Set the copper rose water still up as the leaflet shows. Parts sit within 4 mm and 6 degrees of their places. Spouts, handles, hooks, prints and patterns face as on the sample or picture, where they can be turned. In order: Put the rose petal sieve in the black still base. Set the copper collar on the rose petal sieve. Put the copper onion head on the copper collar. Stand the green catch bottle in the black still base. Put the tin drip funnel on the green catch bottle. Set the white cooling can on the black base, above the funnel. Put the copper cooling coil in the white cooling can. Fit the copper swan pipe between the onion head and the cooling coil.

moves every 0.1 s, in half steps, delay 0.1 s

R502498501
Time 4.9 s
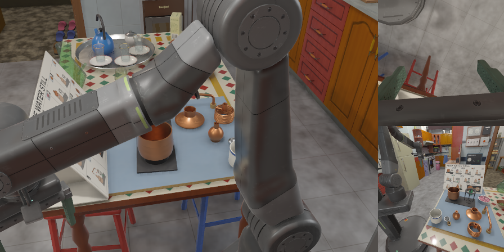C536 R434635355500600500423500436110e517536362

B504497500
B515490500
R502500505 B529481500
B538476500
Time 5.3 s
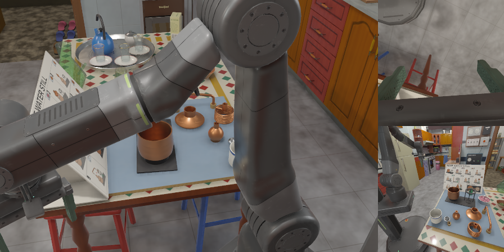C536 R434635359500600501423500436110e517536365

B538475499
B531480499
B518489500
hold
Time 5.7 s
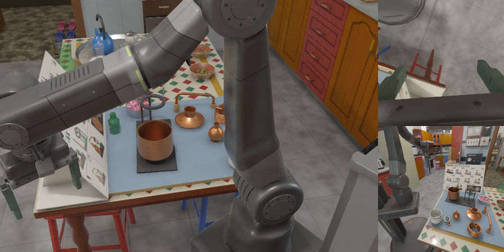C536 R432635377500600500423500436110e515536383

hold
hold
hold
hold
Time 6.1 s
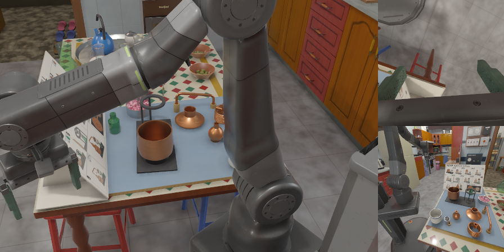C536 R432635377500600500423500436110e515536384

hold
hold
R504492506500500500460
R503484517500500500460
R506488543500500500460
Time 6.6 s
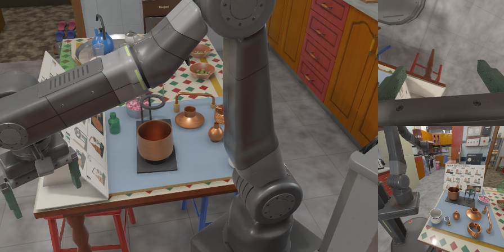C536 R432635378500600500423500436110e515536385

R511500570
R514510591499500502460
R515516603500500500460
R515518607500500500470
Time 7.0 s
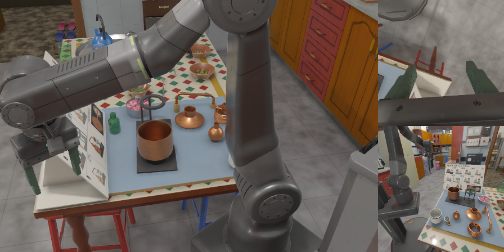C536 R433634389500600500423500436076e517535388

R514520609
R517520608
R517520608
R515520607
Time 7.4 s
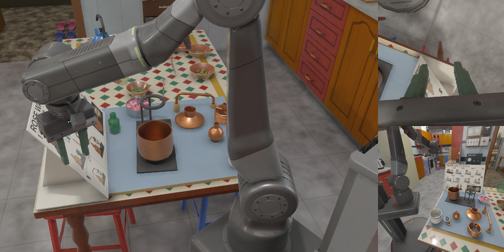C536 R436638412500600499423499436039e515535394

R514520609
R514520609
R515520607
R513520606
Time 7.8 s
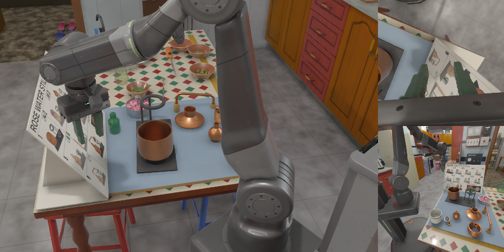C536 R439643436500600499423499436039e510537402

R513520606
R513520606
R513520606
R513518606
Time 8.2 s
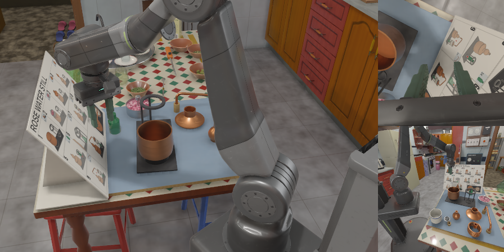C536 R442648462500600499423499436039e504541413

R510518607
R508520606
R509522605
R512524604
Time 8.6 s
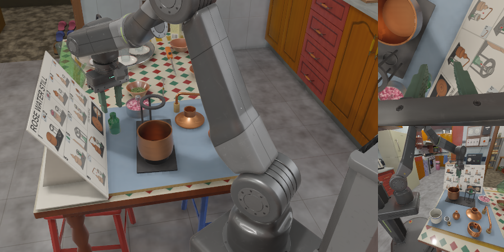C536 R444652486500600499423499436039e497548426

R515528603
R515530603
R515530603
R517530602
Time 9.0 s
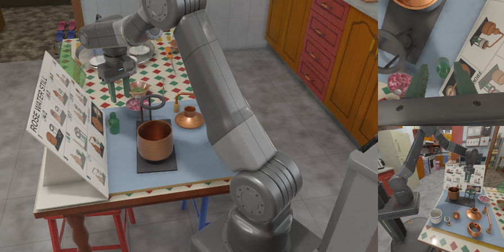C536 R446659509500600499423499436039e493557441

R517532602
R517532602
R516534599
R516536595
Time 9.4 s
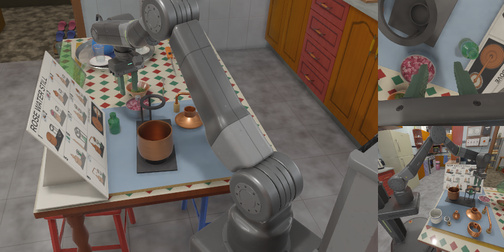C536 R450666531500600499423499436039e490571457

R514538585
R511532559
R507524532
R503510512
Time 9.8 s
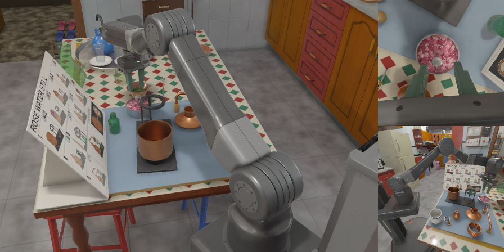C536 R453674549500600499423499436039e489586469

hold
hold
hold
hold
hold
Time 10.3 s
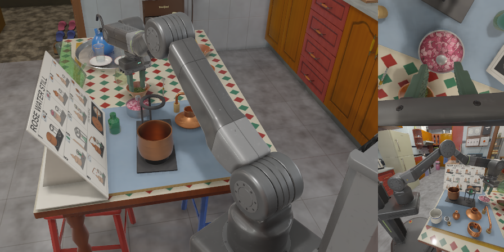C536 R453676551500600499423500436039e489588471

hold
R500496496
hold
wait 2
R501512498
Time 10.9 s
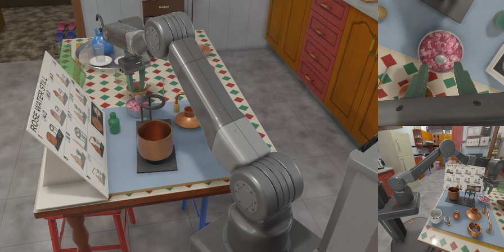C536 R453675551500600500423500436039e489588470

R501526498
R501542498
R501550498
R501542498
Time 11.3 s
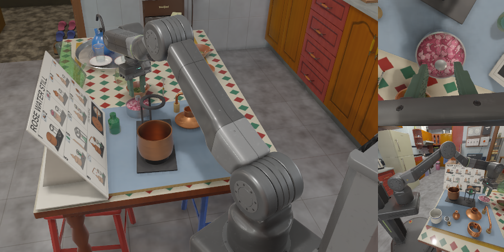C536 R453682551500600499423500436039e488590471

R501526498
hold
R502502496
R501498498502500501461
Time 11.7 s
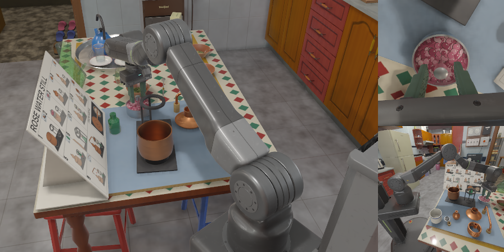C536 R453687551500600500423500436039e488593473

R501498498
hold
hold
hold
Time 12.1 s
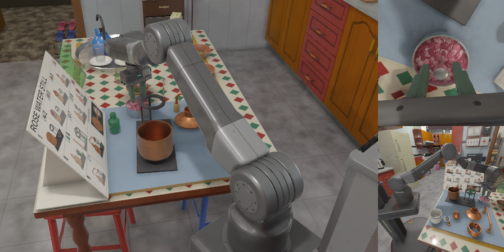C536 R453688551500600500423500436024e488592472

hold
R501496498
R501482498
R498464495
R485438480
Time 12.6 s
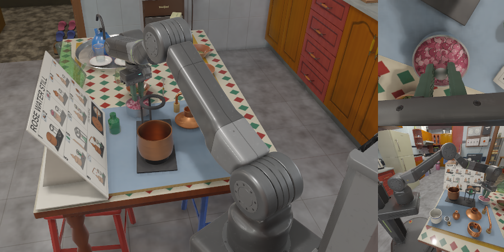C536 R453686551500600500423500436019e488592472

R474420463
R466410450
R466408441
R471410435500506500500
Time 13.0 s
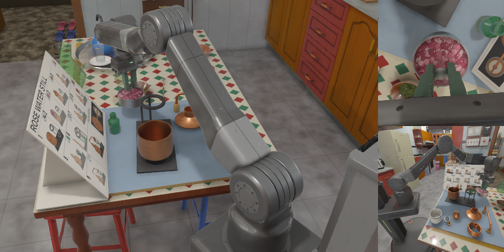C536 R448671544500600500423500436019e488582465

R479414428498512499500
R496424420498520499500
R515436414500528500500
R536456408500530500500
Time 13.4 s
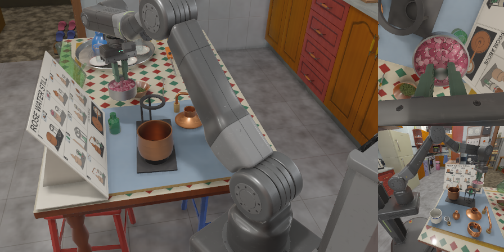C536 R444652527500600500416500446019e490567453

R553476408500526500500
R566492410500516500500
R571500412
R573508413
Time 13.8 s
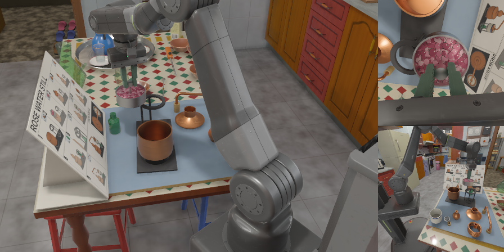C536 R456648507500600501409500460019e500551437

R572512415
R567516417
R557520423
R538524445
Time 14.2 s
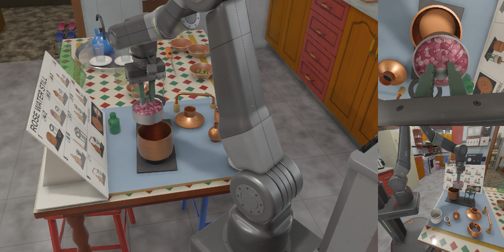C536 R471651489500600501409500459019e511542425

R518522471
R508512488
hold
R501498498
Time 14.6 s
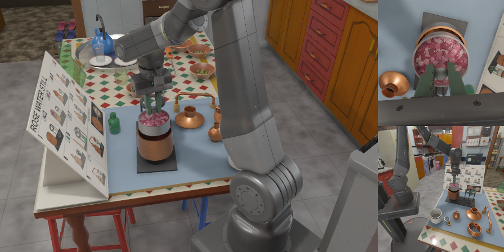C536 R475655483500600500409500459019e514540421

hold
hold
hold
R503498499
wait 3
R503510499
R501524498
R501540498
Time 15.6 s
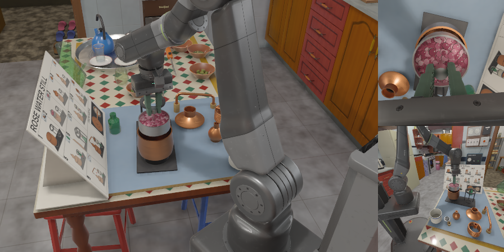C536 R475656483500600500409500459019e514540422

R501552498
R500570500
R501580498
R503562499
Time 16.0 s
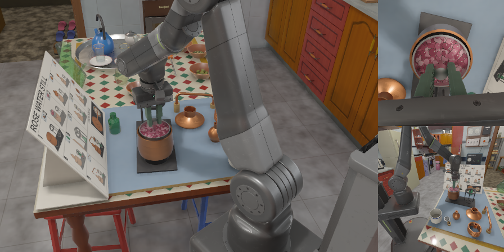C536 R475668483500600500409500459019e508544427

R503536499500500500513
R501514498
R501502498
hold
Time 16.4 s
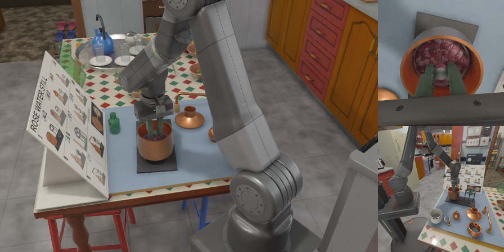C536 R475678483500600500409500459027e503547432

hold
hold
R501486498
R501472498
R503456499
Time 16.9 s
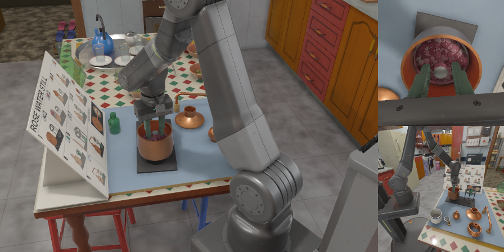C536 R475676483500600500409500459032e503547432

R505448504500500500531
R519452520500502500500
R533464538
R547480558500504500500
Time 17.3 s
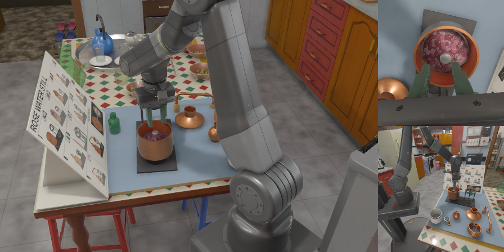C536 R477667486500600500408500460032e509543428

R558496573500506500500
R562510579
R558518582500504500500
R551524583500504500500
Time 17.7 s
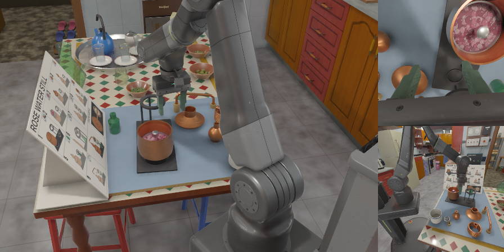C536 R489667502500600500407500463063e513545436

R546528584501504498500
R540530586501504498500
R534534585
R528536580
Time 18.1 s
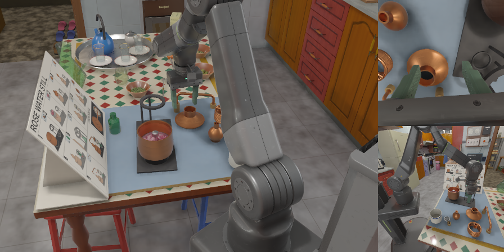C536 R499673521500600499406500466063e514553451

R521536570
R514532549
R508524524
R504510506
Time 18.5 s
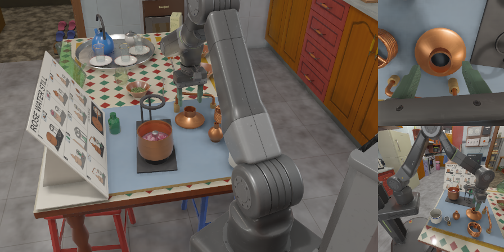C536 R503681535500600499406500466063e514563463

R500500500
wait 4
R499498497
hold
R499498497
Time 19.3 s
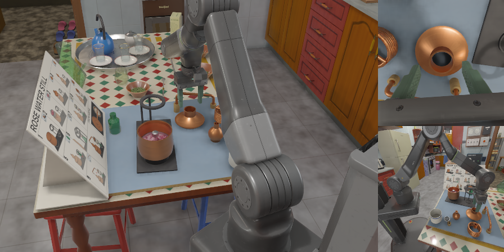C536 R503682535500600500406500466063e514564464

R499498497
hold
R499500497
R499508497
R499520497
R501532498
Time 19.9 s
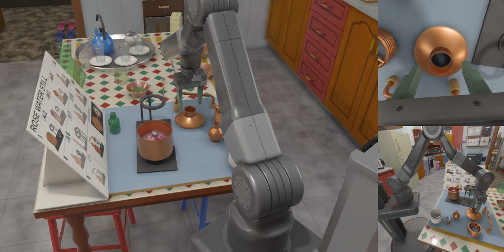C536 R503683535500600500406500466063e514565465

R501540498
R501534498
R500520496
R499508497
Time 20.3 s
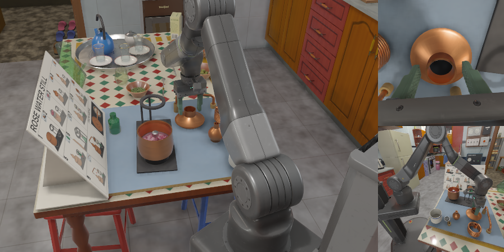C536 R503691535500600500406500466063e512569468

hold
hold
R501498498502502501460
R501498498502502501460
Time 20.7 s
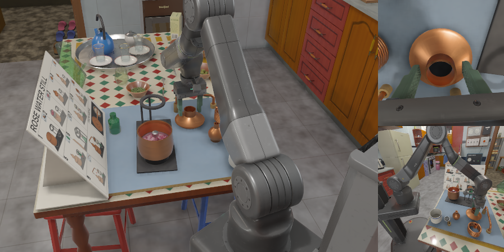C536 R503692535500600500406500466063e512569469

R501498498500500500460
hold
R499498497500500500460
R499498497500500500490
R499496497500500500490
R502486496500500500490
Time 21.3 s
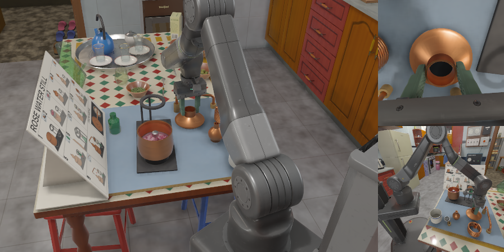C536 R503692535500600500406500466045e512569468

R502472492
R501454476
R499440457
R497430441
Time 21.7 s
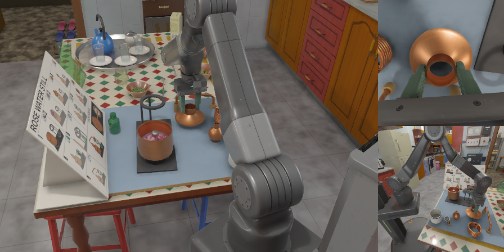C536 R503687533500600500406500466045e513565465

R496426431
R494426426
R490428424
R481432424
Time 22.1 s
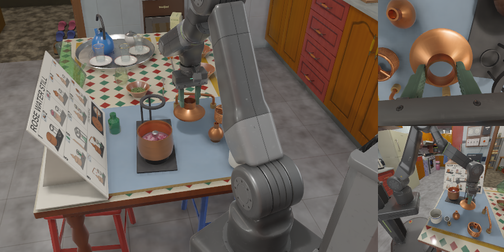C536 R502671519500600500406500466045e516552450

R472436424
R454446429
R437458434
R425476435
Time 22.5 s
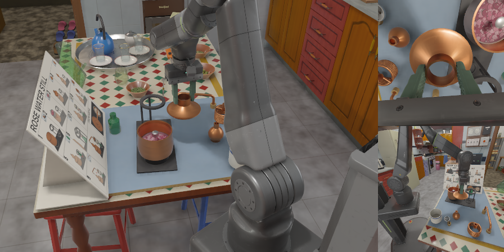C536 R496658503500600500406500466045e518543433

R424490437
R431504436
R444512437
R465518454
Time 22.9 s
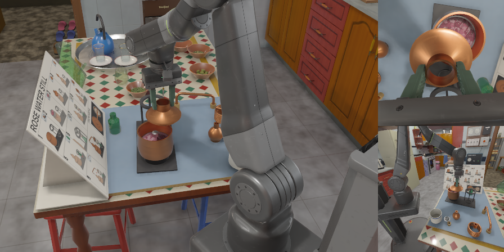C536 R480656490500600500406501466045e515541425

R484518474
R496512489
hold
hold
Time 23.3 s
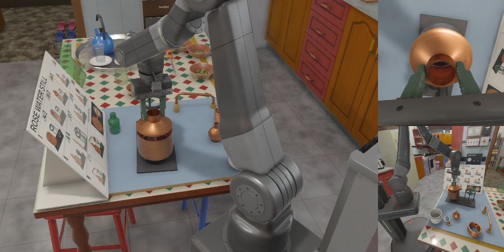C536 R474659483500600500406500466045e512541423

hold
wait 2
R502498501
hold
hold
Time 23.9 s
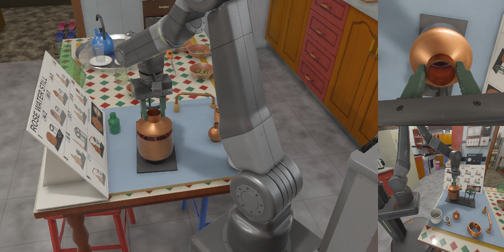C536 R475660483500600500406500466045e512541423

hold
R503508499
R504518497
R503520499
R501518498500500500512
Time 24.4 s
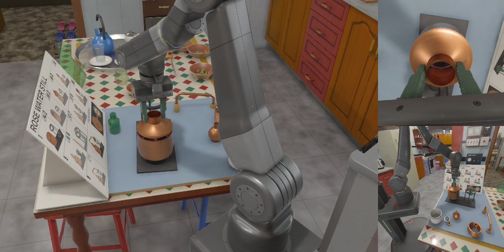C536 R475662483500600500406500466045e511541424

R501512498
hold
hold
hold
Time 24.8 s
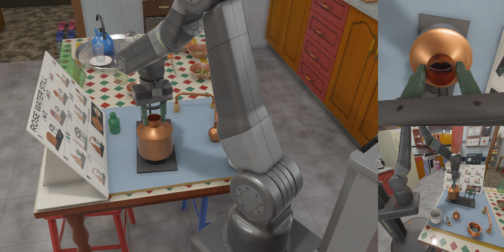C536 R475664483500600500406500466045e510542425

hold
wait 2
R501484498
R503468499
R508456502
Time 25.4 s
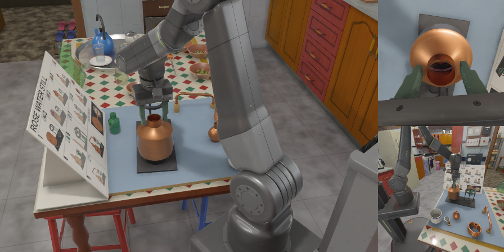C536 R475663483500600500406500466057e510542425

R520452505500500500480
R547464518
R575482529
R591504537
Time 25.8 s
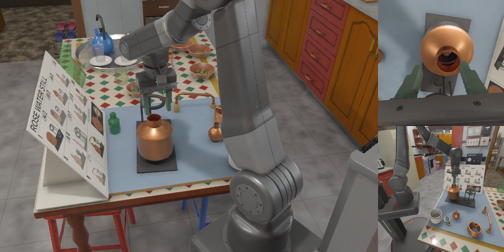C536 R480655485500600500406500466057e516539422

R595522542
R594538544
R592546544
R590550544
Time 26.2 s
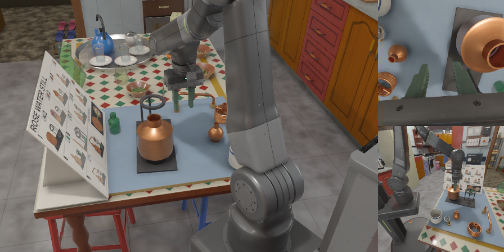C536 R497657493499600500406499466037e522540427

R586552542
R580554541
R573554538
R551544527
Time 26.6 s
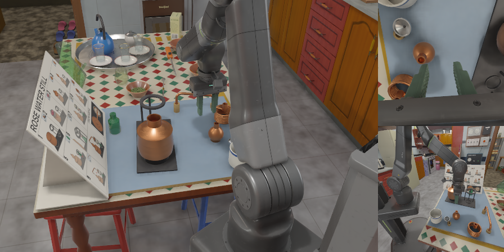C536 R518670504500600499406499466037e525545440

R527530513
R510514503
hold
hold
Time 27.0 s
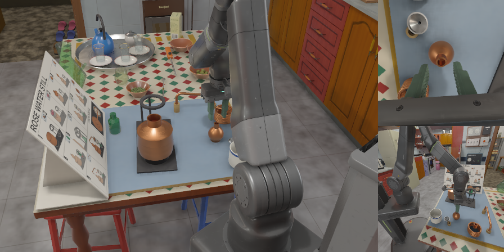C536 R526678508500600500406500466037e527548448

hold
hold
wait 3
R497508496
R497518496
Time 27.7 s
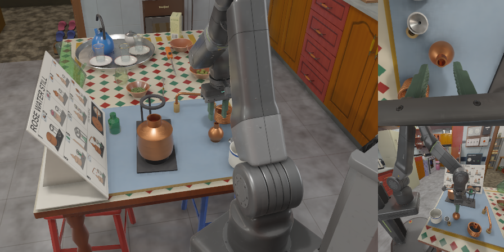C536 R526678508500600500406500466037e527548448

R499530497
R501536498
R501530498
R501518498
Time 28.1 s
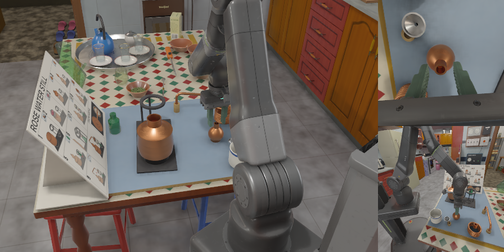C536 R526685508500600500406500466037e525551452

hold
R499502497
R499498497500500500463
hold
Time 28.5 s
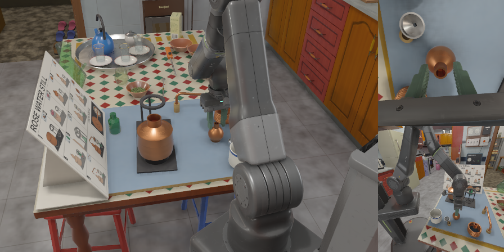C536 R526687508500600500406500466037e525553454

hold
hold
hold
hold
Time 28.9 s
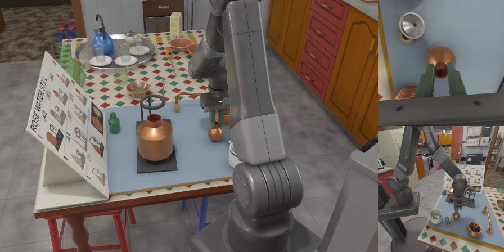C536 R526686508500600500406500466019e525553454

R501496498
R501486498
R497472496
R483454489
R468438482
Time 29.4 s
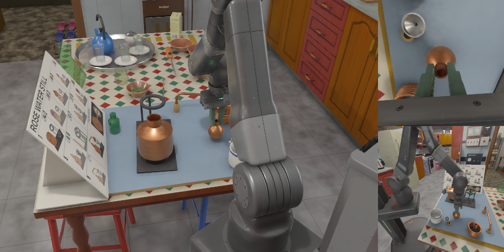C536 R525683507500600500406500466019e525551452

R454426476
R445422471
R440422469
R438424468
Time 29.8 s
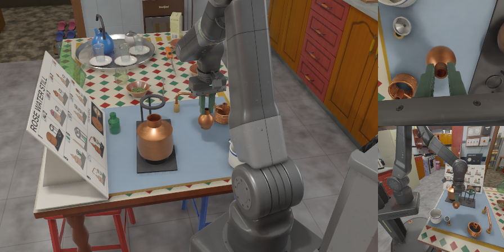C536 R516669503500600500406500466019e524544439

R438426468
R436428467
R432432467
R430436466
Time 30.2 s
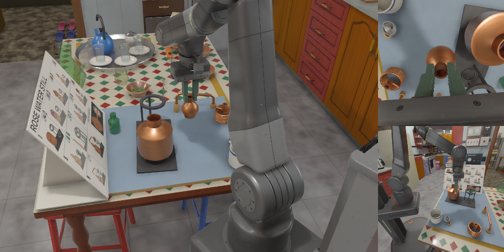C536 R500651496500600500406500466019e524539425

R425446462
R422456460
R422476460
R429494463
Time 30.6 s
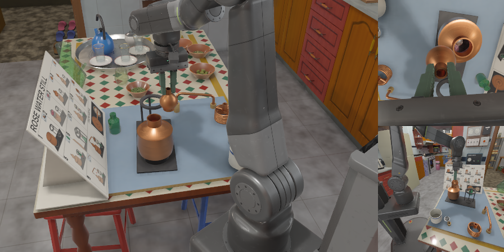C536 R484640487500600500406500466019e523536417

R452508475
R476516486
hold
hold
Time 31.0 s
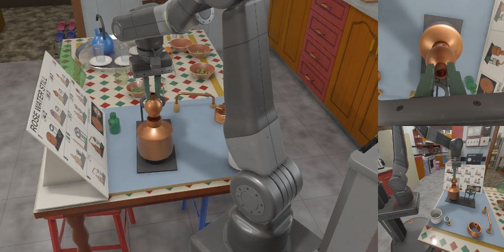C536 R474642483500600500406500466019e519537416

R503498499
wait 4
R502500501
hold
hold
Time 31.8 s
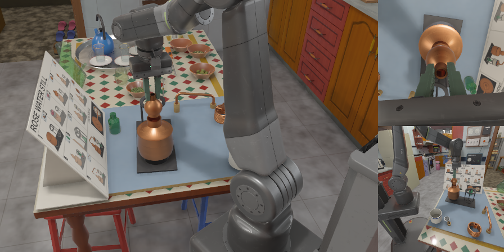C536 R475642483500600500406500466019e519537416

hold
R501510498
R503524499
R503528499
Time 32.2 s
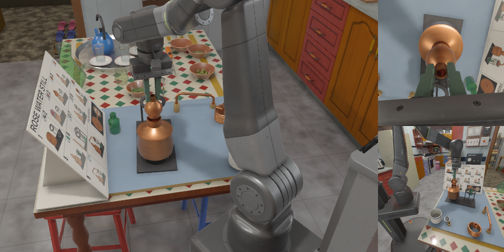C536 R475644483500600500406500466019e518537417

R502524496502500501513
R501514498
R501504498
hold
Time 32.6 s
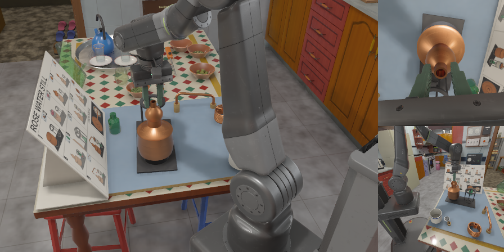C536 R475649483500600500406500466032e517538418

hold
hold
R503486499
R500472500
R496462505
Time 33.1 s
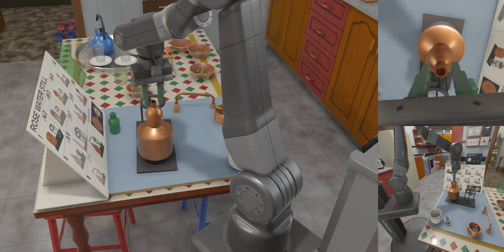C536 R475648483500600500406500466032e517538418

R488462510500500500508
R475474524
R459492538
R447518550
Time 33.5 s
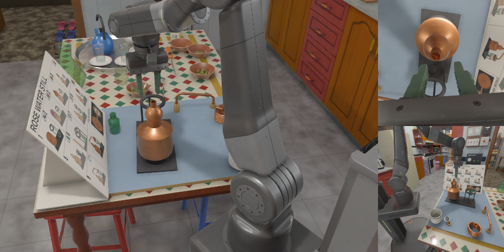C536 R471640487500600500406500466040e517538418

R440542555
R438556554
R439560553
R442562552
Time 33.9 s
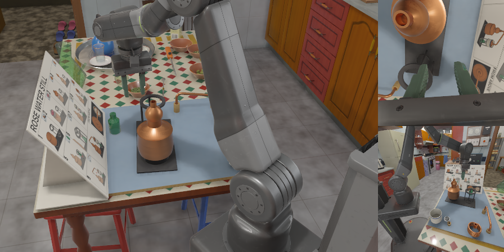C536 R457650499500600500406500466040e505546430

R442564550
R442562550
R442560552
R445558549
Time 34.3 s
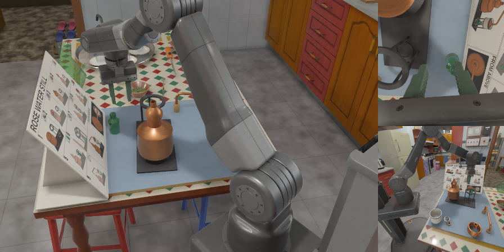C536 R444664510500600500406500466040e492558442

R450556543
R466542528
R485528513
R496512503
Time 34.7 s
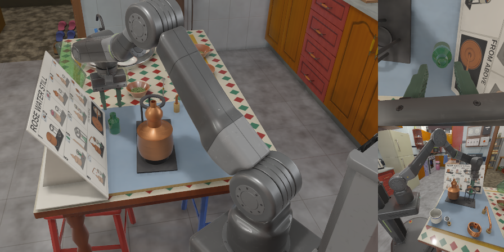C536 R435675518500600500406500466040e482572451

hold
hold
R502508501
R502518501
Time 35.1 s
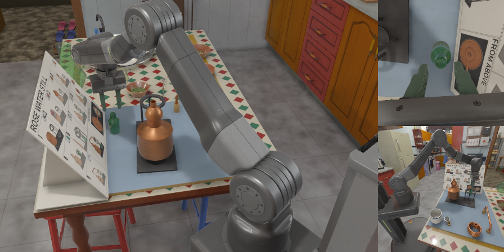C536 R435676519500600500406500466040e481573451

R502530501
R501536498
R501530498
R501520498
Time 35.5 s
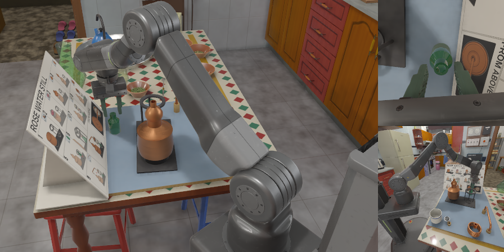C536 R435683519500600500406500466040e480576453

hold
hold
R502498501500500500460
hold
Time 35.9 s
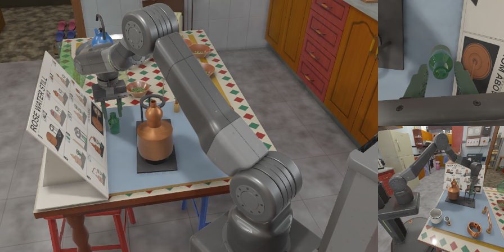C536 R435685519500600500406500466040e479577454

hold
R501498498
hold
hold
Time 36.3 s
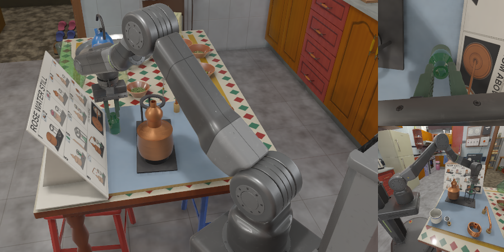C536 R435685519500600500406500466021e479578454

R501496498
R503484499
R505466498
R514438498
R524416496
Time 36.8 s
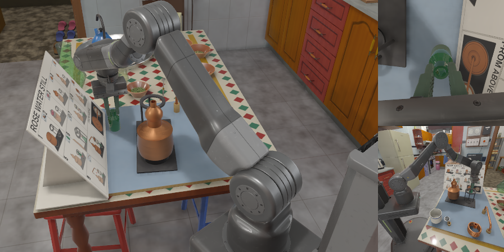C536 R435680519500600500406500466021e480576453

R533402496
R539400497
R546402498
R556410498
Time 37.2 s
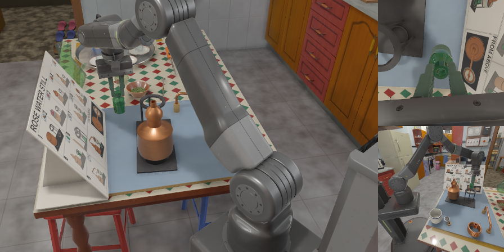C536 R443659519500600500406500466021e488565448

R572428502
R584448505
R590476506
R589500505
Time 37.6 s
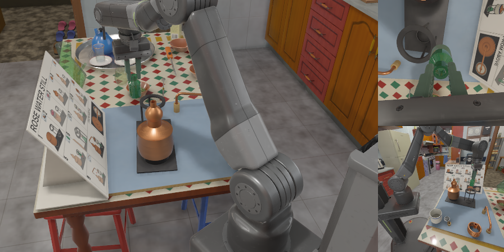C536 R459646519500600500406500466021e499555443

R564516502
R534520499
R514514498
hold
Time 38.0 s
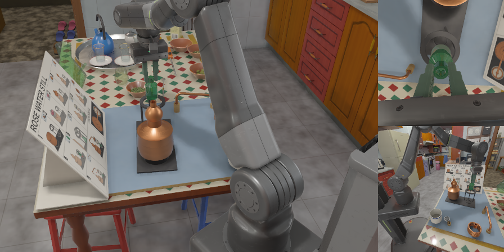C536 R470649520500600500406500466021e506552443

hold
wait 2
R498514499
R498532499
R498562499
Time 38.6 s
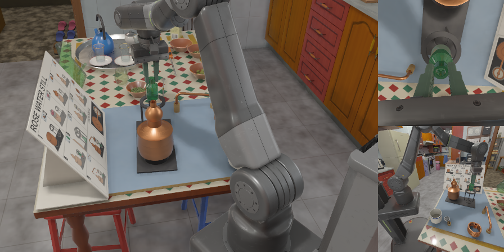C536 R470650520500600500406500466021e506552444

R500584500
R501598498
R501598498
R501580498
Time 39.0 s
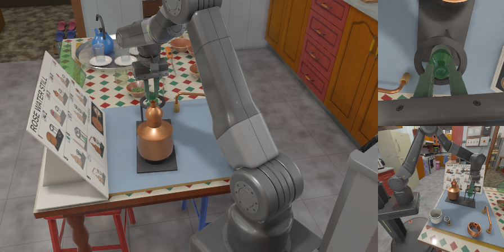C536 R470668520500600500406500466021e501558450

R501558498
R502536496
R501522498500500500510
R501510498500500500507
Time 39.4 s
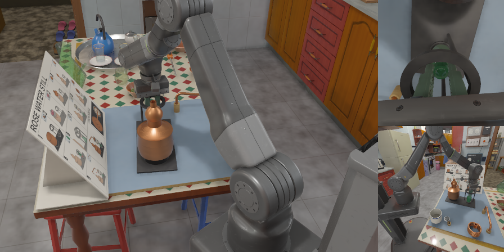C536 R470682520500600500406500466021e498564454

hold
hold
hold
hold
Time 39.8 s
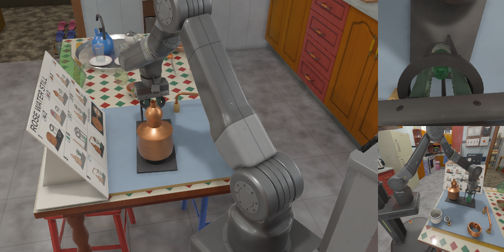C536 R470683520500600500406500466028e497564455

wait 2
R500484500
R500466500
R501440498
R504422497
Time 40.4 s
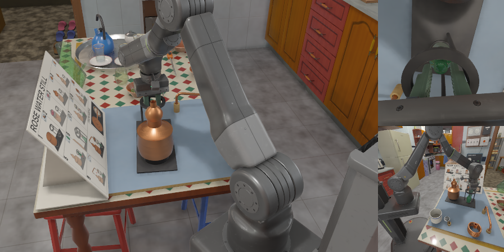C536 R470679520500600500406500466028e498563454

R506424496
R512438493500500500525
R536456486
R561470476
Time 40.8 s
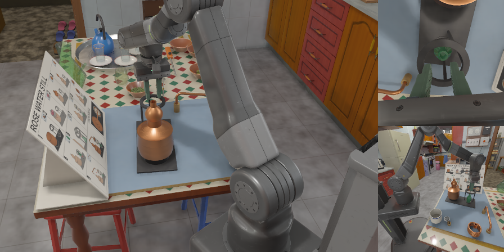C536 R472664519500600500406500466028e503556448

R582492469
R592510467
R594526466
R594534466
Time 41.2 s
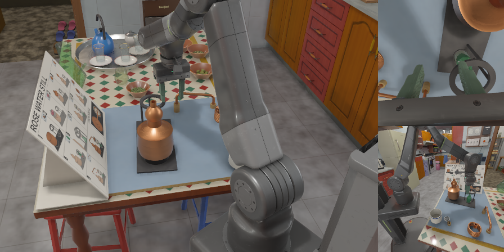C536 R490663513500600500406500466053e512549443

R592538467
R592538467
R592538467
R594536466
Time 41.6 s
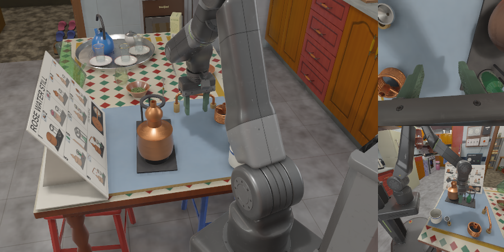C536 R510672506500600500406500466053e520547442

R594536468
R591536468
R586538470
R576538472
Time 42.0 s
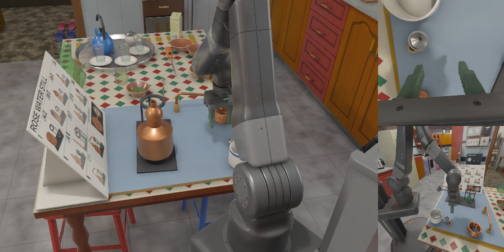C536 R530680499499600500406500466053e528546445

R552534481
R528526489
R510514494
hold
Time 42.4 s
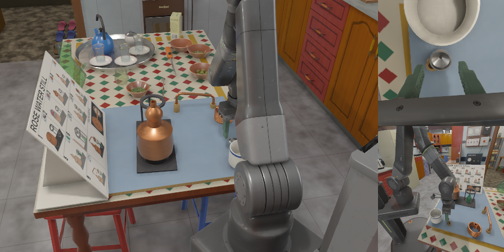C536 R540687496500600500406500466053e532549450

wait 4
R498498499
hold
hold
hold
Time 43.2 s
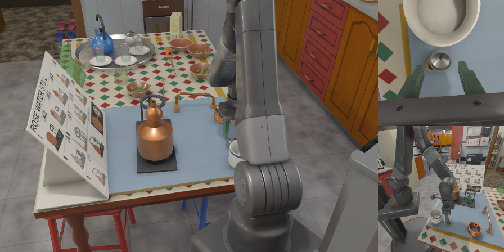C536 R540687496500600500406500466053e532549450

R499512497
R500526496
R502528496
R501524498
hold
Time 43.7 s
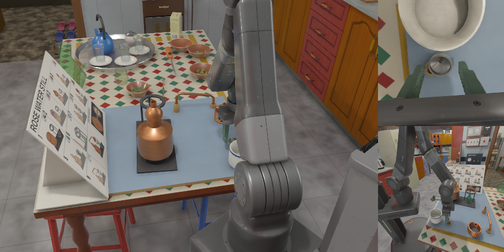C536 R540691496500600500406500466053e531551453

R499504497
hold
R501498498500500500460
R501498498500500500460
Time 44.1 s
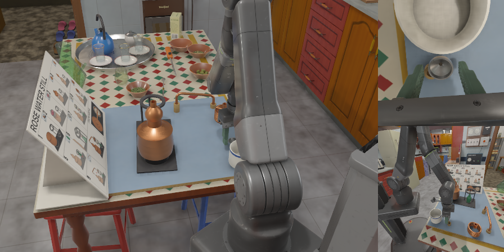C536 R540694496500600500406500466053e531552455

R499498497500500500460
hold
R499498497500500500460
R501500498500500500490
R501492498500500500490
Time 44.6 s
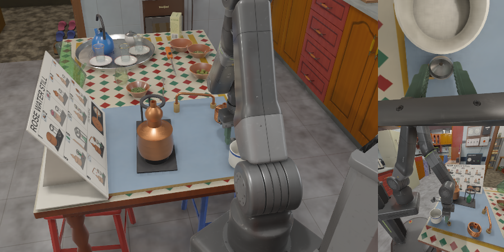C536 R540694496500600500406500466037e531552455

R501478498500500500490
R496464500
R488456501
R471452510
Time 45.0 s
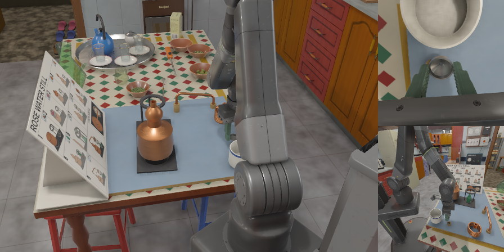C536 R540690496500600500406500466037e532550452

R446452520
R425454526
R414454530
R412452531
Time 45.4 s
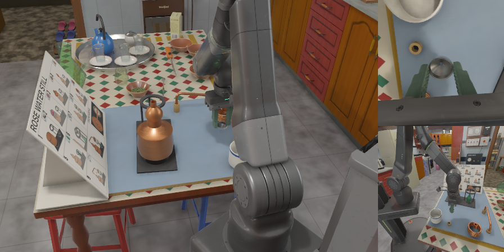C536 R527678501500600500406500466037e528546445

R414448530
R416444526
R417442524
R414444525
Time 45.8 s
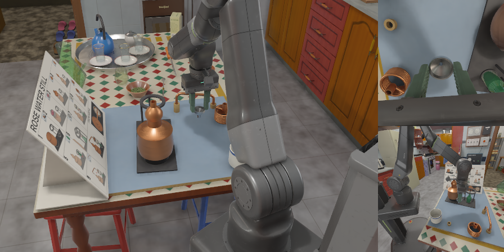C536 R508667507500600500406500466037e521546441

R413450524
R409460527
R408470529
R408482529
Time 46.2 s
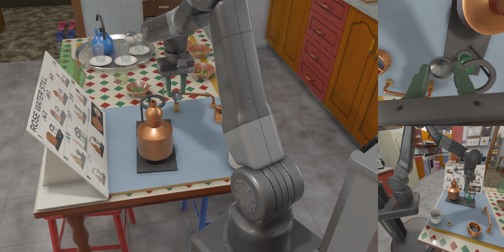C536 R488657514500600500406500466037e515547440

R413494529
R431504522
R458512513
R482512505
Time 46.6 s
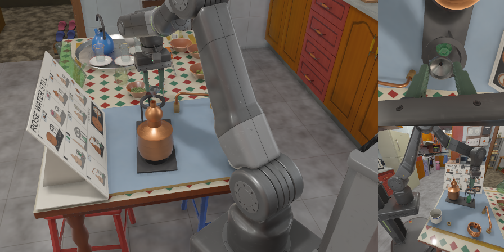C536 R471656519500600499406500466037e506553445

R496506500
hold
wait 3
R503498499
hold
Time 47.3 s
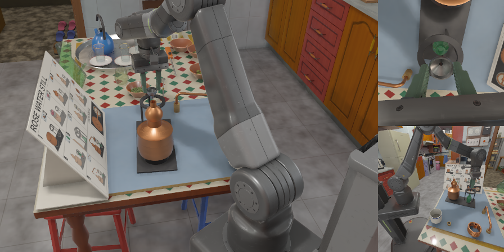C536 R470658520500600500406500466037e504554446

hold
hold
R501514498
R501530498
R501550498
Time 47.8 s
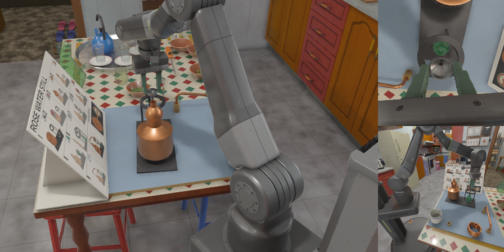C536 R470660520500600500406500466037e504555446

R501560498
R501554498
R501538498
R503526499
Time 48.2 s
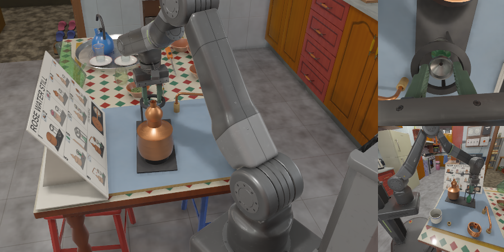C536 R470672520500600500406500466037e501559450

R501518498502500501510
R501510498500500500504
R501504498
hold
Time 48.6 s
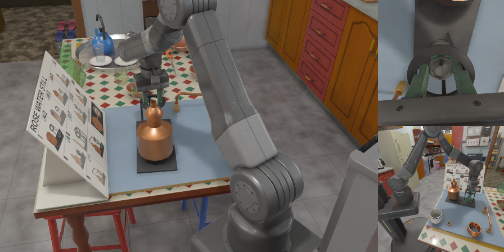C536 R470676520500600500406500466037e500561452

hold
hold
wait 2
R501484498
R501468498
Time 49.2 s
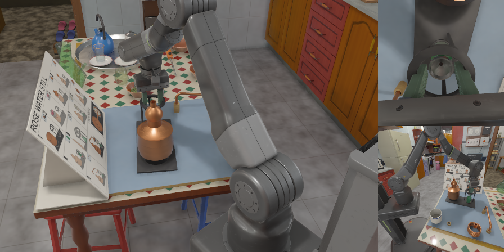C536 R470676520500600500406500466041e500561452

R501450498
R506442496500500500540
R524448487500500500540
R545462475500500500540
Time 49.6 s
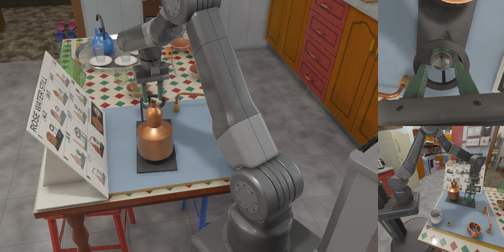C536 R471666520500600500406500466041e502557449

R568482462500500500540
R584498454500500500540
R591512451500500500522
R590520448
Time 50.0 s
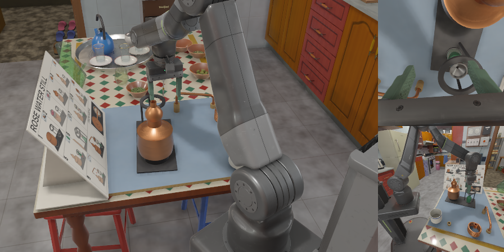C536 R484662513500600500406500466081e511549442

R588524447
R588524447
R591522446
R591518446
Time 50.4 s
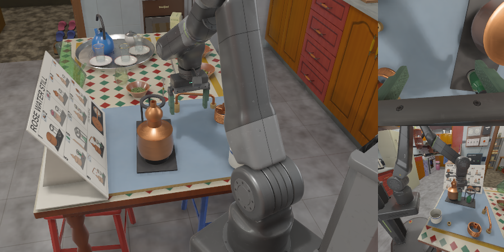C536 R504667502499600500406499466103e520544437

R589516445
R587516444
R588516443
R587516444
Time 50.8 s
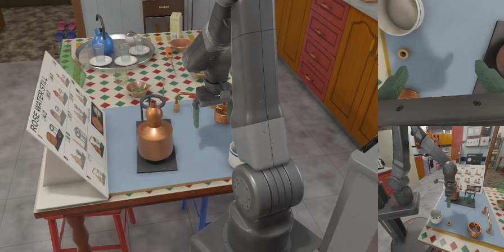C536 R523671490499600500406499466103e528540432

R583518447
R575522454
R551522467
R527520480
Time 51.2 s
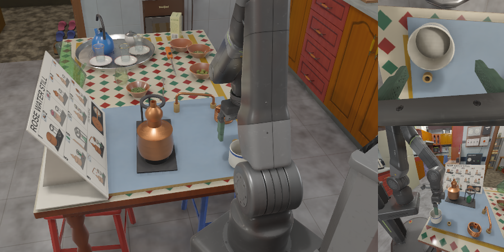C536 R540675480499600500406499466103e535539430

R511512492
hold
hold
hold
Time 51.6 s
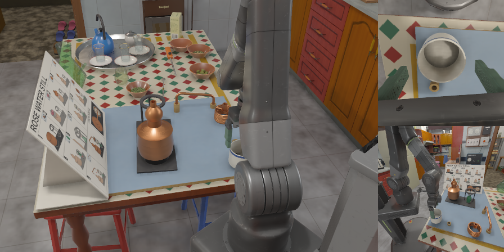C536 R545678476500600500406500466103e536539432

hold
hold
R498500499
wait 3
R499510497
R499522497
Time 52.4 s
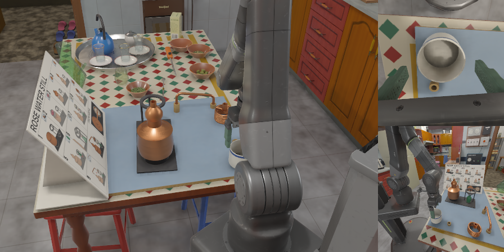C536 R545679476500600500406500466103e536539432

R498536499
R498544499
R500536500
R501522498
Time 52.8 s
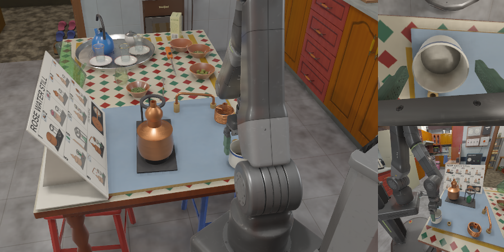C536 R545687476500600500406500466103e535543440

R501510498
R499502497
hold
R499500497500500500460
R501500498500500500460
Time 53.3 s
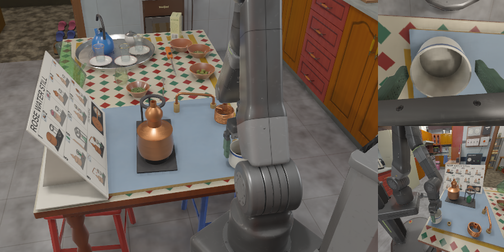C536 R545689476500600500406500466103e534545443

R501498498500500500460
R500498500500500500460
R498500499500500500460
R499498497500500500490
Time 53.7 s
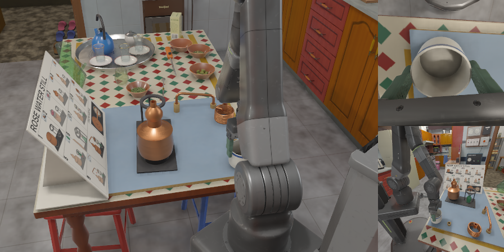C536 R545689476500600500406500466084e534545443

R499496497500500500490
R498486499500500500490
R495472502
R476458513
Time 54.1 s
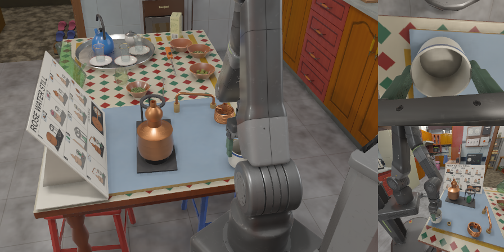C536 R545689476500600499406500466084e534544442

R455450525
R433446537
R421446544
R415446548
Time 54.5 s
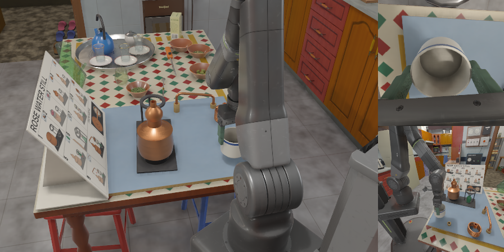C536 R536678482500600500406500466084e532540434

R415446548502500501500
R415446548
R415444548
R415446548
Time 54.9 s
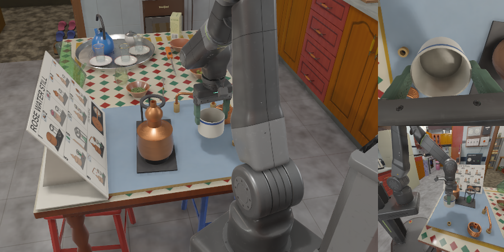C536 R517666492500600500406500466084e526540430

R417448548
R414452549
R411458550
R410468552
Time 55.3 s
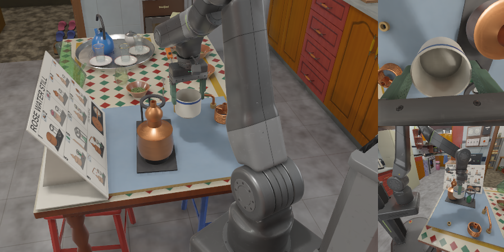C536 R498655503500600500406500466084e520542432

R410478552
R411490550
R419502548
R444512533
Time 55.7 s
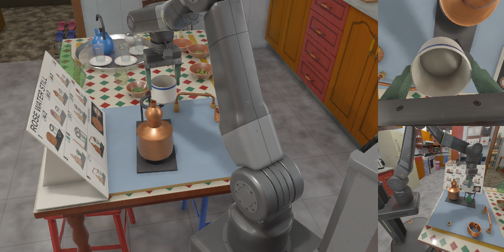C536 R478650515500600500406500466084e510548440

R472516517
R491510505
hold
hold
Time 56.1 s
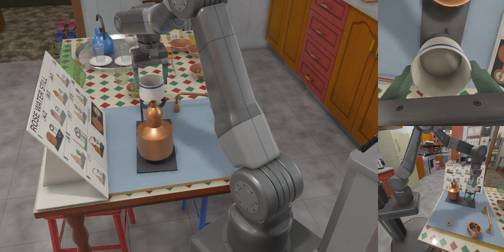C536 R470653520500600500406500466084e505553445

hold
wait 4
R503508499
R503520499
R501524498
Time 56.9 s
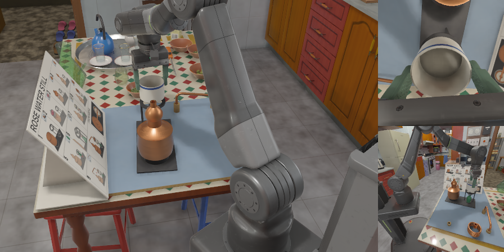C536 R470655520500600500406500466084e505553445

R502522496500500500513
R502514496
hold
hold
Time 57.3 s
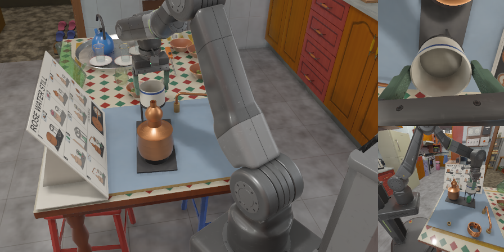C536 R470659520500600500406500466096e504554446

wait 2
R501486498
R501470498
R504454500
R511448501500500500460
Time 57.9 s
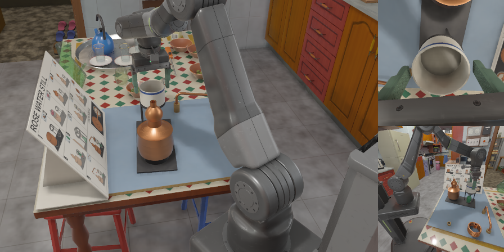C536 R470657520500600500406500466097e505554445

R534452508500502500460
R560464514500504500460
R582484524500506500500
R592500529500506500460
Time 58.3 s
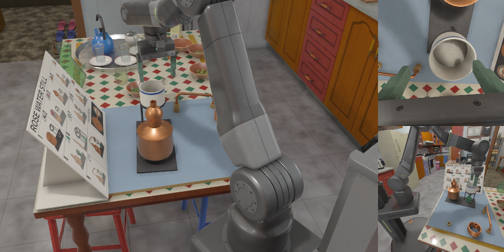C536 R478647522500600500405500468086e510550443

R595516533500506500473
R595526533501506498500
R592538529501506498500
R590544526500508500500
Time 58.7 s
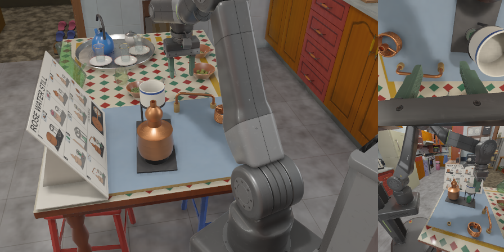C536 R498649529500600500404500472057e517550448

R586548524500508500500
R585554521501506498500
R583558518501506498500
R578558518500506500500
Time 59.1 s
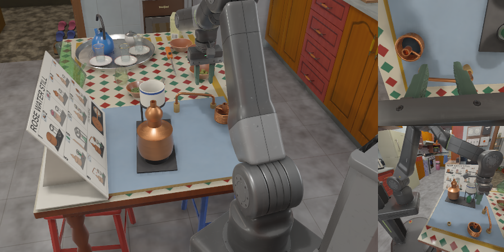C536 R517660535500600500403500477038e524554456

R572560517500506500500
R565558514501506498500
R543546508503504499500
R521530502
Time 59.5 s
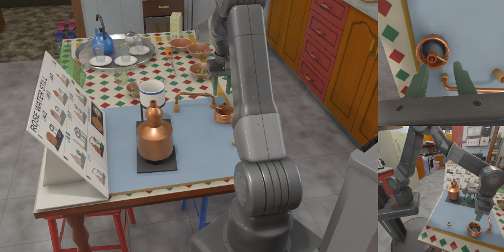C536 R533674539500600499402500482038e530560464

R508514497500502500500
hold
hold
hold
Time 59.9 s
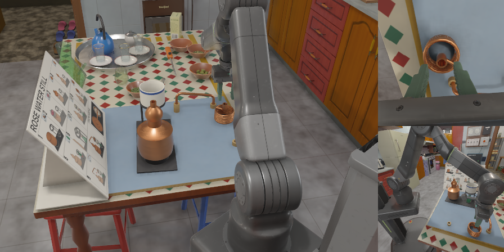C536 R536678539500600500401500483038e531562467

hold
hold
hold
R497498496
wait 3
R501506498
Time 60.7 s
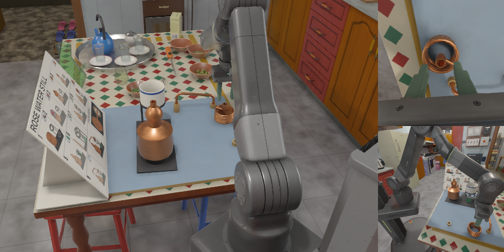C536 R536678539500600500401500483038e531562467

R500518500
R500532500
R501538498
R500532496
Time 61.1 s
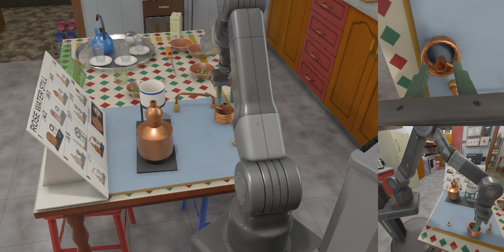C536 R536684540500600500401500483038e531564469

R499520497
hold
hold
R501498498500500500462
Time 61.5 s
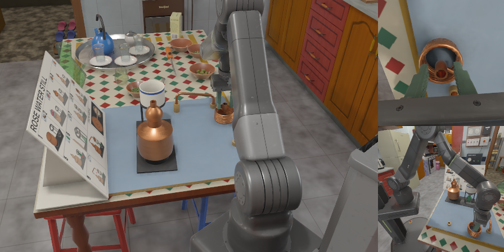C536 R536687539500600500401500483038e530566471

R501498498
hold
hold
hold
hold
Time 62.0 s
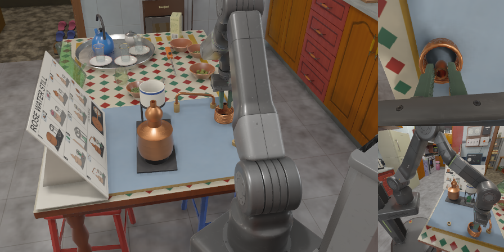C536 R536688539500600499401500483019e530567471

R499496497
R499484497503502499500
R495468497503506499500
R479448492500514500500
R462434486500522500500
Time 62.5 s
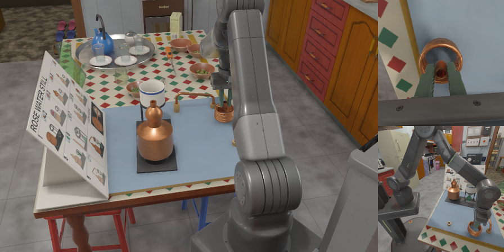C536 R535684539500600501401500485019e530565469

R448422484500530500500
R438418481500532500500
R434418479500532500500
R435418478500532500500
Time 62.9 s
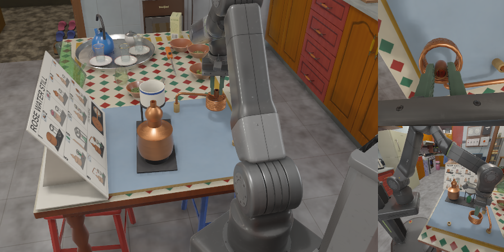C536 R525669536500600500400500506019e526557460

R435418478499532502500
R436420476499534502500
R434420475500534500500
R433424474500532500500
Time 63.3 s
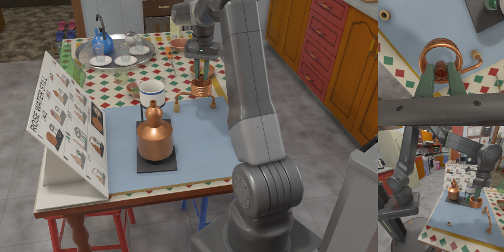C536 R511651532500600500405500530019e522551450

R426432473500532500500
R419442470500532500500
R410456470502532501500
R405472472502532501500
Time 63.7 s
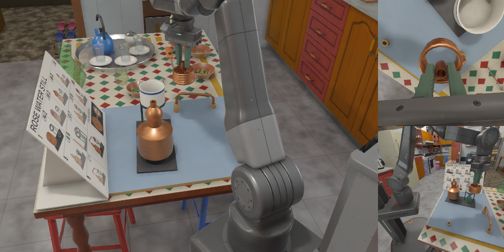C536 R497638527501600500413501550019e518547442

R407492473499532502500
R416506477499530502500
R443514486500522500500
R469518491500512500500
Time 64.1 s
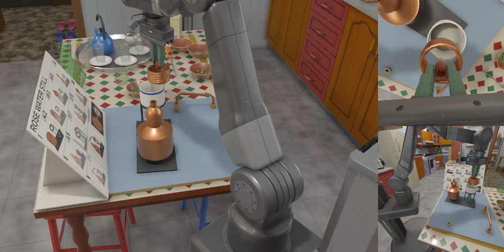C536 R474634521500600500430500571019e510548440

R489510495
R499502497
hold
hold
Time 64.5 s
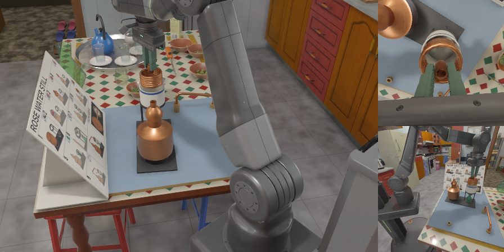C536 R470637520500600500434500575019e508549440

hold
hold
hold
R503498499
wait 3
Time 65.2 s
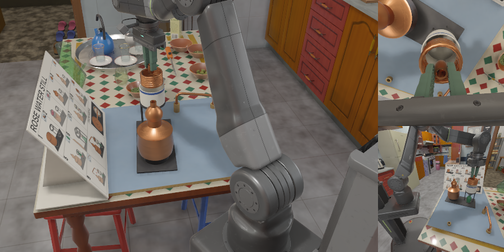C536 R470637520500600500434500575019e508549441

R501508498502502501500
R499518497
R500528496500502500500
R502538496
R501550498
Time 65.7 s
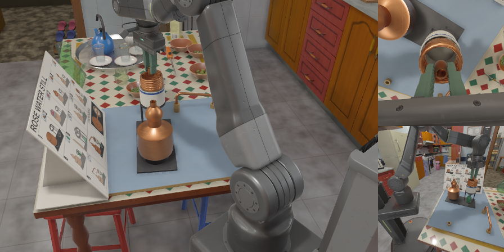C536 R470641520500600500435500576019e507550441

R501556498
R501544498
R501526498500500500513
R501510498
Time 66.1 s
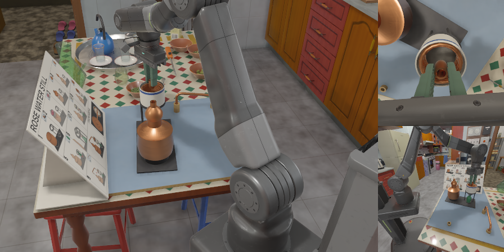C536 R470652520500600500435500576019e505553444

R501502498
hold
hold
hold
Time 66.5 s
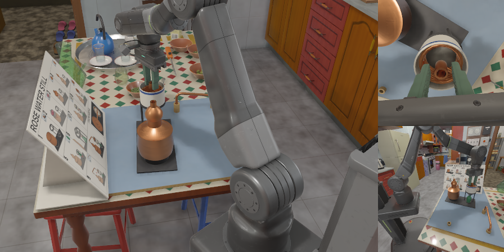C536 R470654520500600500435500576032e505553445

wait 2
R501484498
R503468499
R507458503
R516458512500500500497
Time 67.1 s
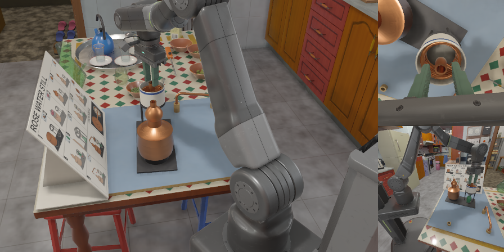C536 R471650520500600500435500576032e506552444

R533476529500508500500
R550498544500516500500
R563524557500524500500
R570542563500528500500
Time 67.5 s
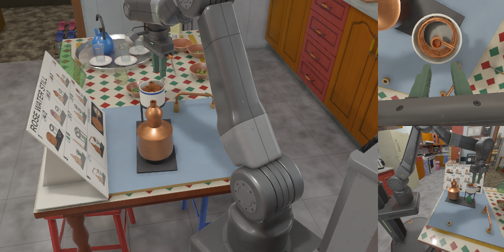C536 R479646528500600500441500581029e509552446

R570554563500528500500
R568556562502528501500
R567556564503530499500
R568556562501530498500
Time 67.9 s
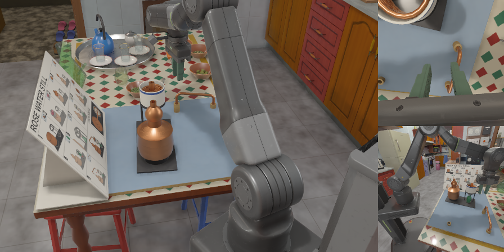C536 R492657540500600500458500591029e512560458

R563556557500528500500
R557554552502524501500
R541542535502516501500
R521530517
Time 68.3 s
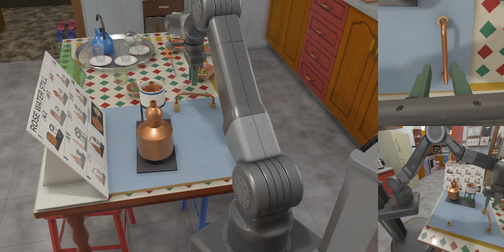C536 R507671555500600500479500598029e517570471

R506514505
hold
hold
hold
hold
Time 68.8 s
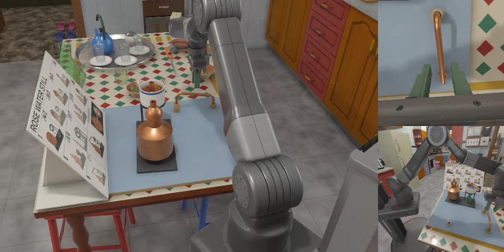C536 R508674556500600500480500598029e518573474

hold
R497496496
hold
R499498497
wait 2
R499510497
R499526497
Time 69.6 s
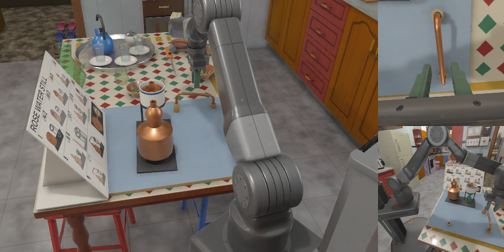C536 R508674556500600500480500598029e517573474

R501544498
R501550498
R501542498
R499526497
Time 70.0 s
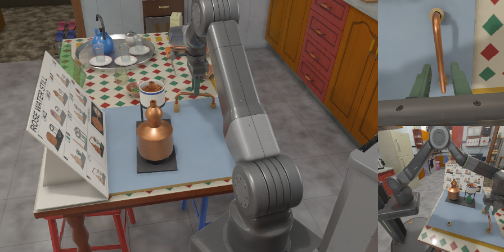C536 R508682556500600500480500598029e517577476

hold
hold
hold
R501500498501500498471
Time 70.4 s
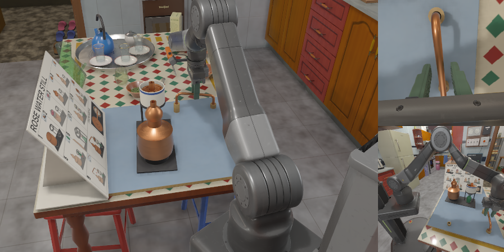C536 R508686556500600500480500598029e516578477

hold
R499498497500500500500
hold
hold
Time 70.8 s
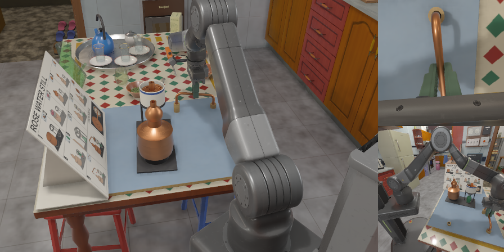C536 R508686556500600500480500598009e516578477

hold
R499490497
R499474497
R499454493500492500500
R498434486500478500500
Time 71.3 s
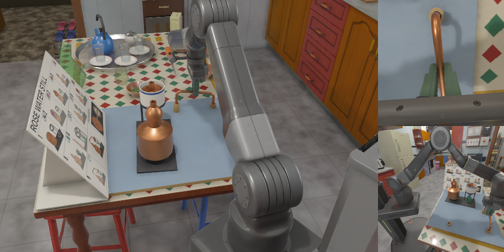C536 R508683556500600500479500598009e516577477

R496426476500468500500
R493426463500464500500
R488430456500464500500
R482434451498462499500
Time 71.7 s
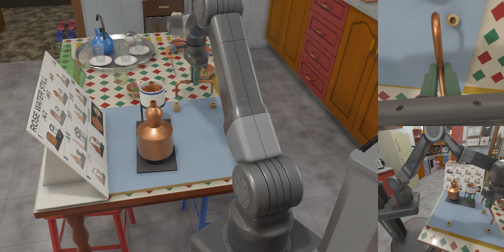C536 R507668550500600500457499590009e517568469

R481436448498462499500
R477438447500462500500
R475440446500462500500
R473444445500462500500
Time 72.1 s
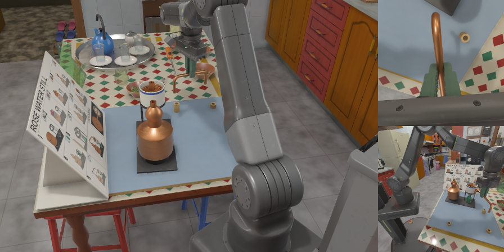C536 R502654539500600500433500574009e518557458

R472446444500462500500
R470446443500464500500
R470448443498464499500
R468450442498462499500
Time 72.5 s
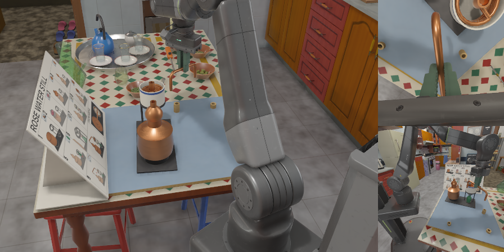C536 R496642528500600500415500552009e518549446

R464452442500462500500
R459456442500462500500
R455462442499462502500
R450468442499462502500
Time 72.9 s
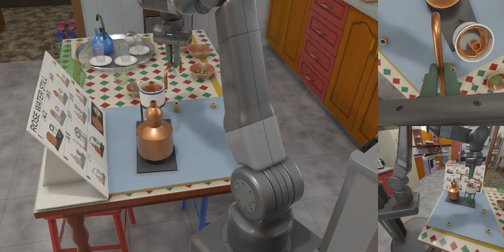C536 R488633515500600500403500525009e518543435

R447478443500462500500
R444492446500464500500
R449504458500468500500
R467514473500476500500
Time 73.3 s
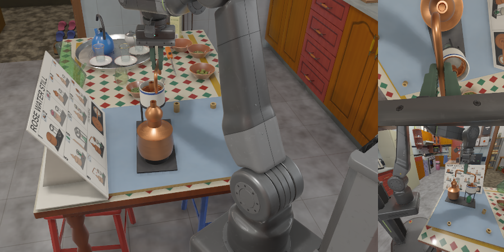C536 R476630504500600501400500497009e517541426

R484516488500486500500
R495508496
hold
hold
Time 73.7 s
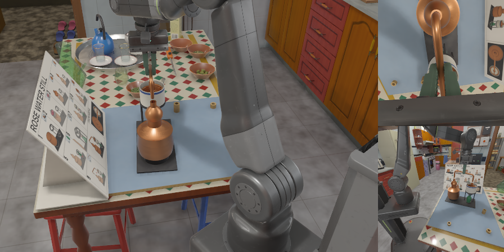C536 R472632501500600500401500488009e515541426

hold
hold
R503498499
R504498500
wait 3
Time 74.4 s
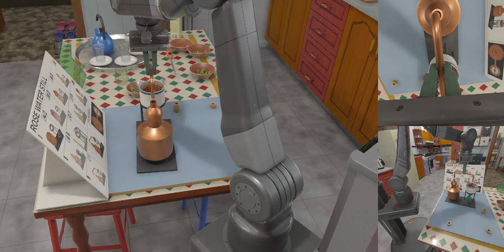C536 R473632502500600501401500488009e515541426

R502510496
R502520496
R499526497
R501526498
R502524496
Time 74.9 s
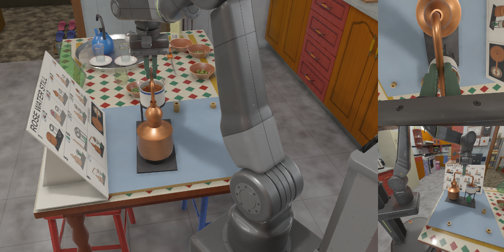C536 R472636502500600501401500488009e514541427

R502518496499500502513
R501510498
hold
hold
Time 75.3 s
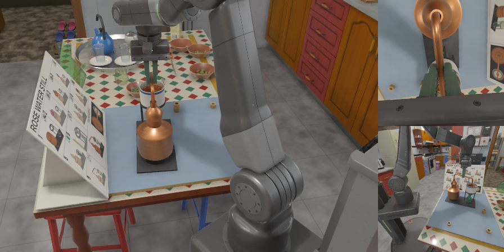C536 R473640501500600500401500488019e513542428

hold
hold
hold
R501488498
R501472498
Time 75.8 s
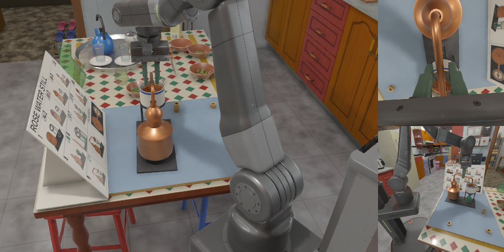C536 R472640501500600500401500488022e513542428

R504450495
R507434490500500500540
R517428475500500500540
R527430458500500500540
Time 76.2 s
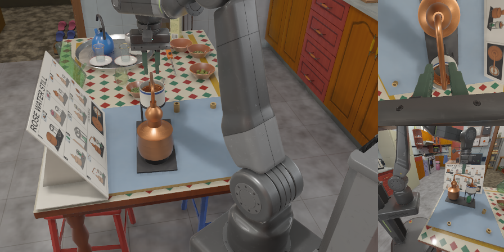C536 R473629500500600500401500488022e516540425

R535442446500500500540
R539460443500500500540
R530480457498500499540
R518494473498500499540
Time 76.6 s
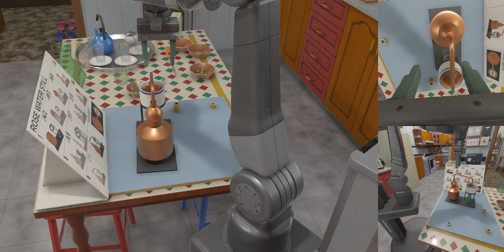C536 R481618489499600500401499488062e525535413

R508500488501500498540
R503500495500500500540
R501500498500500500520
hold
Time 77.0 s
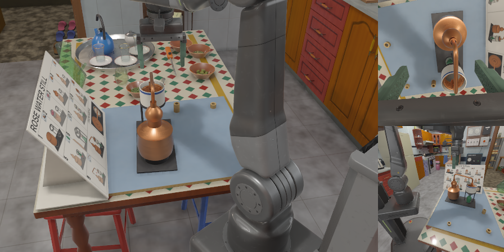C536 R482618487500600500401500488102e528534410

hold
hold
hold
hold
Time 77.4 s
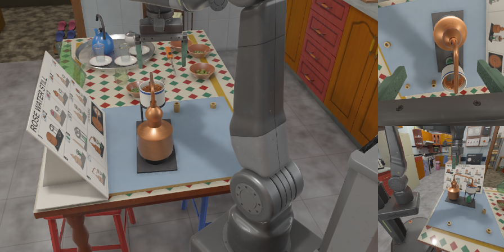C536 R482618487500600500401500488110e528534410

hold
hold
hold
hold
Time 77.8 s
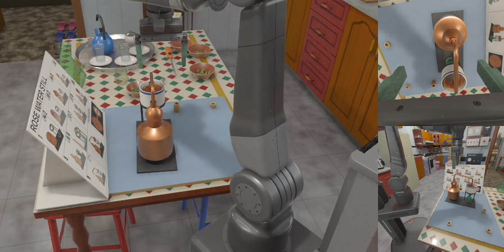C536 R482618487500600500401500488110e528534410

hold
hold
hold
hold
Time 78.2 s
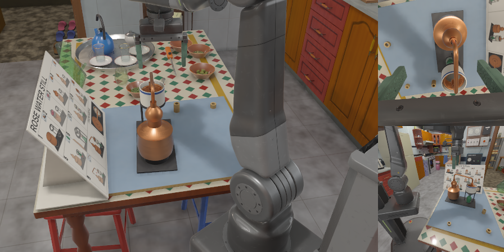C536 R482618487500600500401500488110e528534410

done
